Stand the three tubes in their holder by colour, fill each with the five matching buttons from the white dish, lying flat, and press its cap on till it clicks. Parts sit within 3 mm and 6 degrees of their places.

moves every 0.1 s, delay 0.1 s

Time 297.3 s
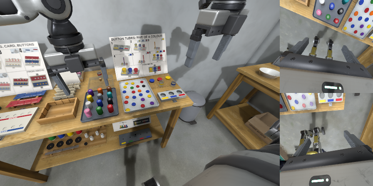C543 R549536326500600500592500539110e606498286 L456555316500600500592500540110e405503265 E476542

hold
B499500496
B495500485
B491500471
R502500499 B486501456
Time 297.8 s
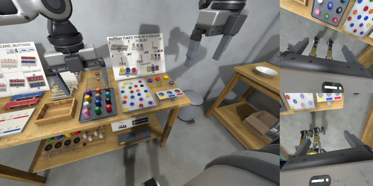C543 R549536326500600500592500539110e606498287 L456555316500600500592500540110e405503264 E476542

L502500500 B483501444
R501500499 B480501436
B478501430
B477502427
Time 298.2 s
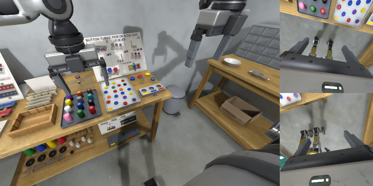C543 R549536326500600500592500539110e604498289 L456555316500600500592500539110e404503263 E476542

B478502427
B479501431
B481501437
B484501447
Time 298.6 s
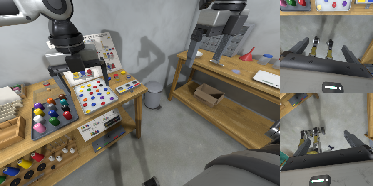C543 R549536326500600500592500539110e605498289 L456555316500600500592500540110e404503263 E476542

B487501459
B492500472
R499500501 L499500500 B497500487
R498500501 L498500500 B505500495
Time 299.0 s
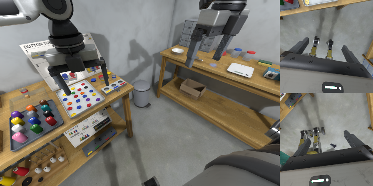C543 R549536326500600500592500540110e606498287 L456555316500600500592500540110e405503265 E476542

R498500501 B516500494
B529499487
B541499481
B551499476
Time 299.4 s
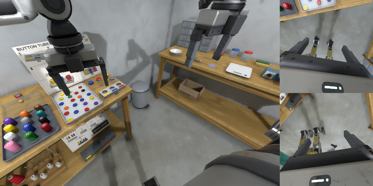C543 R549536326500600500592500539110e607498285 L456554316500600500592500540110e405503262 E476542

L500501501 B558499473
B562498472
B563498471
R501500500 B560499472
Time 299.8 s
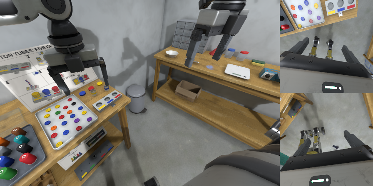C543 R549536326500600500592500539110e606498286 L456555316500600500592500540110e405503264 E476542

B554499475
B546499479
B536499484
R500500499 B523500489
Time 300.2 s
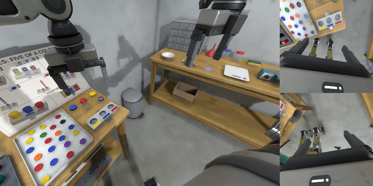C543 R549536326500600500592500539110e607498284 L456555316500600500592500540110e406503262 E476542

B510500495
hold
hold
hold
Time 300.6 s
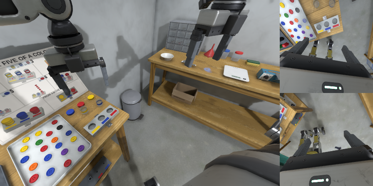C543 R549536326500600500592500539110e606498286 L456555316500600500592500539110e405503265 E476542

hold
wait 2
E507501
E528502
E561505
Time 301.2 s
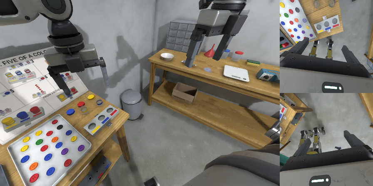C543 R549536326500600500592500539110e607498285 L456555316500600500592500539110e405503265 E477542

E594507
E617509
E623509
E611508
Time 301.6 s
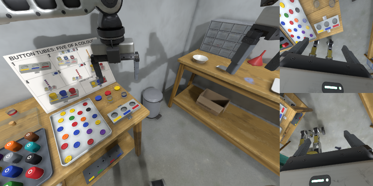C544 R578536304500600500600500507110e619497247 L487554325500600500600500507110e422502294 E496544

E583506
hold
hold
hold
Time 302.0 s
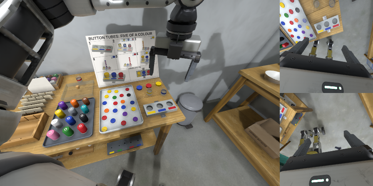C546 R601535267500600500594500467110e617497198 L526553322500600500594500467110e454502319 E519546

hold
hold
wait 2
L498509508500493500460
L496519516500486500460
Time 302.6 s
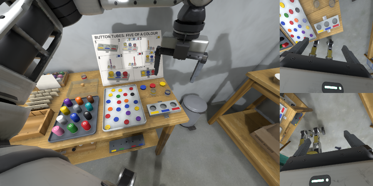C546 R602535264500600500594500465110e616496196 L528554322500600500594500466105e456502320 E520546

L493529526500478500460
L492535532500472500476
L491539535500469500500
L491540535500469500500e498517505
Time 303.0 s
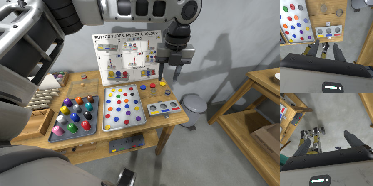C546 R602535264500600500594500465110e616496196 L525565332500600500600500495046e454507322 E520546

L491540535501469500500
L491540535501469500500
L491541534500470500500
L492539532500472499500
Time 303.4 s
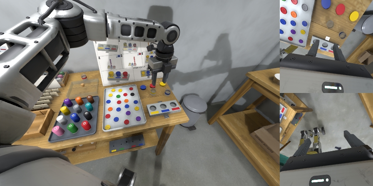C546 R602535265500600500594500465110e616497196 L522582347499600500591501541046e454516324 E520546

L495534522501481500500
L497527511501490500500
L499515504
hold
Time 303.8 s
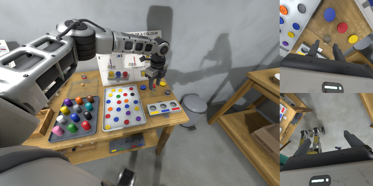C546 R602535264500600500594500465110e616497196 L519597356500600500575501566046e457525325 E520546

hold
L501499499500500500500
hold
L500501500e502498500
L500508500e503501500
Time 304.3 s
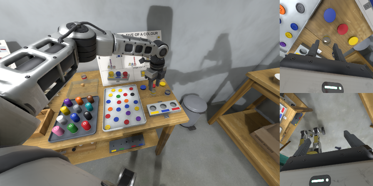C546 R602535264500600500594500465110e616497196 L519598357500600500575500567046e457526325 E520546

L501515500
L501519500
L500517501
L500510501
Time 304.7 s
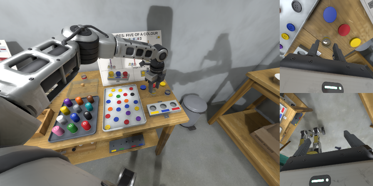C546 R602535264500600500594500465110e616496196 L519604357500600500575500567046e458528325 E520546

hold
L500500500
hold
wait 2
L500500500500500500460
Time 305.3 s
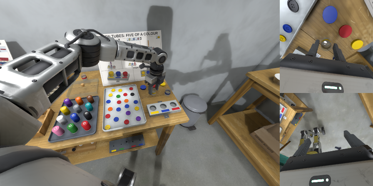C546 R602535264500600500594500465110e616497196 L519606357500600500575500567046e458530325 E520546

L500500500500500500460
L500500500500500500460
hold
L500494500
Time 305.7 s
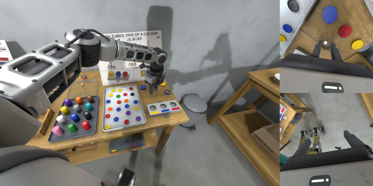C546 R602535264500600500594500465110e616497196 L519606357500600500575500567031e458530325 E520546

L500482500
L499469495
L498459485500499500500e488473500
L497464470500497500500e483472499
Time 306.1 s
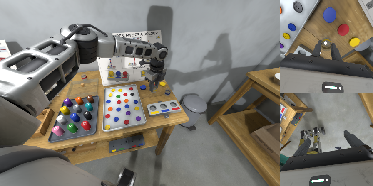C546 R602535264500600500594500465110e616497196 L519599356500600500575500567031e456526325 E520546

L495481453500496500500e480480499
L494500444499495500500e483489499
L494511445499495500500e489494499
L495519458
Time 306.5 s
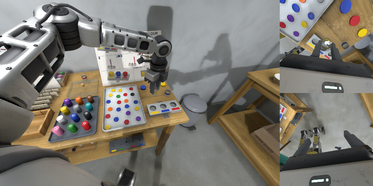C546 R602535265500600500594500465110e616497196 L517590338500600501571499571031e449517325 E520546

L498525478499498500500
L500522493
L500511499500500500500
hold
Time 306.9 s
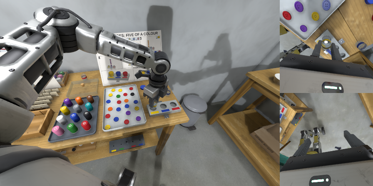C546 R602535264500600500594500465110e616496196 L516599327500600500568500573031e448519325 E520546

L500500500
hold
L500503501
L500508501
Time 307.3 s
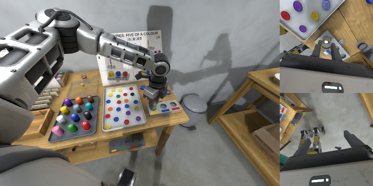C546 R602535264500600500594500465110e616496196 L516599327500600500569500573031e448519325 E520546

L500511501
L500512500
L500509500
L500505500
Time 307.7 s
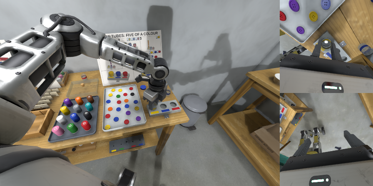C546 R602535264500600500594500465110e616496196 L516604327500600500569500573031e449522325 E520546

hold
hold
hold
L500500500500500500516
hold
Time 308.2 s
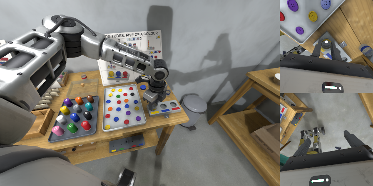C546 R602535264500600500594500465110e616496196 L516605327500600500569500573031e449522325 E520546

hold
hold
L500495500
L500486500
L503478504500504501500e502485498
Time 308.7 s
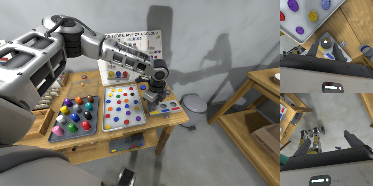C546 R602535264500600500594500465110e616496196 L516604327500600500569500573047e449522325 E520546

L509473510501512502500e508486498
L515477517502520502500e514491498
L519489523503527502500
L521498526504530502500
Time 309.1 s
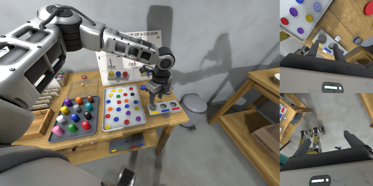C546 R602535265500600500594500465110e616497196 L520593333498600502583500556047e454517324 E520546

L522501527505531502500
L523500527505531501500
L523500527505531501500
L523500527505531500500e520506496
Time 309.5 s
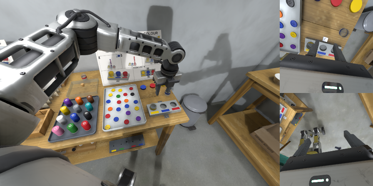C546 R602535264500600500594500465110e616496196 L529593343498600509598500519047e462520324 E520546

L523501526505530500500e520506495
L519506522505525499500
L513513515503517499500
L507513508502509499500
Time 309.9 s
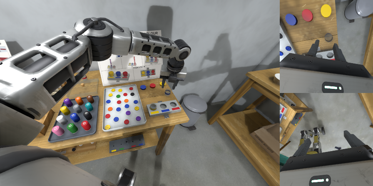C546 R602535264500600500594500465110e616496196 L538595353503599515597500477047e470524322 E520546

L503506503501504500500
hold
L500500500
hold
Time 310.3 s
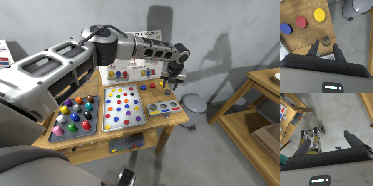C546 R602535264500600500594500465110e616496196 L540598355505599516595500468047e472527321 E520546

L500504500
L500512500
L500518500
L500519500
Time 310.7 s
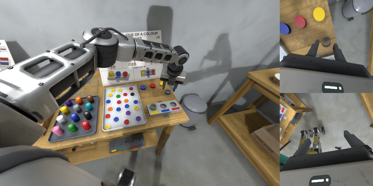C546 R602535264500600500594500465110e616496196 L540602355505599516595500469047e473530321 E520546

L500514500
hold
hold
hold
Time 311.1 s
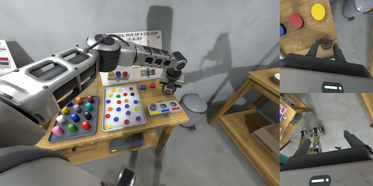C546 R602535264500600500594500465110e616496196 L540606355505599516595500469047e473532321 E520546

hold
L500500500500500500460
L500500500500500500460
L500500500500500500469
hold
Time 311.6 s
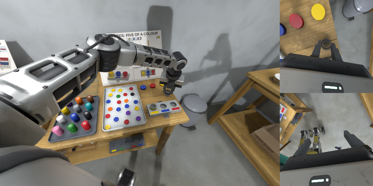C546 R602535264500600500594500465110e616496196 L540606355505599516595500469031e473532321 E520546

L500498500
L500488500
Re500500499 L500476499500499499500e496483501
L498465495500494499500
L495460490500487500500
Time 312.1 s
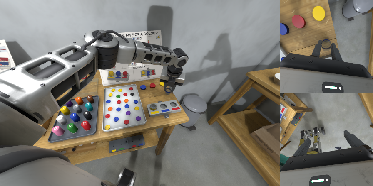C546 R602535264500600500594500465110e616496196 L540601355505599516595500469031e472528321 E520546

L492472482500478501500
L490489477500472501500
L488499475500469500500e495489500
L488500474500469500500e496488499
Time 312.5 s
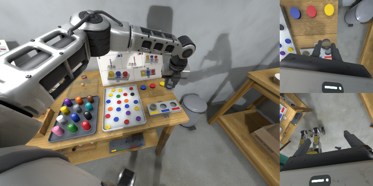C546 R602535265500600500594500465110e616496196 L537589348500598518600500498031e469519322 E520546

L489501473499469500500e498491499
L489502474499469500500
L489508475500469500500
L490515477500472500500
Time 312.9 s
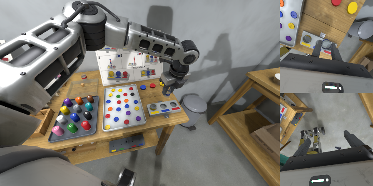C546 R602535265500600500594500465110e616496196 L531590336492598515588500548031e467515322 E520546

L494522485500482500500
L498523494500492500500
L500515498
L500505499
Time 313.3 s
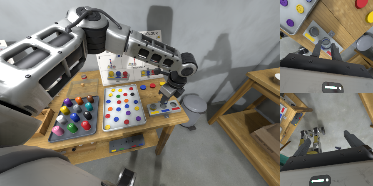C546 R602535264500600500594500465110e616496196 L529598330488598513575500567031e468519322 E520546

hold
hold
L500505500
L500510500e502504500
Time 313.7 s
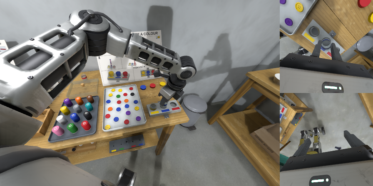C546 R602535264500600500594500465110e616496196 L529599330488598513574500567031e468520322 E520546

L500513500e505503499
L500511500e502505500
L500506500e501503500
hold
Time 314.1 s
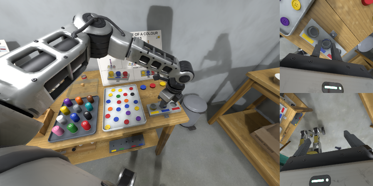C546 R602535264500600500594500465110e616496196 L529604330488598513575500567031e469522322 E520546

hold
hold
L500500500500500500516
hold
hold
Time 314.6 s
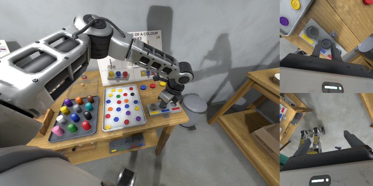C546 R602535264500600500594500465110e616496196 L529604330488598513574500567046e469522322 E520546

hold
L500494500
L499484500
L489476503500501500500
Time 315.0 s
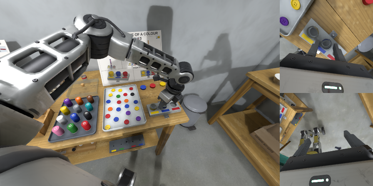C546 R602535264500600500594500465110e616496196 L529603330488598513574500567047e469521322 E520546

L470475507500503501500
L452481510501504501500
L442491513502504501500e446486503
L436498514502504502500e444489499
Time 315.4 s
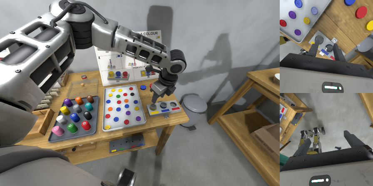C546 R602535264500600500594500465110e616496196 L518594333488598515577500564047e456515324 E520546

L435500514501505502500e442492494
L435500515501505502500
L436500518502505502500
L437500521502505502500
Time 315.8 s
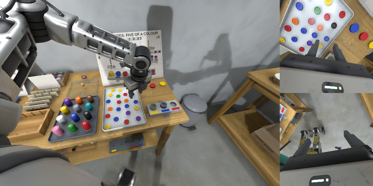C546 R602535264500600500594500465110e616496196 L490593339488598518581500558047e431511322 E520546

L438501523502504502500e446514479
L440500527502504502500
L441500530502505502500e457518475
L442500533502505502500
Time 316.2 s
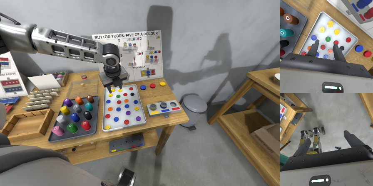C546 R602535265500600500594500465110e616496196 L463593349487597522585499553047e407516313 E520546

L443500536502504502500
L446500538502504502500
L447500540502504502500
L448500541503504501500
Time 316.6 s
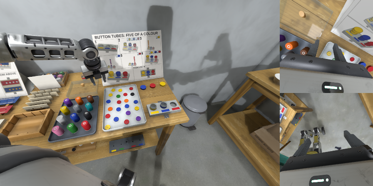C546 R602535264500600500594500465110e616496196 L439593365487596525588500547047e395522304 E520546

L449500541503505501500e499500499
L449500542502505501500
L450499543502504501500
L458504535502503501500
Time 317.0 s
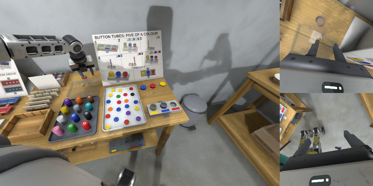C546 R602535265500600500594500465110e616497196 L416594383487595529591500541047e394523303 E520546

L473512524502503501500
L487513513502502501500
L496507505
hold
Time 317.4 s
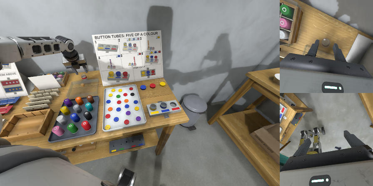C546 R602535264500600500594500465110e616497195 L403598394487594531593500537047e399527308 E520546

hold
hold
L500508501
L500516500
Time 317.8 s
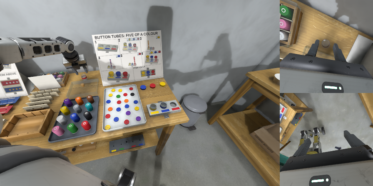C546 R602535264500600500594500465110e616496196 L403598394487594532593500537047e399527308 E520546

L501520500
L501517500
L500510500
hold
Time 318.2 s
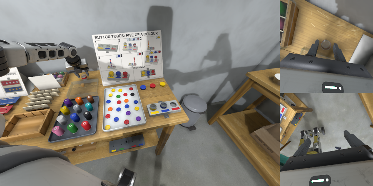C546 R602535264500600500594500465110e616496196 L403605394487594532593500537047e400529309 E520546

hold
hold
L500500500500500500460
L500500500500500500460
L500500500500500500460
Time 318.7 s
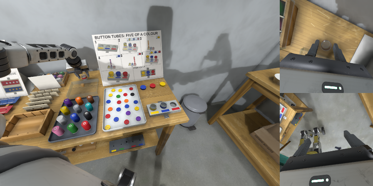C546 R602535264500600500594500465110e616496196 L403606394487594532593500537045e400530309 E520546

L500500500500500500490
L500493500500500500490
L500481500500500500490
L505468496e493485494
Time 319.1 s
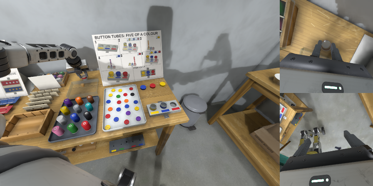C546 R602535264500600500594500465110e616496195 L403604394487594532593500537031e399529308 E520546

L515460489
L528466480
L541483471
L549497465
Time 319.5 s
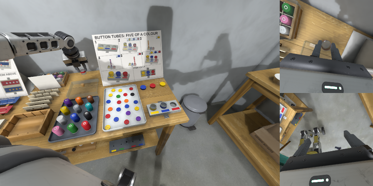C546 R602535265500600500594500465110e616496196 L409590389487594532593500537031e395523304 E520546

L552501464e497496496
L552500464e501494500
L552500463e506494505
L553501464
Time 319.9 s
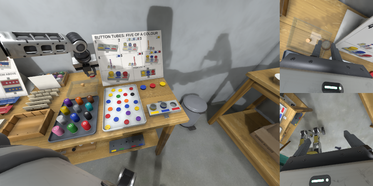C546 R602535264500600500594500465110e616496196 L433589372487594533593500537031e394521302 E520546

L554501466
L555501468
L556501470e528490522
L557500472e537489525
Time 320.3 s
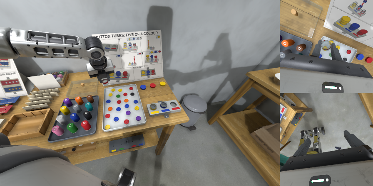C546 R602535265500600500594500465110e616496196 L457589357487594532593500537031e403517310 E520546

L558500474e542491525
L558501477e546493523
L559500479e552495521
L560500481e557498518
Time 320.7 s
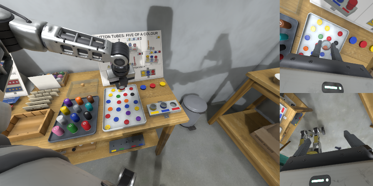C546 R602535264500600500594500465110e616496196 L481589347487594532593500537031e424514320 E520546

L561500485e558498513
L561501487e559501508
L562500488e560503503
L562499489e558506499
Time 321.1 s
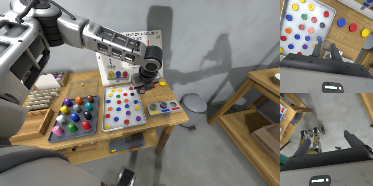C546 R602535264500600500594500465110e616496196 L508589340486594532593501537031e450515324 E520546

L562499490e557508494
L560504490e556510489
L557511490e554515485
L543517493e541517486
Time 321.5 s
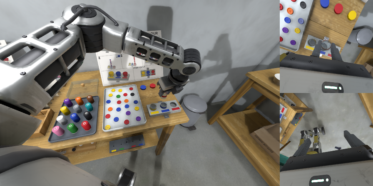C546 R602535264500600500594500465110e616496196 L531590336486594531593501537031e469518321 E520546

L522524497e522518492
L506521500e506513498
L500511501e500505500
Le500500500
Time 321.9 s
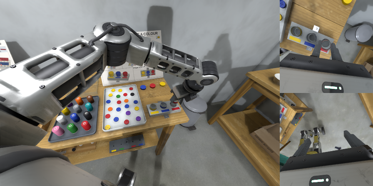C546 R602535264500600500594500465110e616496196 L543598333487594532593500537031e481525317 E520546

hold
hold
hold
L500505501
L500510501
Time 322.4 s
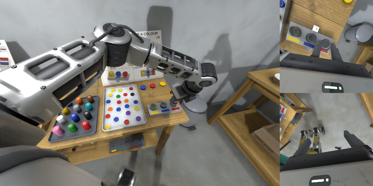C546 R602535264500600500594500465110e616496196 L543599334487594532593500537031e481525317 E520546

L500513501
L500511500
L500507500
hold
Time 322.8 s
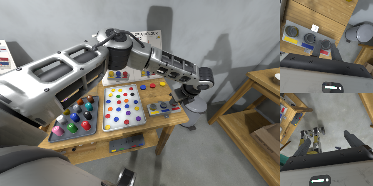C546 R602535264500600500594500465110e616496196 L543603334487594532593500537031e482528317 E520546

hold
hold
L500500500500500500511
hold
hold
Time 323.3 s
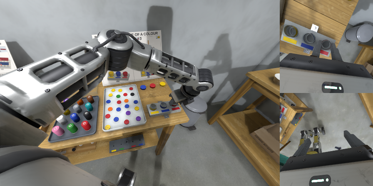C546 R602535264500600500594500465110e616496196 L543604334487594532593500537041e482528317 E520546

hold
L499493501
L496481501499500499500
L484477506498498499500
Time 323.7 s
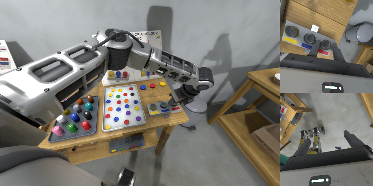C546 R602535264500600500594500465110e616496196 L543602334487594532593500537042e482528317 E520546

L465482514496495498500e464485514
L450490520494493497500e449487516
L443496522493492497500
L441500522492492497500
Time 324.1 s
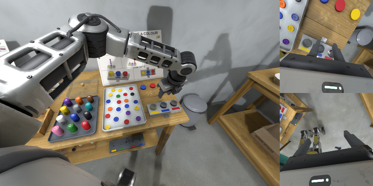C546 R602535264500600500594500465110e616496196 L523595342489597523589500545042e461521324 E520546

L442501522492492496500
L442501522493492496500e444502500
L443501522494492497500e447500495
L443501523494492496500e452500492
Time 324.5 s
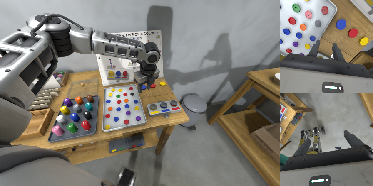C546 R602535265500600500594500465110e616497196 L501595350492599513584500554042e441522325 E520546

L443501523493492496500
L444503522494493496500
L447509520494493496500
L459517516496494497500
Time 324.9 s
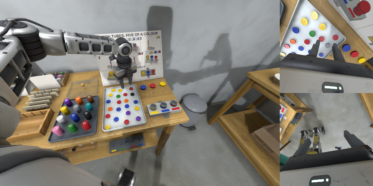C546 R602535264500600500594500465110e616496196 L477597360498600503577500563042e421524321 E520546

L479524509498497498500
L494521503
L499511501
L500502500
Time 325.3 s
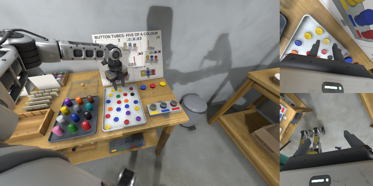C546 R602535264500600500594500465110e616496195 L469605363500600500575500566042e416529319 E520546

hold
hold
hold
L501500500500500500489
hold
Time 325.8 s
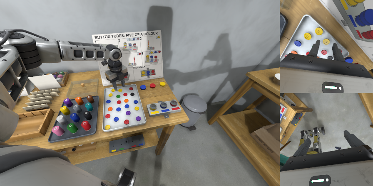C546 R602535264500600500594500465110e616496196 L469605363500600500575500566042e416529319 E520546

L500500500
hold
L500501500
L500505500
L500509500
L500511500
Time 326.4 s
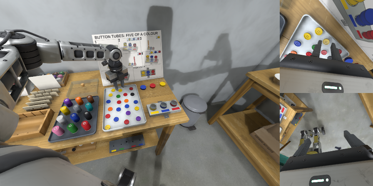C546 R602535264500600500594500465110e616496196 L469606363500600500575500566031e416530319 E520546

L500511500
L500507500
Le503497502
hold
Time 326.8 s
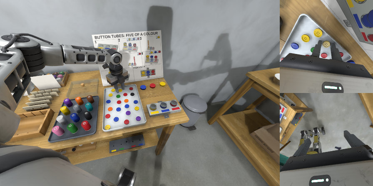C546 R602535264500600500594500465110e616496196 L469610363500600500575500566031e417531319 E520546

hold
L499500500500500500488
hold
hold
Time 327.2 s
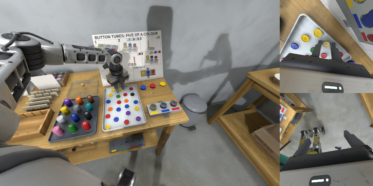C546 R602535264500600500594500465110e616497196 L469610363500600500575500566026e417530319 E520546

hold
L500498500
L500486500500500500493
L503473498500500500504
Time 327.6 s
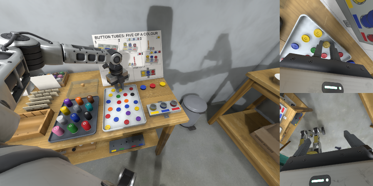C546 R602535264500600500594500465110e616497196 L469609363500600500575500566024e417530319 E520546

L515466489500499500500
L528467479500498500500
L541479470499498500500
L549493463499498500500e524491509
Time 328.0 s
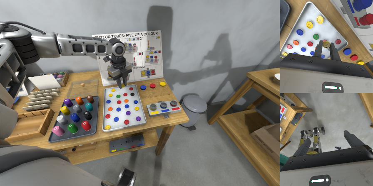C546 R602535265500600500594500465110e616497196 L477596357500600500573499568024e416525319 E520546

L552500460500497500500
L553500460500497500500
L553500461499497500500
L551501462500497500500
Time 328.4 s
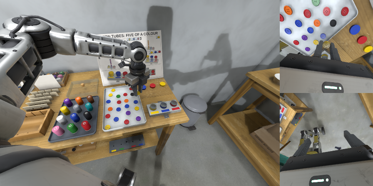C546 R602535264500600500594500465110e616496196 L499595340500600500571500571024e429523323 E520546

L541506469e538501505
L530510477500499499500e528502502
L516511488
L506509496
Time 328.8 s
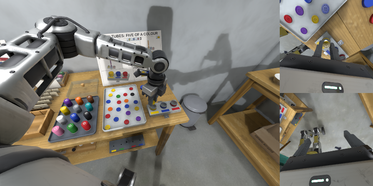C546 R602534264500600500594500465110e616496196 L515598327500600500569500573024e446523325 E520546

L501505500
hold
hold
hold
L500500500500500500510
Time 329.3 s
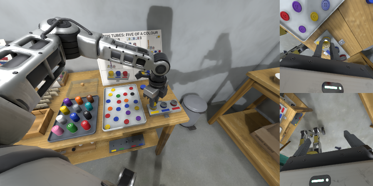C546 R602534264500600500594500465110e616496196 L516599327500600500569500573024e446524326 E520546

L500500500500500500507
hold
hold
L495496502
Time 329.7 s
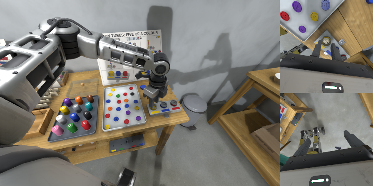C546 R602534264500600500594500465110e616496196 L516599327500600500569500573031e446524326 E520546

L487489506
L472487512500502500500
L455492519500504500500
L443498524500505500500e449497490
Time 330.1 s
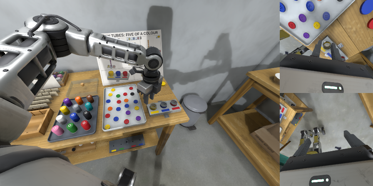C546 R602534265500600500594500465110e616496196 L507595331500600500570500571031e440522325 E520546

L439500526500505500500e449498486
L439500526500505501500e452500483
L439500526500505501500e457502481
L439501527500505500500
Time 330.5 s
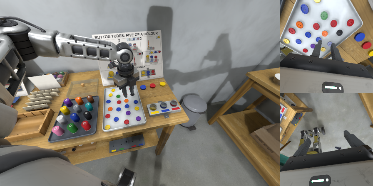C546 R602535265500600500594500465110e616496196 L481596342500600500575500566031e418523319 E520546

L439502527500505500500
L449513521500504501500
L468530513500503501500
L485536507
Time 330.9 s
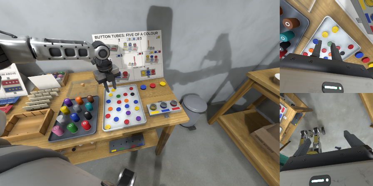C546 R602535264500600500594500465110e616496196 L458599352500600500579500561031e403525311 E520546

L495528503
L499515500e504502502
L500506499
hold
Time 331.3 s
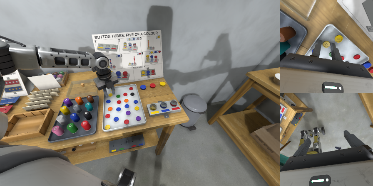C546 R602535264500600500594500465110e616496196 L455610353500600500580500560031e403529311 E520546

hold
L501500500500500500488
hold
L500500500
hold
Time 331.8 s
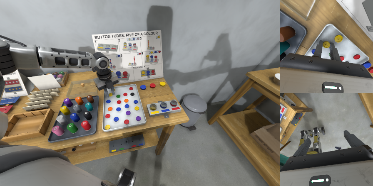C546 R602535264500600500594500465110e616496196 L456610353500600500580500560024e403529311 E520546

L500498500500500500493
L500487500500500500504
L502475499
L513467495500499500500
L526466489500498500500
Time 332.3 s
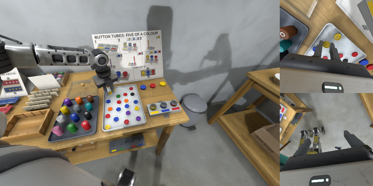C546 R602535265500600500594500465110e616496196 L456603353500600500580500560024e402526311 E520546

L541478483500497500500e518490512
L551493478499496500500e529491518
L556500476499495500500
L556500477500495500500
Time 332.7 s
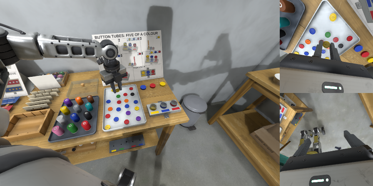C546 R602535265500600500594500465110e616496196 L472595346500600500577500563024e409523315 E520546

L556500476500495500500
L556500476500495499500e544497515
L555500477500496499500
L553500478500496499500
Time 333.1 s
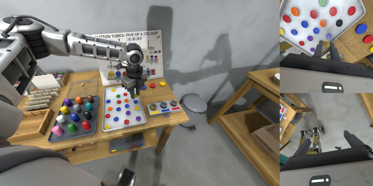C546 R602535264500600500594500465110e616496196 L496595336499600500572501569024e428522323 E520546

L542506482500497500500
L528510487500498500500
L515511494
L505509498500499499500
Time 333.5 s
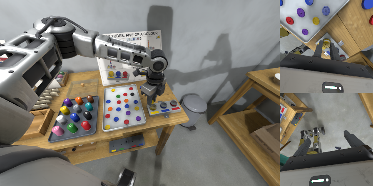C546 R602535265500600500594500465110e616496196 L514597328499600500569501572024e445524325 E520546

L500506500
hold
L500500500
hold
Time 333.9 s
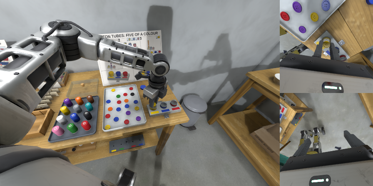C546 R602535264500600500594500465110e616496196 L516600327500600500568500573024e446525326 E520546

hold
hold
L500500500500500500510
L500500500500500500507
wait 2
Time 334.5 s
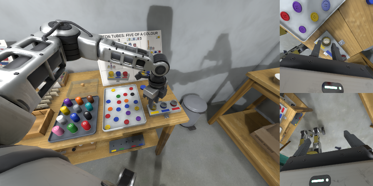C546 R602535264500600500594500465110e616496196 L516600327500600500568500573032e446525326 E520546

L497496502500501500500
L491488506500503500500
L479486513500506500500e480490498
L464492522500511500500e467493496
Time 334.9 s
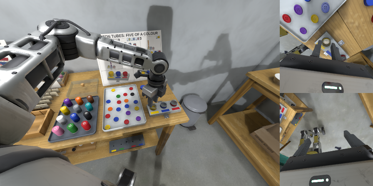C546 R602535264500600500594500465110e616496196 L514598329500600500570500572031e444524325 E520546

L454498528500514500500e460499494
L449500531500515500500e458500491
L449501532500515500500
L449501532500516500500
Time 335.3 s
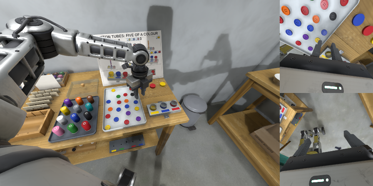C546 R602535264500600500594500465110e616497196 L496596340500600500582500557031e428523323 E520546

L449500531500516501500
L449500531500516501500
L450503531500515500500e478502489
L451508530500515500500
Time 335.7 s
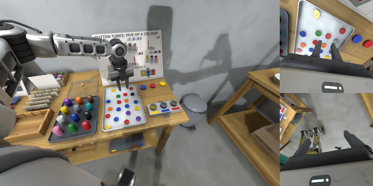C546 R602535264500600500594500465110e616496196 L474596354500600500593500537031e414525318 E520546

L462518524501512500500
L479530513
L493532505500502501500
L499523501
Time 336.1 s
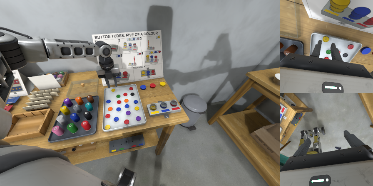C546 R602535264500600500594500465110e616496196 L458603363501600500598499521031e409528315 E520546

L501513500
hold
hold
hold
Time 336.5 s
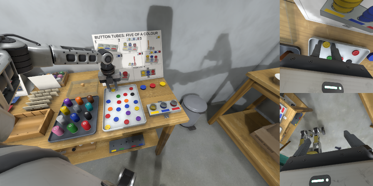C546 R602535264500600500594500465110e616496196 L458610364500600499598500521031e410531316 E520546

L500500500500500500488
hold
hold
hold
L500493500500500500493
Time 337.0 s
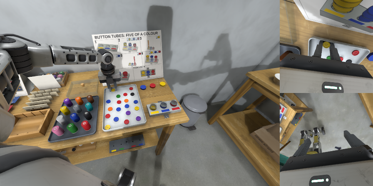C546 R602535264500600500594500465110e616496196 L458610364500600499598500521024e410531316 E520546

L500480500500500500504
L507469496500498500500e498484498
L519465488500494500500e501482500
L533471479500490500500
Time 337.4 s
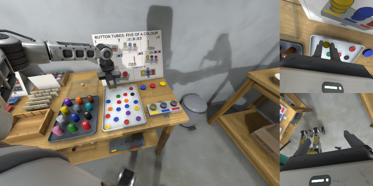C546 R602535264500600500594500465110e616496196 L459602363500600500598500522024e409527315 E520546

L545486472500487500500
L552498468500485500500
L554500467500484500500e531495514
L554500467499484500500
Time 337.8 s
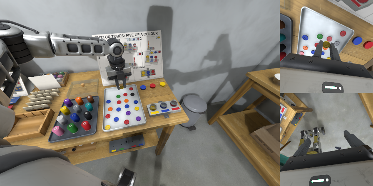C546 R602535264500600500594500465110e616497196 L477595352500600500592500539024e415524318 E520546

L553500467499484500500
L553500467500483499500
L553500467500483499500e544498509
L546503471500486500500e541498506
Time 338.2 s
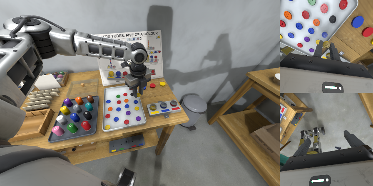C546 R602535264500600500594500465110e616496196 L500595337500600500580500560024e431523324 E520546

L535508479500490500500
L521511487500493499500
L509511495
L502508499
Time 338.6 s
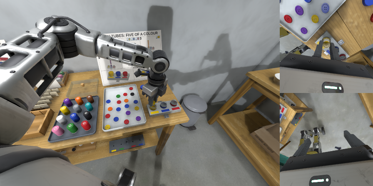C546 R602535264500600500594500465110e616496196 L515598328500600500569500572024e446523325 E520546

hold
hold
hold
L500500500500500500510
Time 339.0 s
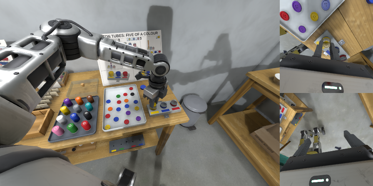C546 R602535265500600500594500465110e616496196 L516600327500600500569500573024e446525326 E520546

L500500500500500500507
hold
hold
L495495500500499500500
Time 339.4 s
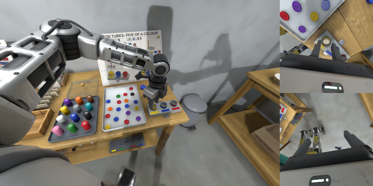C546 R602535264500600500594500465110e616496196 L516600327500600500569500573034e446525326 E520546

L487487501500497500500
L471487503500493500500
L451494504500488500500e453493493
L450511504500488500500e456501492
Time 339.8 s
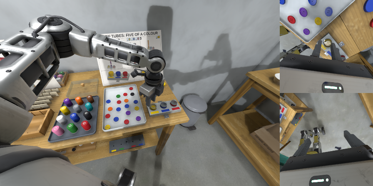C546 R602535264500600500594500465110e616496196 L510596328500600500565500576031e440523325 E520546

L467531502500493500500e475512495
L485537500499497501500
L495528500
L500515500
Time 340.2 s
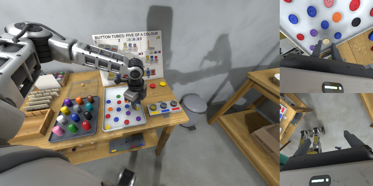C546 R602535264500600500594500465110e616497195 L494606329500600500555500583031e427526323 E520546

L500506500
hold
hold
hold
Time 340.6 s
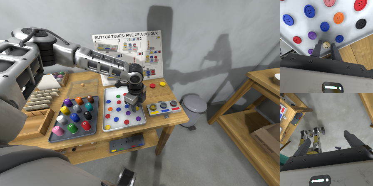C546 R602535265500600500594500465110e616497196 L494610329500600499555501584031e428528323 E520546

L500500500500500500488
hold
hold
hold
L500494500
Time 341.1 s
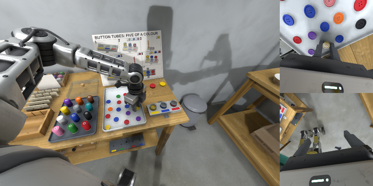C546 R602535264500600500594500465110e616496196 L494610329500600499555501584024e428528323 E520546

L500483500501500500494
L506472500501501500500
L515464499500503500500
L529469498499507500500
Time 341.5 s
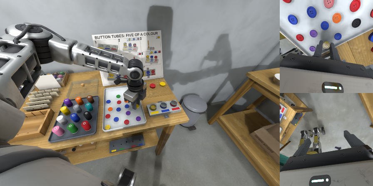C546 R602535265500600500594500465110e616497196 L495604329500600500555500583024e427526323 E520546

L543485497500510500500e540492507
L544500497500510500500e543497506
L532508498500508500500e534505504
L518511499500505500500e518509502
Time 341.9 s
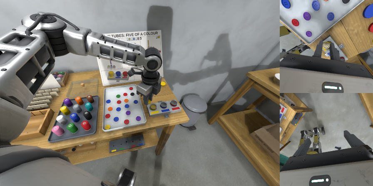C546 R602535264500600500594500465110e616496196 L511595328500600500565500576024e441521325 E520546

L507512500e509508501
L502508500e503503500
L500503500
hold
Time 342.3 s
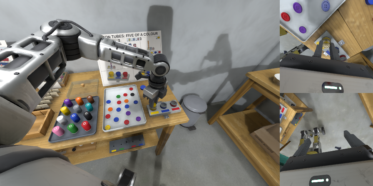C546 R602535265500600500594500465110e616497196 L516600328500600500569500573024e447525326 E520546

hold
hold
L500500500500500500510
L500500500500500500508
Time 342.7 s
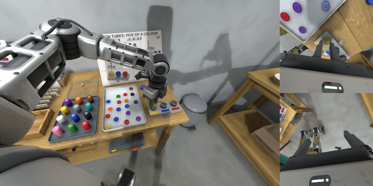C546 R602535264500600500594500465110e616496196 L515600328500600500569500573024e447524326 E520546

hold
hold
L496495498500501500500
L489487495500504500500
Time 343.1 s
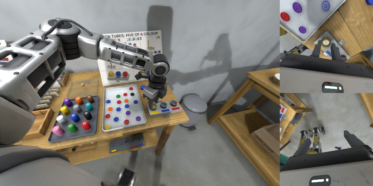C546 R602535264500600500594500465110e616496196 L515600327500600500569500573032e447524326 E520546

L476486489500508500500
L459492481500513500500
L446498475500517500500
L442500473500519500500
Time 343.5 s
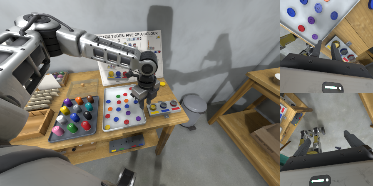C546 R602535264500600500594500465110e616496196 L502596321500600500579500562032e435522324 E520546

L442500473500519500500
L441500473499519501500e441500472
L442503473499519501500e443503466
L445508474500518501500
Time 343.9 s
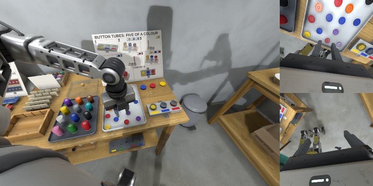C546 R602535264500600500594500465110e616496196 L477595310501600500593499537032e410521315 E520546

L457515479500514501500
L476523488499508501500
L491521496
L498511500500501500500
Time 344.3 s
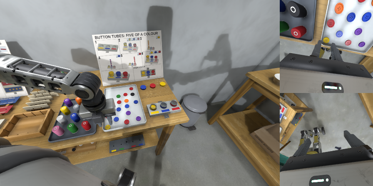C546 R602535264500600500594500465110e616496196 L462603303500600500598500521032e393527302 E520546

L500502500
hold
hold
L500500500500500500469
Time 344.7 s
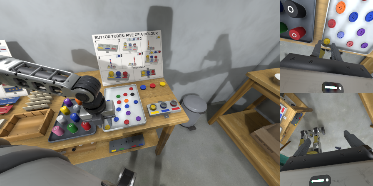C546 R602535264500600500594500465110e616496196 L462604303500600500598500520032e392528302 E520546

hold
hold
hold
L500503500
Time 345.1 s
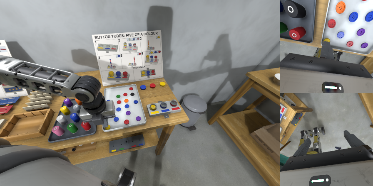C546 R602535264500600500594500465110e616496196 L462604303500600500598500520000e392528302 E520546

L500507500
L500510500
L500509500
L500507500
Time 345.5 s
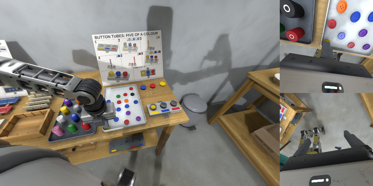C546 R602535264500600500594500465110e616496196 L462607303500600500598500520000e393529302 E520546

L500505499
L501503500
L503501501
L506501503
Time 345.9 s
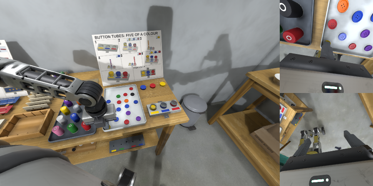C546 R602535265500600500594500465110e616496196 L462609303500600500598500520000e394529303 E520546

L508501503
L508501504
L508501504
L509501504500500500500
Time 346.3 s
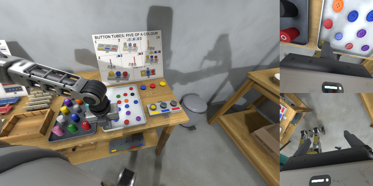C546 R602535265500600500594500465110e616496196 L465609304500600500598500520000e397529306 E520546

L508501503
L506501502
hold
L501498501
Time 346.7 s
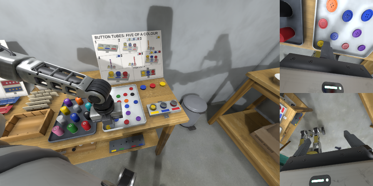C546 R602535265500600500594500465110e616496196 L468609305500600500598500520000e400529309 E520546

L500495501e500495499
L499490500
L499486499
L499488499
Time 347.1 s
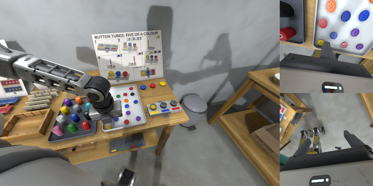C546 R602535264500600500594500465110e616496196 L467606305500600500598500520000e400527309 E520546

hold
L499499500
hold
L500500500
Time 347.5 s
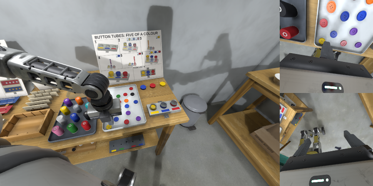C546 R602535264500600500594500465110e616496196 L467604305500600500598500520000e399526308 E520546

L496502498
L487505494
L484508493
L489510496
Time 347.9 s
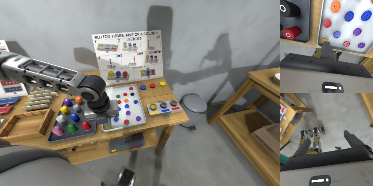C546 R602535265500600500594500465110e616496196 L463605303500600500598500520000e395528304 E520546

L496510499
L499509500
L501506500
L503502501
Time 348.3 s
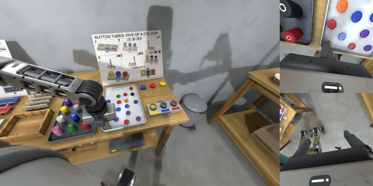C546 R602535265500600500594500465110e616496196 L462609303500600500598500520000e394529303 E520546

L505501502
L506501502
L506502503
L506502503
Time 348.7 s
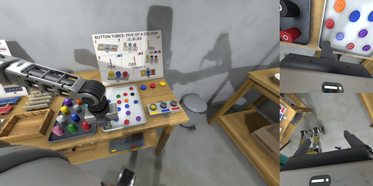C546 R602535265500600500594500465110e616496196 L464609303500600500598500520000e396529305 E520546

L507502503
L507501502
L507502503
L506501503
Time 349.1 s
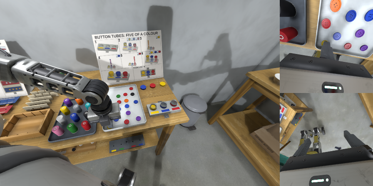C546 R602535265500600500594500465110e616496196 L466609304499600500598501520000e398529308 E520546

L507502503
L506502503
L505500502
L504498502
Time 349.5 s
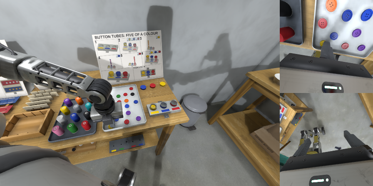C546 R602535265500600500594500465110e616496196 L468609305500600500598500520000e401529310 E520546

L501494500
L498489499e497491497
L498489499e496491497
L499494500e497496498
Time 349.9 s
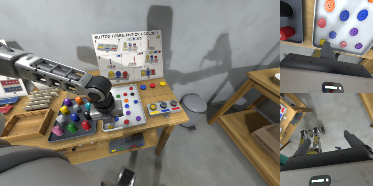C546 R602535264500600500594500465110e616496196 L468605305500600500598500520000e401527309 E520546

Le498501499
L500500500
hold
L498500499500500500531
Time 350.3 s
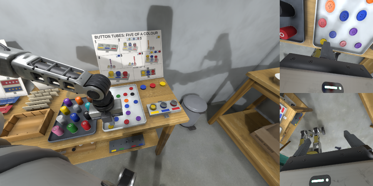C546 R602535264500600500594500465110e616496196 L468605305500600500598500520000e400526309 E520546

L493501497
L492503497
L496506498
L499508499
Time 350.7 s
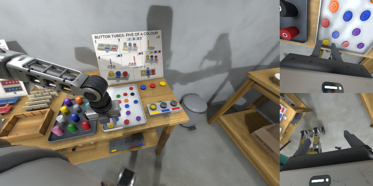C546 R602535265500600500594500465110e616496196 L466605304500600500598500520031e398527307 E520546

L500509500
L500508500
L500506500
L500504500
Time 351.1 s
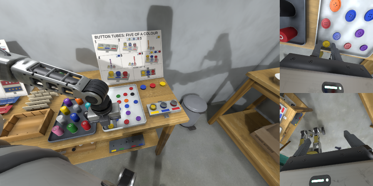C546 R602535264500600500594500465110e616496196 L466609304500600500598500520031e398528308 E520546

hold
hold
hold
L500500500500500500488
hold
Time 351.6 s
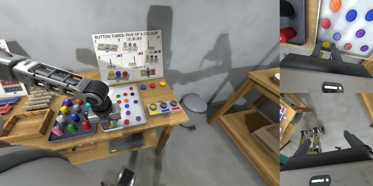C546 R602535264500600500594500465110e616496196 L466610304500600500598500520031e399529308 E520546

hold
hold
L500493500500500500493
L500481500500500500504
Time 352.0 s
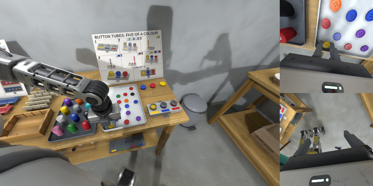C546 R602535264500600500594500465110e616496196 L466609304500600500598500520024e399529308 E520546

L507470504500497500500
L520464510500492500500e514481511
L536471517500488500500
L548486523500484500500
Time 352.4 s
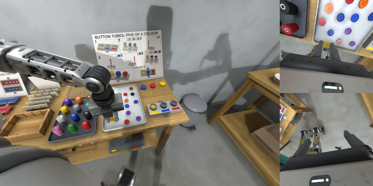C546 R602535264500600500594500465110e616496196 L472596307500600500596500528024e400524309 E520546

L555498526500481500500
L557501527500480500500
L557500527500480499500
L557500527500480499500e554501514
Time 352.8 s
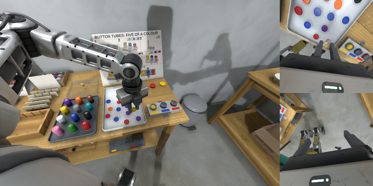C546 R602535264500600500594500465110e616496196 L495595318499600500585501553024e423521321 E520546

L550504524501482499500e549502509
L538509519501486499500e538504504
L523512512501491500500e523508502
L510511506e511506501
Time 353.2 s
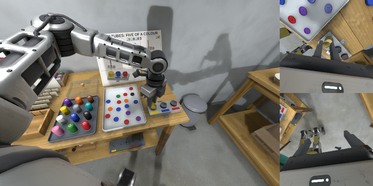C546 R602535264500600500594500465110e616496196 L514597327500600499570501572024e444521325 E520546

L503508502e504505501
Le499502500
L499501501
hold
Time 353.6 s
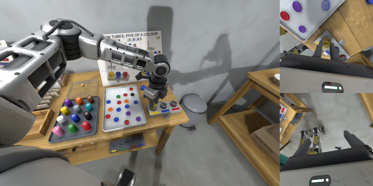C546 R602535264500600500594500465110e616496196 L516600327500600500568500573024e447524326 E520546

hold
hold
L500500500500500500510
L500500500500500500507
hold
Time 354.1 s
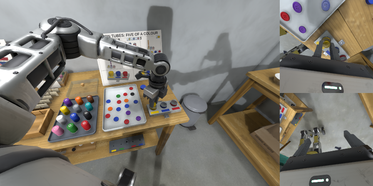C546 R602535264500600500594500465110e616496196 L516599327500600500569500573034e447524325 E520546

hold
L499499500
L492492498
L483486494
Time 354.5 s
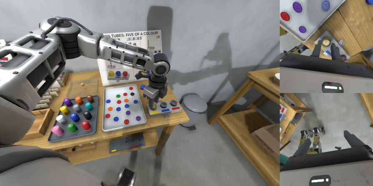C546 R602535264500600500594500465110e616496196 L516599327500600500569500573031e447524325 E520546

L465488489
L449495484
L440499481
L439501480e438498480
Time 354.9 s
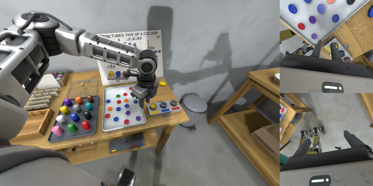C546 R602535264500600500594500465110e616496196 L498595322500600500569500573031e425521322 E520546

L439503480e440501474
L443508481e443507470
L459523487e463514478
L479536493e486516492
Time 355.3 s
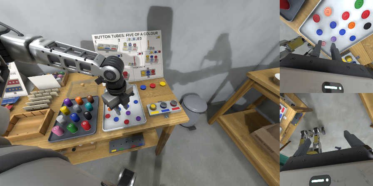C546 R602535265500600500594500465110e616496196 L476597315500600500569499573031e406522313 E520546

L493533497e499513501
L498521499e503507503
L499510500
hold
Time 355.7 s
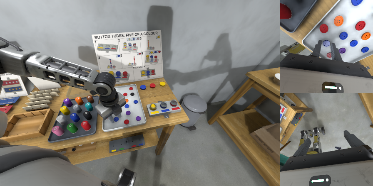C546 R602535265500600500594500465110e616496196 L470609313500600500569500573031e403528311 E520546

hold
hold
L500499500500500500488
hold
hold
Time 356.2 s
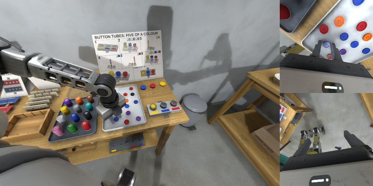C546 R602535264500600500594500465110e616496196 L470610313500600500569500573026e403528312 E520546

hold
L500493500
L500479500500500500493
L510468503500500500504
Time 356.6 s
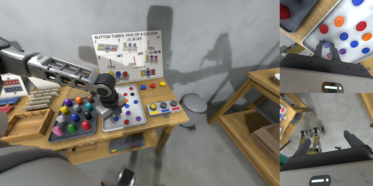C546 R602535264500600500594500465110e616496196 L470609313500600500569500573024e403528311 E520546

L527465508
L544473513e541483524
L556488517e555488528
L562498519e561494525
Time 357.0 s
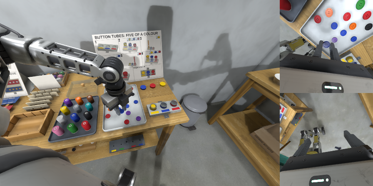C546 R602535264500600500594500465110e616496196 L484595317499600500569500573024e418520319 E520546

L564500519
L564500519
L565500519
L558504517
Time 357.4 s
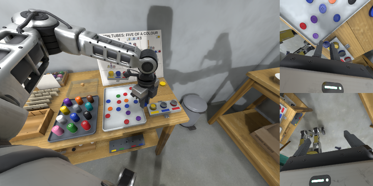C546 R602535264500600500594500465110e616496196 L508594324499600500568501573024e439520325 E520546

L547508514
L531511510
L514512506e514505498
L503510503
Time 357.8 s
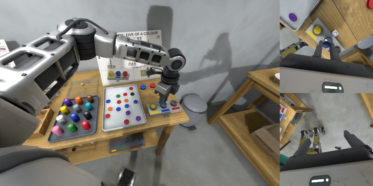C546 R602535264500600500594500465110e616496196 L529597330499600500569501573024e460525324 E520546

hold
hold
hold
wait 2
L500500500500500500510
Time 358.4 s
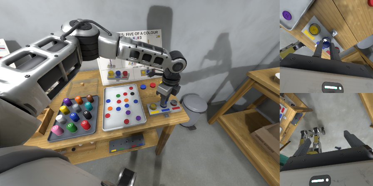C546 R602534264500600500594500465110e616496196 L529599330500600500569500573024e460525324 E520546

L500500500500500500507
hold
hold
L496496500
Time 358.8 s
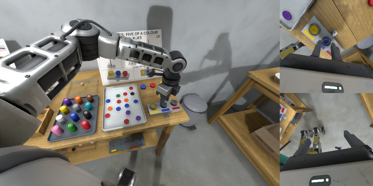C546 R602534264500600500594500465110e616496196 L529599330500600500569500573031e460525324 E520546

L488489501
L472487502
L453492502
L441497503e441492498
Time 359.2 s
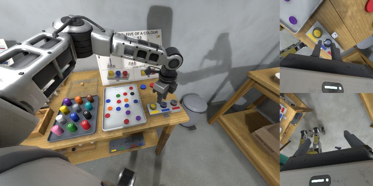C546 R602534264500600500594500465110e615496196 L523595331500600500569500573031e454522325 E520546

L437500503e438494493
L436502502e438499488
L436504502e440502483
L448515502e453508484
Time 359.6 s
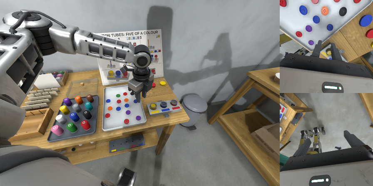C546 R602534264500600500594500465110e616496196 L497594332500600501568499573031e428520323 E520546

L469531502e478512492
L487536501
L496527500
L499514500
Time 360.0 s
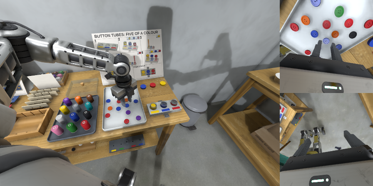C546 R602534264500600500594500465110e616496196 L482605333500600500569500573031e416525319 E520546

L500505500
hold
hold
L500500500
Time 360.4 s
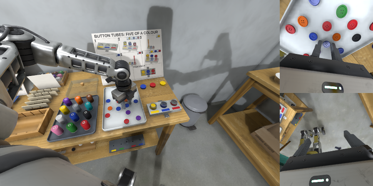C546 R602534264500600500594500465110e615496196 L482608333500600500569500573031e416526319 E520546

L500500500500500499488
hold
L500500500500500500500
hold
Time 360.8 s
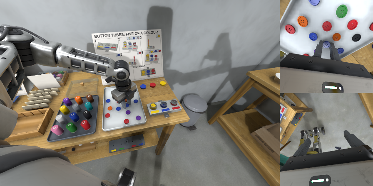C546 R602534264500600500594500465110e616496196 L482608333500600500569500573024e416526319 E520546

L500492500500500500494
L500478500
L510468500
L529466499
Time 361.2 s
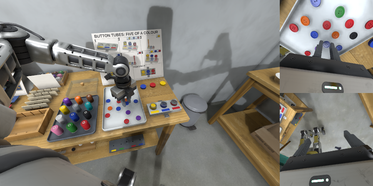C546 R602533265500600500594500465110e616496196 L483600333501600500569499573024e416523318 E520546

L548474498e542486515
L560488497e558492517
L566497497e564500514
L567500496e564504508
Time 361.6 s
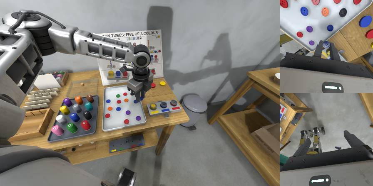C546 R602534265500600500594500465110e616496196 L503594332500600500569500573024e431520323 E520546

L561503497e558504502
L549508498
L532511499
L515512500
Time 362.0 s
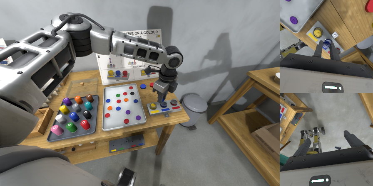C546 R602533264500600500594500465110e615495196 L527595330500600500569500573024e456522325 E520546

L504509500
hold
hold
hold
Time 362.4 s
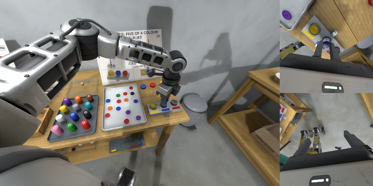C546 R602533264500600500594500465110e615495196 L529598330500600500569500573024e460524324 E520546

L500500501500500500510
L500500501500500500508
hold
hold
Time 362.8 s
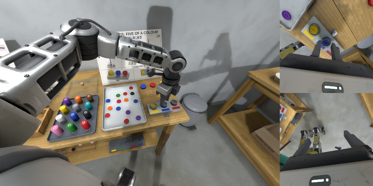C546 R602533264500600500594500465110e615496196 L529598330500600500568500573032e460524324 E520546

L496496499
L488489499
L474487499
L456492498
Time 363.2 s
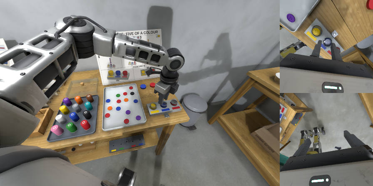C546 R602533264500600500594500465110e615496196 L526595330500600500569500573032e457523325 E520546

L443497498e447493499
L439500497e441493494
L438500497
L438501497
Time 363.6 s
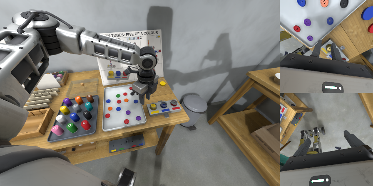C546 R602534264500600500594500465110e616496196 L502595329501600500569499573032e435520324 E520546

L438502497
L439506497
L451517497
L472530498e484509490
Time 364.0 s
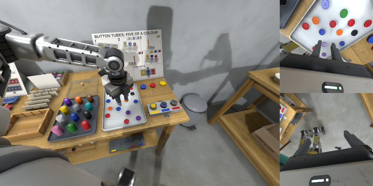C546 R602534265500600500594500465110e616496196 L476596328501600500568499573032e410522315 E520546

L489534499e499508500
L498525501e503508503
L500514500
hold
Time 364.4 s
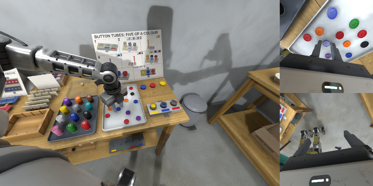C546 R602534264500600500594500465110e616496196 L471608327500600500569500573032e405526313 E520546

hold
hold
L500500500500500500488
hold
hold
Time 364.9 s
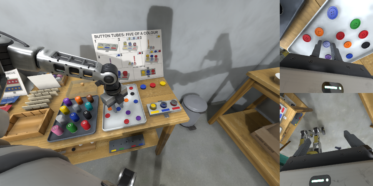C546 R602534264500600500594500465110e616496196 L471609327500600500569500573024e406527313 E520546

hold
L500492500
L500479500500500500493
L509469501500500500504
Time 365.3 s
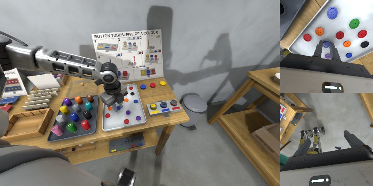C546 R602534264500600500594500465110e616496196 L471606327500600500569500573024e405526313 E520546

L525466501
L543473502
L557487503e552488525
L564497503
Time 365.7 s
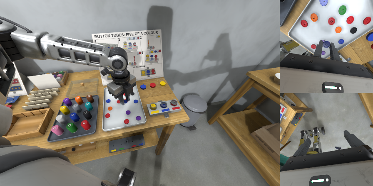C546 R602534265500600500594500465110e616496196 L484594328500600500568500573024e412521317 E520546

L565500503
L565501503
L565501503
L558503503e556503501
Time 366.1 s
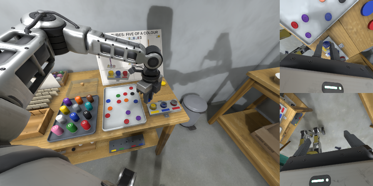C546 R602534264500600500594500465110e616496196 L512594329500600500569501573024e440520325 E520546

L545508502e544505498
L528511502
L512512502
L503508501
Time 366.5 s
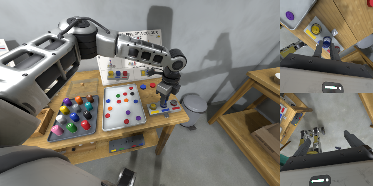C546 R602534264500600500594500465110e615496196 L529597330500600500569500573024e459523324 E520546

L500504500
hold
hold
hold
L500500500500500500510
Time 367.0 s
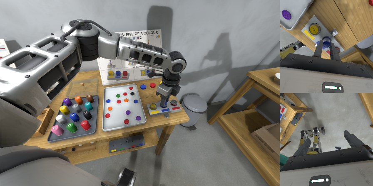C546 R602534264500600500594500465110e616496196 L529599330500600500569500573024e460525324 E520546

L500500500500500500507
hold
hold
L496495501500499500500
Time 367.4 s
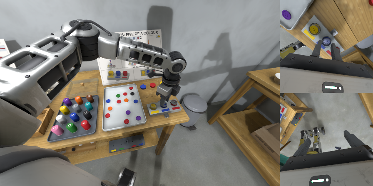C546 R602534264500600500594500465110e616496196 L529599330500600500569500573031e460525324 E520546

L488488502500497500500
L473486504500493500500
L455492506500488500500
L442497509500484500500e446494499
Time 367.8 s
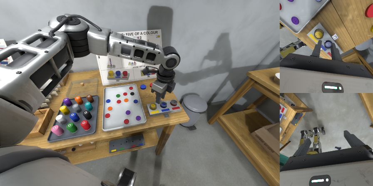C546 R602534264500600500594500465110e615496196 L521595331500600500563500578031e454522325 E520546

L437500509500483500500e442494494
L436500508499483501500e442496489
L437501508499483501500e442499484
L437500509500483500500e444501479
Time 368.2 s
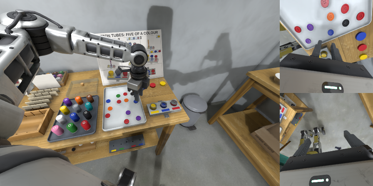C546 R602534264500600500594500465110e616496196 L491594335500600500538500592031e423520321 E520546

L436500509500483500500e447504475
L437501509500483501500e451505472
L437504509500483501500e455507469
L449514507499486501500e467509475
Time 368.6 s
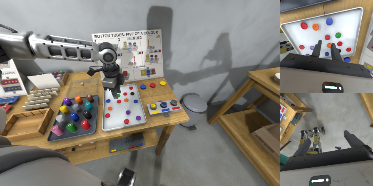C546 R602534264500600500594500465110e616496196 L467595339501600500517499599031e405521312 E520546

L469531504499492501500
L487536502500496501500
L496527501
L500514500
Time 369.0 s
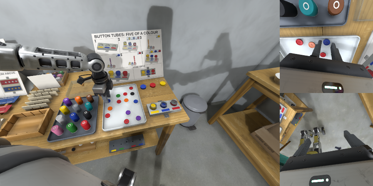C546 R602534264500600500594500465110e616496196 L455606341500600500505500600031e397526306 E520546

L500506500
hold
hold
hold
L500500500500500500488
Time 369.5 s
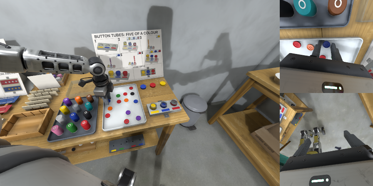C546 R602534264500600500594500465110e616496196 L455609341500600500505500600031e397527307 E520546

hold
hold
hold
L500492500
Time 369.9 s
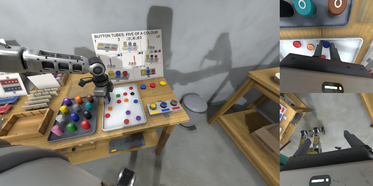C546 R602534264500600500594500465110e616496196 L455609341500600500505500600024e397527307 E520546

L500479500500500500494
L510468499500503500500
L527465496500508500500e513485510
L544473494500512500500
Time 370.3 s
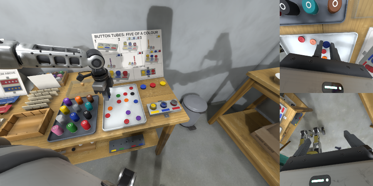C546 R602534265500600500594500465110e616496196 L458599340500600500508500600024e397525306 E520546

L557487492500515500500
L564497491499517500500
L566500491500518500500e556495528
L566501491500518499500e559496523
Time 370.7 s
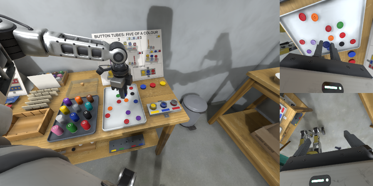C546 R602534264500600500594500465110e616496196 L483594337499600500531501595024e413521317 E520546

L566500491500518499500e560500518
L566500491500517499500e559501512
L565500491500517499500
L559502492500516500500
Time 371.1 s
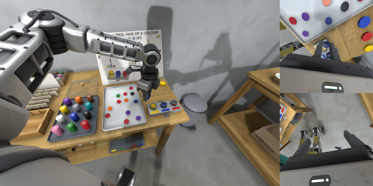C546 R602534264500600500594500465110e616495196 L511594333500600500555501584024e439520325 E520546

L548507493500513500500
L531511496501509499500
L514511499
L503508501
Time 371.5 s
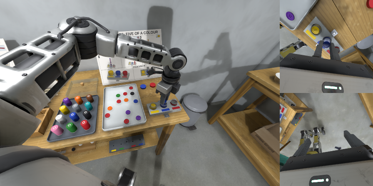C546 R602533265500600500594500465110e615496196 L529597330500600500568500573024e459523324 E520546

L500505500
L500501500500500500500
hold
hold
hold
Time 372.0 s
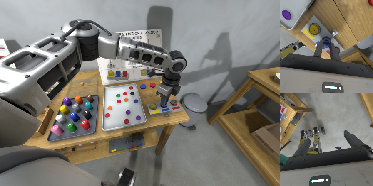C546 R602533264500600500594500465110e615496196 L529598330500600500568500573024e460525324 E520546

L499500500500500500510
L499500500500500500508
hold
hold
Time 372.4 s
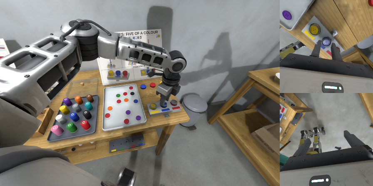C546 R602533264500600500594500465110e615496196 L529598330500600500568500573032e460525324 E520546

L500499501
L495493502500498500500
L487486504500496500500
L470488508500492500500e471488502
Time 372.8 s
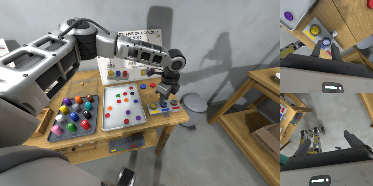C546 R602534264500600500594500465110e615496196 L528596331500600500567500574032e459524325 E520546

L456495512500488500500e457489501
L448499514500486500500
L446501514499486500500
L448508514499486500500
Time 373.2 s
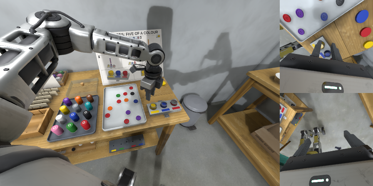C546 R602534264500600500594500465110e616496196 L509594336500600500553500585032e443520325 E520546

L454517512500487501500
L471526507500492501500e480509496
L489530503e497509500
L498526501e505509502
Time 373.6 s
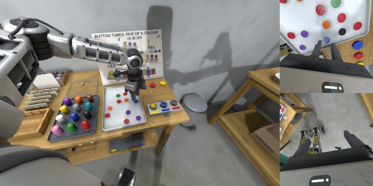C546 R602534264500600500594500465110e616496196 L493603340500600500539500592032e427524323 E520546

L500517500e502507501
L500507500e502506501
Le500502500
hold
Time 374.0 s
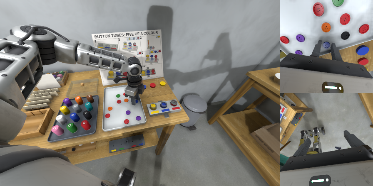C546 R602534264500600500594500465110e616496196 L493609340500600500540500592032e428528323 E520546

hold
hold
hold
L500500500500500500488
hold
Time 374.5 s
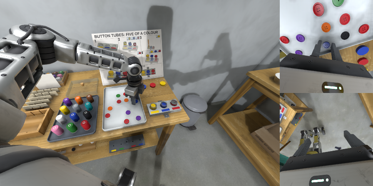C546 R602534264500600500594500465110e616496196 L493609340500600500540500592032e428527323 E520546

hold
hold
L500494500
L501483500500500500494
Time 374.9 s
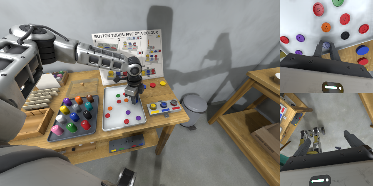C546 R602534264500600500594500465110e616496196 L493609340500600500540500592024e428527323 E520546

L507471499500501500500
L518464495500505500500
L533469491500509500500
L547485488500513500500e542492507
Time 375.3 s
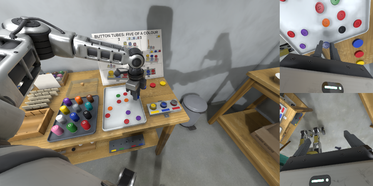C546 R602534264500600500594500465110e616496196 L498596339500600500544500590024e432521324 E520546

L555497486500515500500e551496506
L557501485500516500500
L549503487500514500500
L536508490500510500500
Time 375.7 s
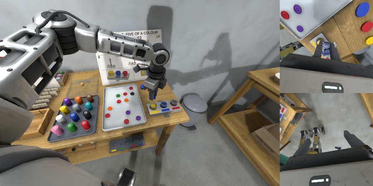C546 R602534265500600500594500465110e616496196 L518594333500600500561500580024e449521325 E520546

L521511494500506499500
L509511498
L502508500
hold
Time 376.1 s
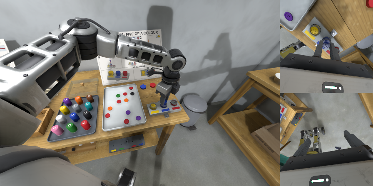C546 R602534264500600500594500465110e616496196 L529598330500600500568500573024e459525325 E520546

hold
hold
L500500501500500500510
L500500500500500500508
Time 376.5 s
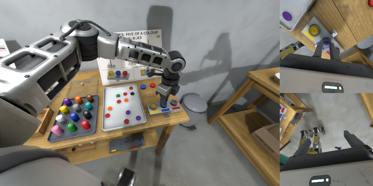C546 R602534264500600500594500465110e616496196 L529599330500600500568500573029e459525325 E520546

hold
hold
L496495501
L489488502500499500500
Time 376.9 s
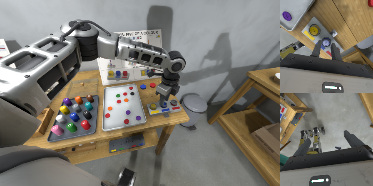C546 R602534264500600500594500465110e616496196 L529599330500600500568500573032e459525325 E520546

L474487505500497500500
L455492507500496500500e456489501
L442498509500495500500e445490498
L438500509500495500500
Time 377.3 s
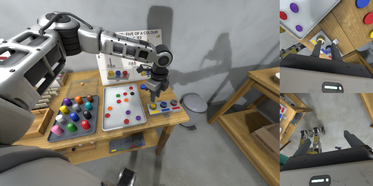C546 R602534264500600500594500465110e616496196 L514594333500600500565500576032e448521325 E520546

L438500509500495501500
L438500509500495501500
L438502510500495500500
L439506509499495500500e449503477
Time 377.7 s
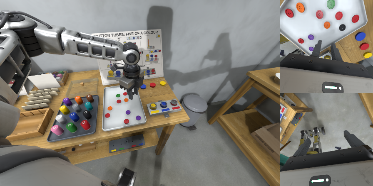C546 R602534264500600500594500465110e615496196 L488594337501600501559499581032e423520321 E520546

L451516507499495501500
L472530504
L489534502
L497525501
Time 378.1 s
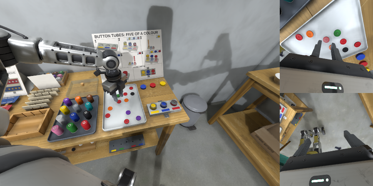C546 R602534264500600500594500465110e616496196 L470604340500600500555500584032e407524314 E520546

L500513500
L500505500
hold
hold
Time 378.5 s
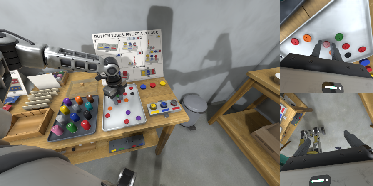C546 R602534264500600500594500465110e616496196 L470609340500600500555500584032e408527315 E520546

L501500500500500500488
hold
L500500500
hold
L500498500
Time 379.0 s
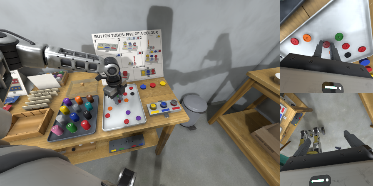C546 R602534264500600500594500465110e616496196 L470609340500600500555500584024e408527315 E520546

L500486500500500500493
L503473500500500500504
L517466499500501500500e509483504
L534468497500502500500
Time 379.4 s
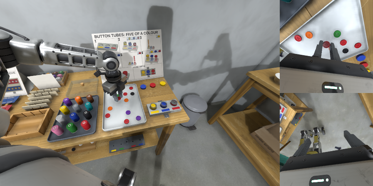C546 R602534265500600500594500465110e616496196 L471601340500600500555500584024e407525314 E520546

L551480496500503500500
L560493495500504500500
L564500494500505500500
L565501494500505500500e559499514
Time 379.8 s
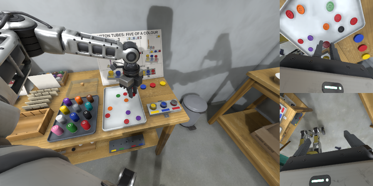C546 R602534264500600500594500465110e616496196 L494594338499600500559500581024e423520321 E520546

L565500494500504499500e561500509
L565499494500504499500e561504504
L565500494500505499500e562507499
L563501495501505499500e559507493
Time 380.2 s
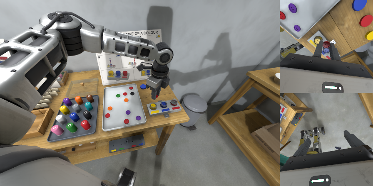C546 R602534264500600500594500465110e616496196 L525594335499600499565501576024e456522325 E520546

L552505496501504499500
L539509497
L521511499
L508511501501501500500
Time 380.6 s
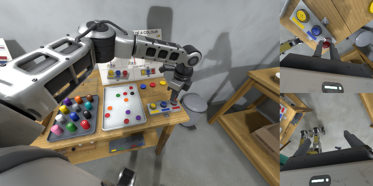C546 R602533264500600500594500465110e615495196 L542596333500600500568500573024e472525321 E520546

L501507501
hold
L499500501
hold
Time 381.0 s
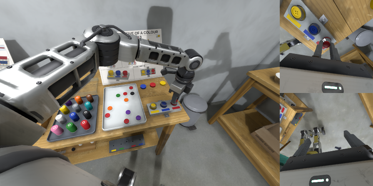C546 R602533264500600500594500465110e615495196 L543598333500600500569500573024e474527321 E520546

hold
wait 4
L501500500
hold
L501500500
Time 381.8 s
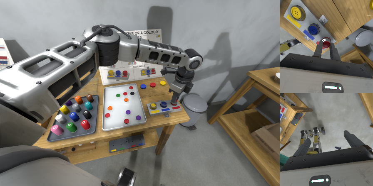C546 R602533264500600500594500465110e615495196 L543598333500600500569500573024e474527321 E520546

hold
hold
L500500500499500500510
L500500500499500500507
L500500500500500500500
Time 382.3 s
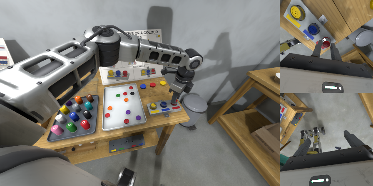C546 R602533264500600500594500465110e615495196 L543598333500600500568500573033e474527321 E520546

hold
L499498500
L492492497
L481486492500501500500
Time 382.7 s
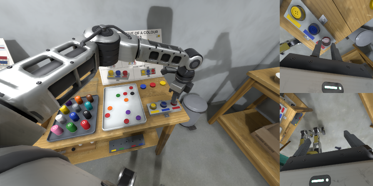C546 R602533264500600500594500465110e615495196 L543597333500600500569500573031e474527321 E520546

L463488485500503500500
L448495480500505500500e447485510
L440500477500505500500e442488507
L438500475499505500500e440491502
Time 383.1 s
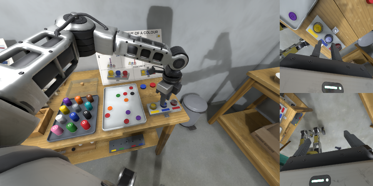C546 R602534264500600500594500465110e615496196 L525594326500600501572499569031e459522324 E520546

L437501474499505500500e440494497
L438501475499505501500e442495492
L438502475500505501500e442499487
L441507476500505501500e445503483
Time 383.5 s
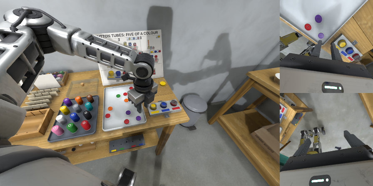C546 R602534264500600500594500465110e616496196 L499594316501600500577499564031e433519324 E520546

L458522483499504501500e464510488
L477536491
L491534497
L497522499
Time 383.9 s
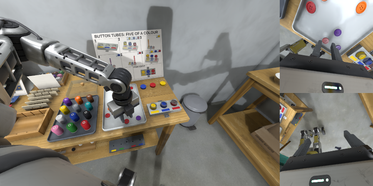C546 R602534264500600500594500465110e615496196 L483605309500600500580500560031e417523319 E520546

L500510500
L500504500
hold
hold
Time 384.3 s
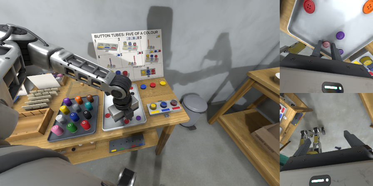C546 R602534264500600500594500465110e616496196 L483609310500600500580500560031e417526319 E520546

L500499500500500500488
hold
hold
hold
L500498500
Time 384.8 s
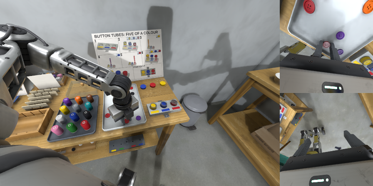C546 R602534264500600500594500465110e616496196 L483609310500600500580500560024e417526319 E520546

L500488500500500500493
L502476501500500500504
L512467505500499500500
L525465510500498500500e519480506
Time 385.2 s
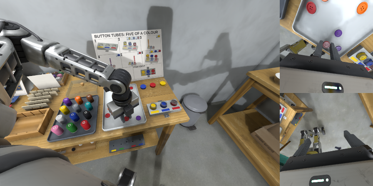C546 R602534265500600500594500465110e616496196 L484602310500600500580500560024e416524319 E520546

L540477516500497500500e537485512
L551492520500496500500e550494514
L556500522500496500500
L557500523500495500500
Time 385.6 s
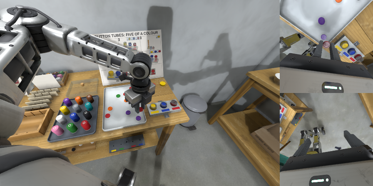C546 R602534264500600500594500465110e616496196 L502594317499600500577501564024e431518323 E520546

L556500522500495499500
L556501522501495499500
L555501523501496499500
L553501522501496499500e552509492
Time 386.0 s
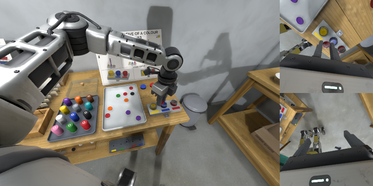C546 R602534264500600500594500465110e616496196 L527594326499600499572501570024e454521325 E520546

L542506518501497499500e543507490
L529510512501498499500e531511492
L514512507e516511496
L505510503501499500500
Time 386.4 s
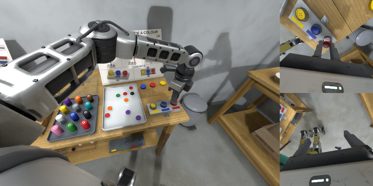C546 R602534265500600500594500465110e615496196 L543596333500600499569500572024e472525321 E520546

L501507501
L500502501
hold
hold
hold
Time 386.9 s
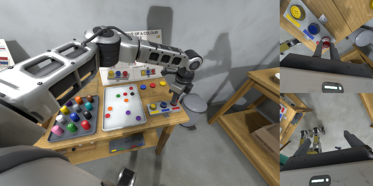C546 R602534264500600500594500465110e616496196 L543599333500600500568500573024e474527321 E520546

L500500500500500500510
L500500500500500500507
hold
hold
L498499500
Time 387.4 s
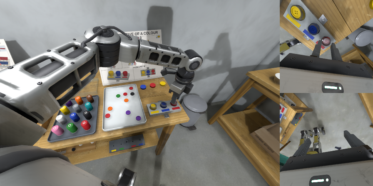C546 R602534264500600500594500465110e616496196 L543599333500600500568500573031e474527321 E520546

L493492502
L484486506500499500500
L468489510500497500500
L452496515499496500500e454491510
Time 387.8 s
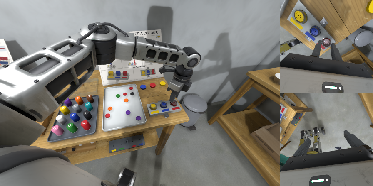C546 R602534264500600500594500465110e616496196 L540596334500600501568500573031e471525322 E520546

L444499518499496500500
L442499518500496500500
L442500518500496500500
L442501518500495501500e452497497
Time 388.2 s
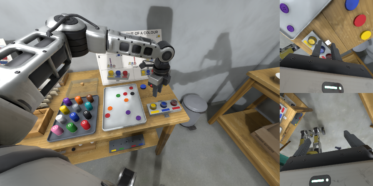C546 R602534264500600500594500465110e616496196 L518594341501600500564499577031e449522325 E520546

L442501518500495501500e453496493
L443500518500496500500e454498490
L443505518499496500500
L448512516499496501500
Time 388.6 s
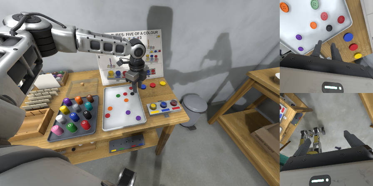C546 R602534264500600500594500465110e616496196 L493594349501600501558499581031e428521323 E520546

L466525511500497501500
L486534505
L497529501
L500518500
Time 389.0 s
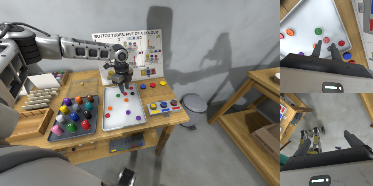C546 R602534264500600500594500465110e616496196 L477604354500600500555500584031e418526320 E520546

L500508500
hold
hold
hold
L500499500500500500488
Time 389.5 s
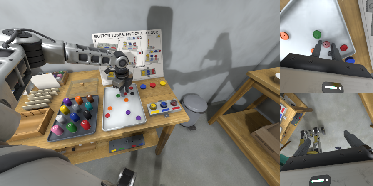C546 R602534264500600500594500465110e616496196 L477609354500600500555500584031e419529320 E520546

hold
L500500500
hold
L500493500500500500494e500495500
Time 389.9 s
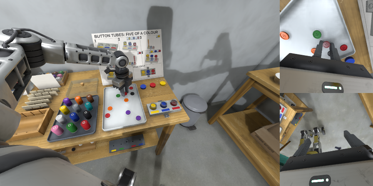C546 R602534264500600500594500465110e616496196 L477609354500600500555500584024e419528320 E520546

L501480500e499487499
L508469498
L522465493500502500500
L538471488500503500500
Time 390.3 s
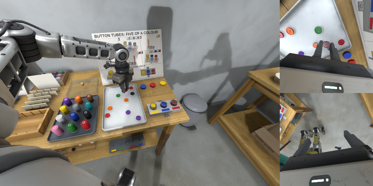C546 R602534264500600500594500465110e616496196 L482597353500600500556499583024e420523320 E520546

L551486484500504500500
L558497482499504500500e546497512
L561501481499505500500e552499510
L561501481500505500500e553501506
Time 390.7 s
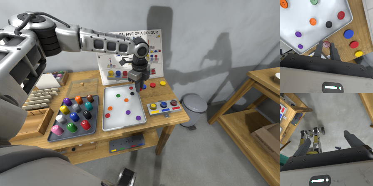C546 R602534264500600500594500465110e615496196 L502594347500600500560500580024e433521324 E520546

L561500481501505500500e554504502
L560499481501504499500e553504498
L559500481500504499500e553503493
L552503483500504499500
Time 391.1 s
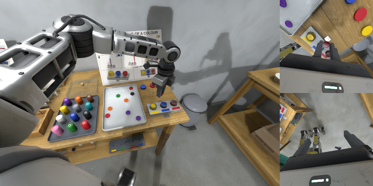C546 R602534265500600500594500465110e616496196 L528594338500600500565500576024e456522325 E520546

L539508488500503500500
L524511493500502500500
L511511497
L503508499
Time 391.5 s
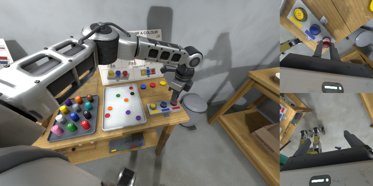C546 R602534264500600500594500465110e615496196 L543597333499600500568501573024e474526320 E520546

hold
hold
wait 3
L500500500500500500510
L500500500500500500508
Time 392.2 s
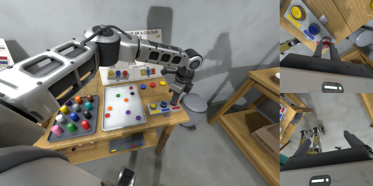C546 R602534264500600500594500465110e615496196 L543598333500600500568500573024e474527321 E520546

hold
hold
L495496503
L487488508500501500500
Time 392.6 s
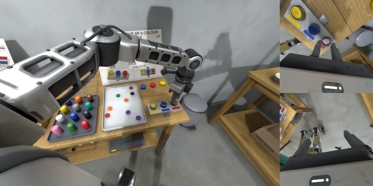C546 R602534264500600500594500465110e615496196 L543598333500600500568500573032e474527321 E520546

L473486516500503499500
L457492525500504500500e461492510
L446498532500505500500e453494509
L442500533500505500500e450497506
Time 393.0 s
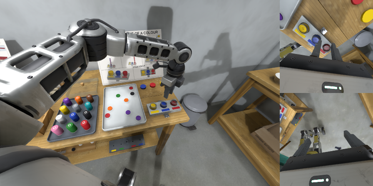C546 R602534264500600500594500465110e616496196 L529594342500600500572500570032e458523325 E520546

L441501533500505500500e452501503
L441500534500505500500e457500500
L441501534500505501500
L441501534500505501500
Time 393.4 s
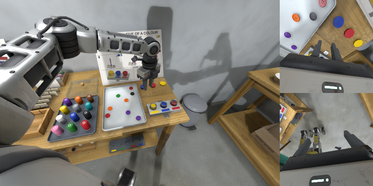C546 R602534264500600500594500465110e616496196 L507594355501600500576499565032e442523325 E520546

L451513528500504500500
L469531518500502500500
L486537508500501501500e500515500
L496528503
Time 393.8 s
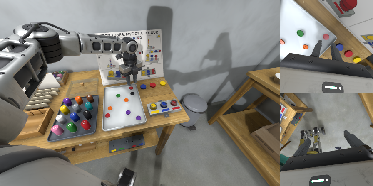C546 R602534264500600500594500465110e616496196 L487600366501600500580500560032e431528324 E520546

L500515500
L500507499
L500502500
hold
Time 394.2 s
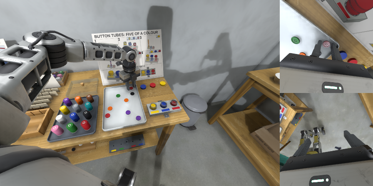C546 R602534264500600500594500465110e616496196 L485609367500600500580500560032e432531324 E520546

hold
L500500500500500500488
hold
hold
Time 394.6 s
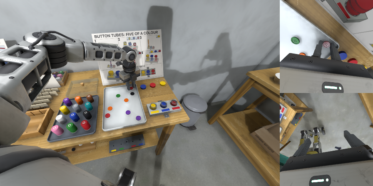C546 R602534264500600500594500465110e616496196 L485609367500600500580500560024e432531324 E520546

hold
L500493500
L500480500500500500493
L507469496500500500504
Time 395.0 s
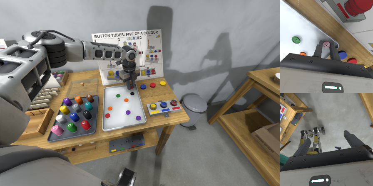C546 R602534264500600500594500465110e616496196 L485607367500600500580500560024e432531324 E520546

L519464489500499500500
L533471481500497500500e515482502
L545486474500496500500
L552497470499495500500
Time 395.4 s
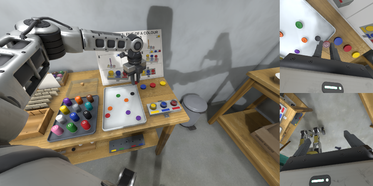C546 R602534264500600500594500465110e616496196 L495594361500600501578500562024e434524324 E520546

L554500469499495500500
L554500469500496500500e541499501
L554500469500496499500e542497498
L554500469500495499500
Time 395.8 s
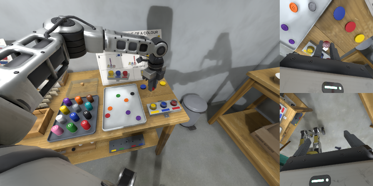C546 R602534264500600500594500465110e616496196 L519594347500600500574500567024e450523325 E520546

L553500470500495500500
L546503473500496500500
L534508480
L521511488500499499500
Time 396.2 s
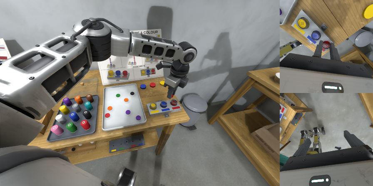C546 R602533265500600500594500465110e615495196 L539594335499600500569501572024e469524322 E520546

L510511495500499499500
L503508499
hold
L499501500
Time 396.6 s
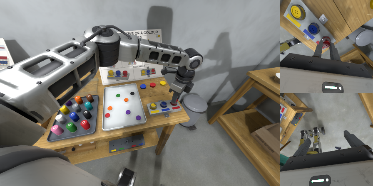C546 R602533264500600500594500465110e615495196 L544598333500600500569500573024e474527321 E520546

hold
hold
hold
L500500500500500500510
L500499500500500500507
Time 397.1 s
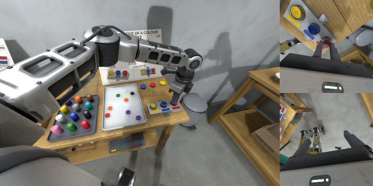C546 R602533264500600500594500465110e615495196 L543598333500600500569500573024e474527321 E520546

hold
L500500500
L499499500500501500500
L492492499500505500500
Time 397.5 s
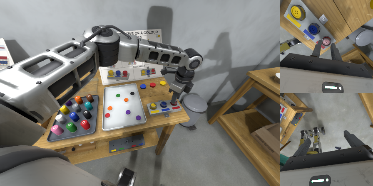C546 R602533264500600500594500465110e615495196 L543598333500600500569500573031e474527321 E520546

L483486497500512500500e482485505
L468489494500521500500e468486509
L456496492500530500500e456492510
L450500491500534500500e450495508
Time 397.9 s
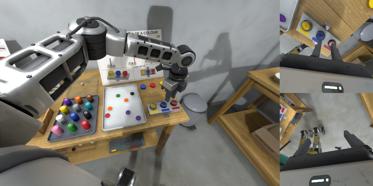C546 R602534265500600500594500465110e616496196 L531595331501600500587500549031e460523324 E520546

L449501490500535501500e452497504
L450499490500535501500e451495500
L449500490500535500500e451496496
L449500491500535500500
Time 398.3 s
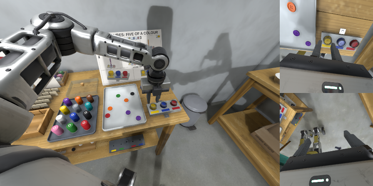C546 R602534264500600500594500465110e616496196 L512594327500600500600500505031e444521325 E520546

L449500491499535501500
L449500491499535501500
L449501491500535501500
L449501490500535501500
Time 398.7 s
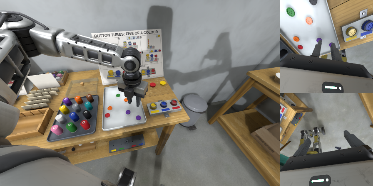C546 R602533264500600500594500465110e615495196 L489593323501600500589499455031e422520321 E520546

L450500490500535501500e451502473
L450501490500535501500e452503468
L452505491500533501500e458507466
L463522493500525501500e471513474
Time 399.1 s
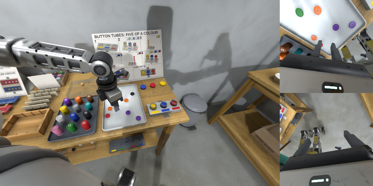C546 R602534265500600500594500465110e616496196 L468595319500600500555500416031e401523309 E520546

L478536496500515500500e486513487
L490534498499507500500
L497522500
L500511500
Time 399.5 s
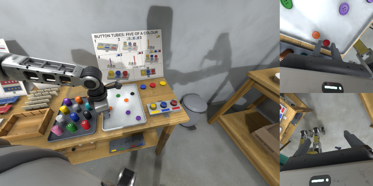C546 R602534264500600500594500465110e616496196 L459607317501600500537499407031e393528302 E520546

hold
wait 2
L500499501500500500489
hold
L500500500
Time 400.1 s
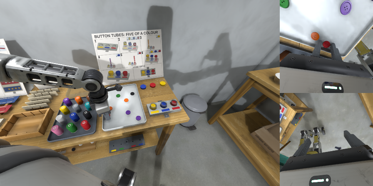C546 R602534264500600500594500465110e616496196 L459609318500600500537499407031e393528303 E520546

hold
L500493500
L500480500500500500493
L509469501501497500504
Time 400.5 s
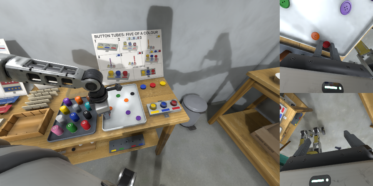C546 R602534264500600500594500465110e616496196 L459608318500600500537500407024e393528302 E520546

L524465504500492500500
L540472508500486501500e533483530
L554487511500481501500e550483539
L561497512500478500500
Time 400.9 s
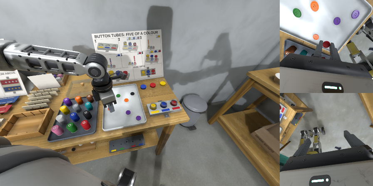C546 R602534264500600500594500465110e616496196 L472594320500600500551501414024e406521313 E520546

L563500512500478499500
L563500511500478499500
L563500512500477499500
L563501512500477499500e560500512
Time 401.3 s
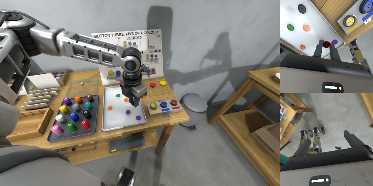C546 R602533264500600500594500465110e615495196 L499593325499600500576501435024e433520324 E520546

L563501512500477499500
L563501512501477499500
L563501513501478499500
L557503512501480499500
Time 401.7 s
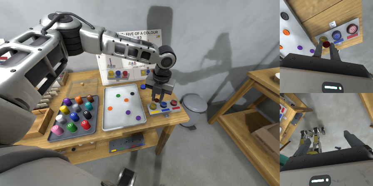C546 R602534264500600500594500465110e615496196 L523594329499600500592500461024e453522325 E520546

L545508509500484499500
L529511507500489499500e530507491
L513512505501495500500e517506495
L503509503
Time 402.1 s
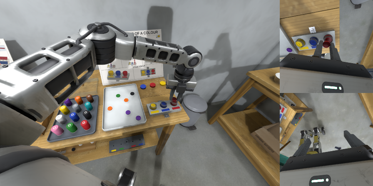C546 R602534264500600500594500465110e615496196 L542596332500600499599500484024e473526321 E520546

hold
L499502501
hold
hold
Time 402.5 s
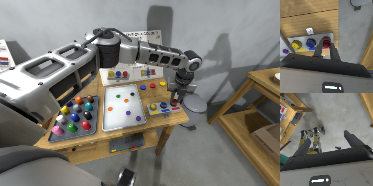C546 R602535264500600500594500465110e616496196 L543600333500600500599500485024e474528321 E520546

L500500500500500500526
hold
hold
hold
L499495502
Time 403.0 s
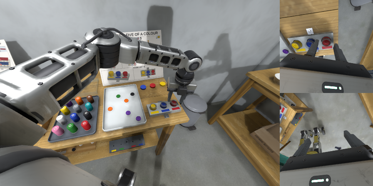C546 R602535264500600500594500465110e616496196 L543600333500600500599500485050e474528321 E520546

L499485506502501499500
L497482522507504498500
L493487544514509497500
L490494561519513496500e486493504
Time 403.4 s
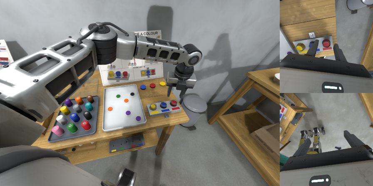C546 R602535265500600500594500465110e616496196 L542594340502600507598499481050e473526321 E520546

L490497570522515494500e483497505
L491501570522515492500e481505506
L491509566521515492500e480511505
L493518550516512493500
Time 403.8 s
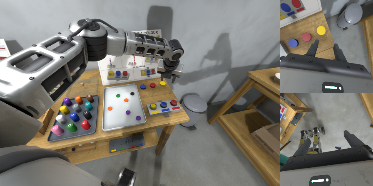C546 R602534264500600500594500465110e616496196 L538593369516592536592499460050e465524323 E520546

L497526525508506496500
L500525507
L501514500
L500503500501500500500
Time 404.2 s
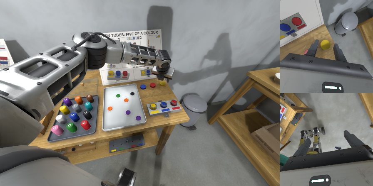C546 R602534264500600500594500465110e616496196 L537602379524587543588500453050e463531324 E520546

hold
hold
L500507500
L500513500
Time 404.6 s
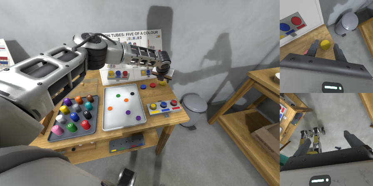C546 R602534264500600500594500465110e616496196 L537602379524587544588500452050e463532324 E520546

L500515500
L500512500
L500507500
hold
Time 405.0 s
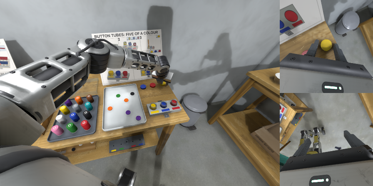C546 R602534264500600500594500465110e616496196 L537608379523587544588500453050e464535324 E520546

hold
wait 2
L500500500500500500460
L500500500500500500460
L500500500500500500460
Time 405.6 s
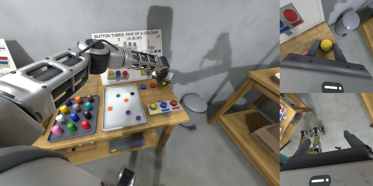C546 R602534264500600500594500465110e616496196 L537608379523587544588500453037e464536324 E520546

L500500500500500500490
L500498500500500500490
L500487500500500500490
L499473498500499499500e494481503
L495462488500493499500e490470503
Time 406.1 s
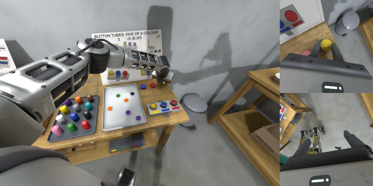C546 R602534264500600500594500465110e616496196 L537606379523587544588500453037e463534324 E520546

L489460475499486500500e487467502
L482474458499477501500e490471500
L476491445500469501500e495477498
L474500439500466500500e501487498
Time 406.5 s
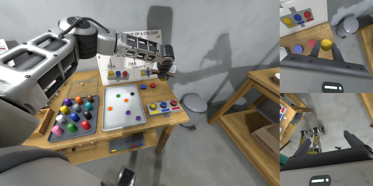C546 R602534265500600500594500465110e616496196 L533592368515587548596499471037e458522325 E520546

L474501437500465500500e508490497
L473501437499465501500e512494497
L475503440499467501500e515499497
L481509455500475501500
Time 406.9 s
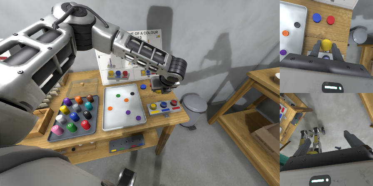C546 R602534264500600500594500465110e616496196 L521591342490587549598499521037e460516323 E520546

L488515471500485501500
L494512486499493500500
hold
hold
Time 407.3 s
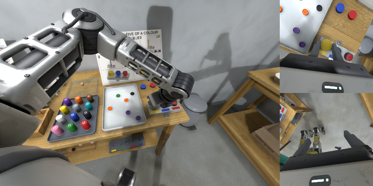C546 R602534264500600500594500465110e616496196 L515596328478586545590500545037e464519323 E520546

hold
L501503499
L500505499
L500507500
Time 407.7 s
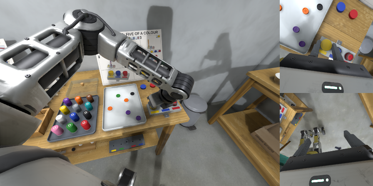C546 R602534264500600500594500465110e616496196 L516596328478587545589500545037e464519323 E520546

L500508500
L500509500
L500509500
L500510500
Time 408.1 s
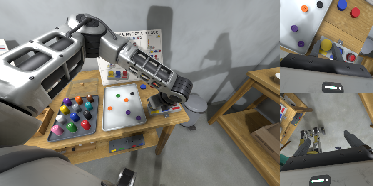C546 R602534265500600500594500465110e616496196 L516599328478586545589500545037e465521323 E520546

L500512500
L500512500
hold
L499508500
L499504500
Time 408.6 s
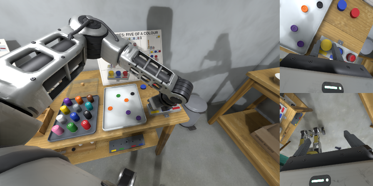C546 R602534265500600500594500465110e616496196 L516599329477586546589499545037e466522323 E520546

L499503500
hold
hold
hold
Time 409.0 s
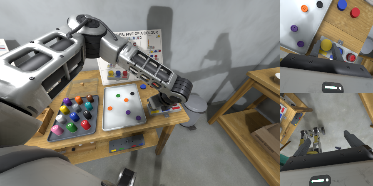C546 R602534265500600500594500465110e616496196 L516599328478586545589499545037e465522323 E520546

L500500500500500500500
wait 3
L500501500500500500513
hold
hold
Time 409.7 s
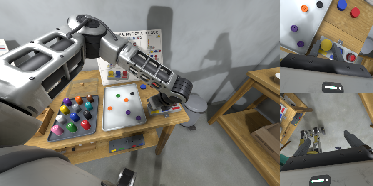C546 R602534264500600500594500465110e616496196 L516599328478586545589499545050e465522323 E520546

hold
L500497500
L499490501499499500500
L497484506497495499500
L494482517494488497500
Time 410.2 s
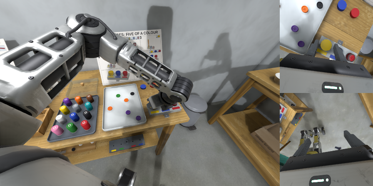C546 R602534264500600500594500465110e615496196 L515598328478587545589500545050e464521323 E520546

L491486528491481494500
L488493536490476491500
L488499539489473490500
L488501541490473489500
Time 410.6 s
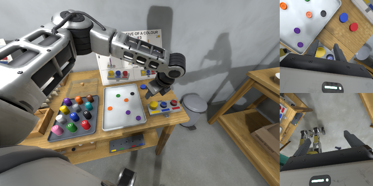C546 R602534264500600500594500465110e616496196 L512592339476593528575499567050e456521325 E520546

L489502542492473488500e484509501
L490501542493473487500e489509501
L491504541494473486500e492510501
L491514539496475487500
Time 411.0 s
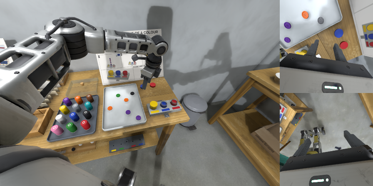C546 R602533264500600500594500465110e615496196 L507592357486599506541500591050e450525326 E520546

L493523532498481490500
L497527517500490494500
L500523504501497498500
L500512500
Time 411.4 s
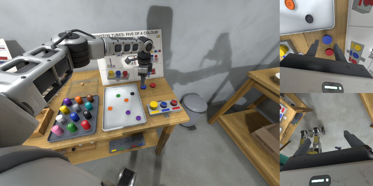C546 R602534264500600500594500465110e616496196 L504600370500600499514501599050e449532326 E520546

hold
L500500500
hold
L500502500
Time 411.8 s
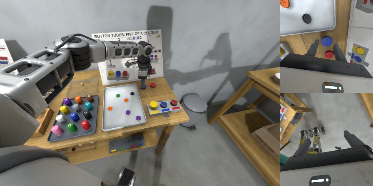C546 R602534264500600500594500465110e616496196 L504604370500600500514500599050e449534326 E520546

L500508500
L501513500
L501514500
L500511500
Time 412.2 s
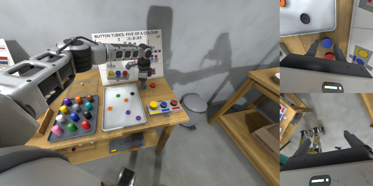C546 R602534264500600500594500465110e616496196 L504607370500600500514500599050e450536325 E520546

L500506500
hold
hold
L500500500500500500460
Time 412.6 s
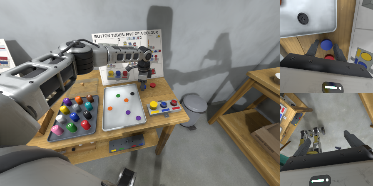C546 R602534264500600500594500465110e616496196 L504610370500600500514500599050e450537325 E520546

L500500500500500500460
L500500500500500500460
L500500500500500500490
L500499500500500500490
L500490500500500500490
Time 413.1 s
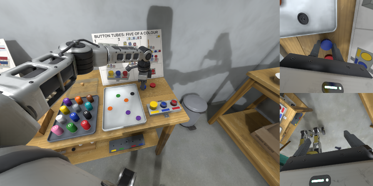C546 R602534264500600500594500465110e616496196 L504610370500600500514500599037e450537325 E520546

L500478499
L504465494500503500500
Re500500501 L509457486500506500500e494475501
L518467471499512500500e497478500
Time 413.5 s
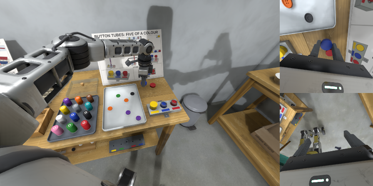C546 R602534264500600500594500465110e616496196 L506598368500600501517499598037e449533326 E520546

L527486457499519500500
L532499449500523501500
L533500448500523500500
L532501448499522500500
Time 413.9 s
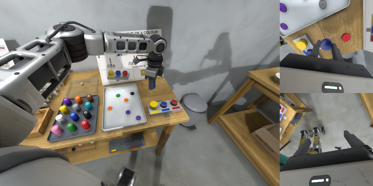C546 R602533264500600500594500465110e616496196 L517592350500600501544500590037e449527326 E520546

L531502451499522500500e520497498
L523508463500516500500e517500498
L514514478500510500500
L506513490
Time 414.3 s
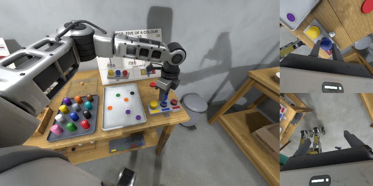C546 R602533265500600500594500465110e615495196 L528593332500600501567500575037e457525325 E520546

L502506497
hold
hold
Re502496499 L500502500e500497500
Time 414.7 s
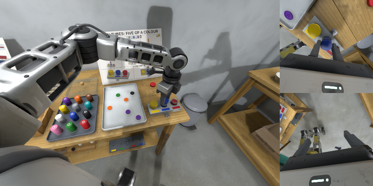C546 R602532265500600500594500465110e615495196 L529596330500600500568500573037e459527325 E520546

L500505500
L500507500
L500509500
L500508500
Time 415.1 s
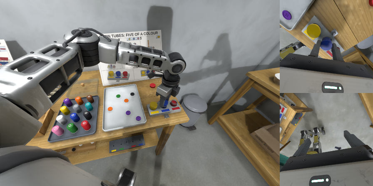C546 R602535264500600500594500465110e616496196 L529600330500600500568500573037e459530325 E520546

L500509500
L500509500
L500511500
L500512500
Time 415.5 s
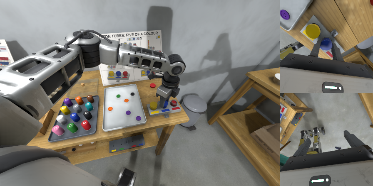C546 R602534265500600500594500465110e616496196 L530601330500600500568500573037e459531325 E520546

hold
L499507500
L499503500
hold
hold
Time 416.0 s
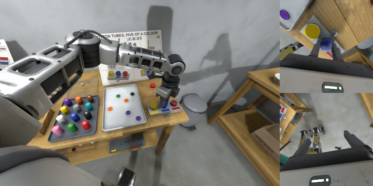C546 R602534265500600500594500465110e616496196 L529601330500600500568500573037e459531325 E520546

L500500500
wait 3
L500500500500500500513
hold
hold
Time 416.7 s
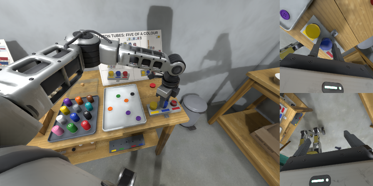C546 R602534264500600500594500465110e616496196 L529601330500600500568500573050e459531325 E520546

hold
hold
L500493501500501500500
L499484503500502500500
L495480517502510502500
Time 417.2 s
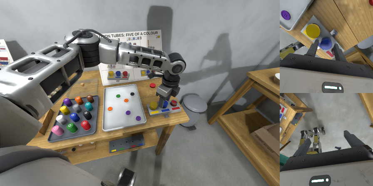C546 R602534264500600500594500465110e616496196 L529599330500600500569500572050e459530325 E520546

L491482533504521504500
L489489546506528504500
L488496552508532504500
L488499555509534504500e500498500
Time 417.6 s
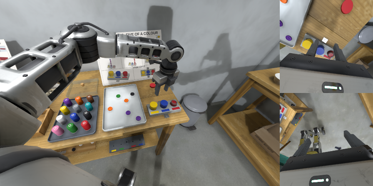C546 R602534264500600500594500465110e616496196 L526593345496600507588500547050e458527325 E520546

L489500554509534503500e498498500
L490505553509533501500e496505501
L491513549509530500500e495511501
L494523533507521500500e497515500
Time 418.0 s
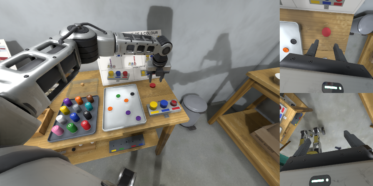C546 R602534264500600500594500465110e616496196 L521595371502597523600500494050e457529325 E520546

L498528514503510500500e501515499
L500521503
hold
hold
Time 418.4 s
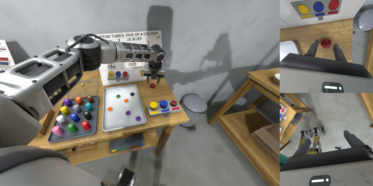C546 R602535265500600500594500465110e616496196 L520604375504597525599500486050e458533325 E520546

hold
L501506500
L501513500
L501515500
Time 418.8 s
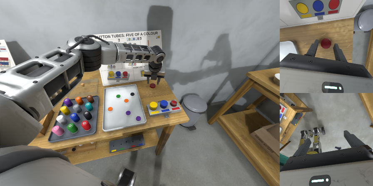C546 R602535264500600500594500465110e616496196 L520606375504597525599500486050e458534325 E520546

L500513500
L500507500501500500500
hold
hold
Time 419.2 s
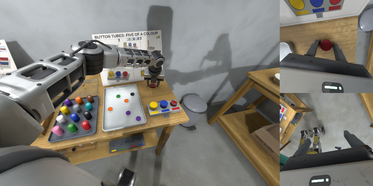C546 R602535264500600500594500465110e616496196 L520610375504597526599500486050e459537324 E520546

hold
L500500500500500500460
L500500500500500500460
L500500500500500500463
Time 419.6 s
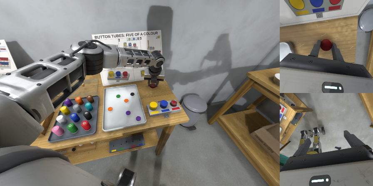C546 R602535264500600500594500465110e616496196 L520610375504597526599500486037e459537324 E520546

hold
L500498500
L500489500
L501477499
L504464492500497500500
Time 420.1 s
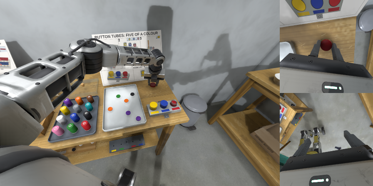C546 R602535264500600500594500465110e616496196 L520607375504597526599500486037e459536324 E520546

Re499500500 L509459483500492500500e499474501
L518471468499486500500
L526489454499481500500
L530499448500478500500
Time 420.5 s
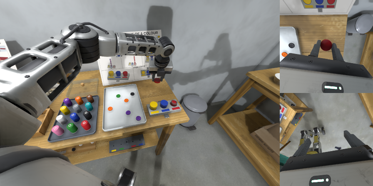C546 R602534265500600500594500465110e616496196 L526593364500597526600500501037e459527325 E520546

L530500447500477500500
L529501447500477500500e535496490
L527503451499479500500
L520508464499485500500
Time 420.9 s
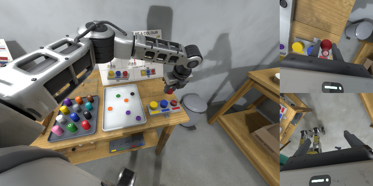C546 R602534264500600500594500465110e616495196 L539592342491596525594500534037e471525322 E520546

L512513479500491500500
L505511491500495500500
hold
hold
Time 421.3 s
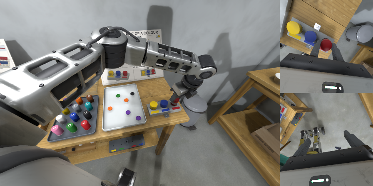C546 R602534264500600500594500465110e615495196 L543596334488597523589500545037e479527318 E520546

hold
L500503500
L500505500
L500507500
L500508500
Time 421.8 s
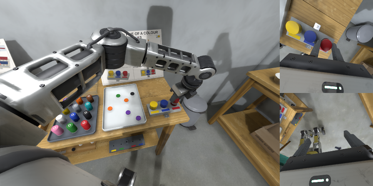C546 R602534264500600500594500465110e615496196 L543598334488597523589500545037e479528318 E520546

L500509500
L500509500
L500509500
L500511500
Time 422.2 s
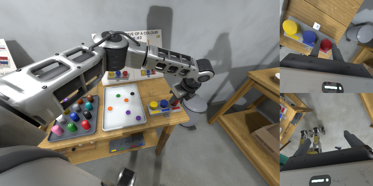C546 R602534265500600500594500465110e616496196 L543600334488597523589500545037e480529319 E520546

L500512500
hold
L500507500
L500503500
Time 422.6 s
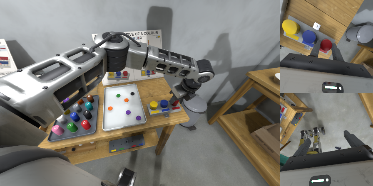C546 R602534265500600500594500465110e616496196 L543600334488596524589500545037e480530319 E520546

L500502500
hold
hold
L500500500
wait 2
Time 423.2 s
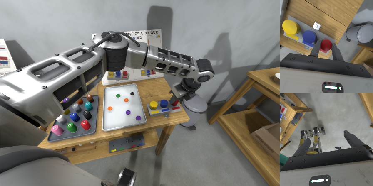C546 R602534264500600500594500465110e615495196 L543600334488597523589500545037e479530318 E520546

hold
L500500500500500500513
hold
hold
hold
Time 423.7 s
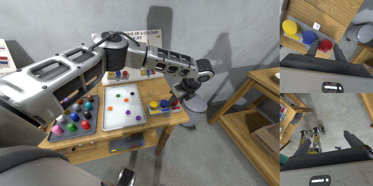C546 R602534264500600500594500465110e615495196 L543600334488597523589500545050e479530318 E520546

L500498500
L500492500
L500483500
L501473498499500499500
L502468495498500499500
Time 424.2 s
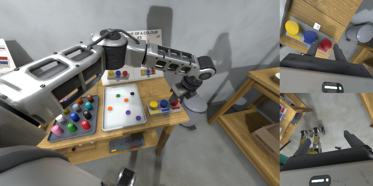C546 R602534264500600500594500465110e615495196 L543596334488597523589500545050e479528319 E520546

L503466488495500498500
L504470483493500497500
L504476483493500496500
L503484487494500497500e497491500
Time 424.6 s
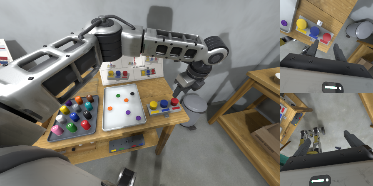C546 R602534265500600500594500465110e615496196 L544582329492598517589500545050e477522319 E520546

L501492494
hold
hold
hold
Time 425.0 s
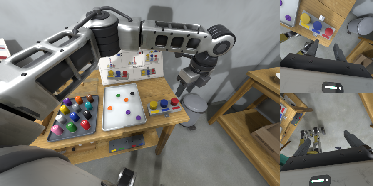C546 R602533264500600500594500465110e615495196 L545578326494599512589500545050e476519319 E520546

hold
hold
hold
hold
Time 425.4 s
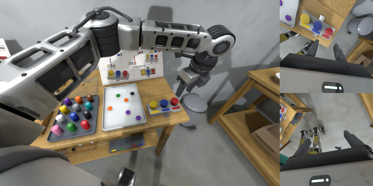C546 R602533264500600500594500465110e615495196 L545578326494599512589500545050e476519319 E520546

hold
hold
hold
hold
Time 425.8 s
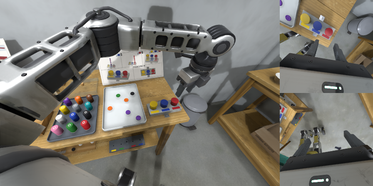C546 R602533264500600500594500465110e615495196 L545578326494599512589500545050e476519319 E520546

done
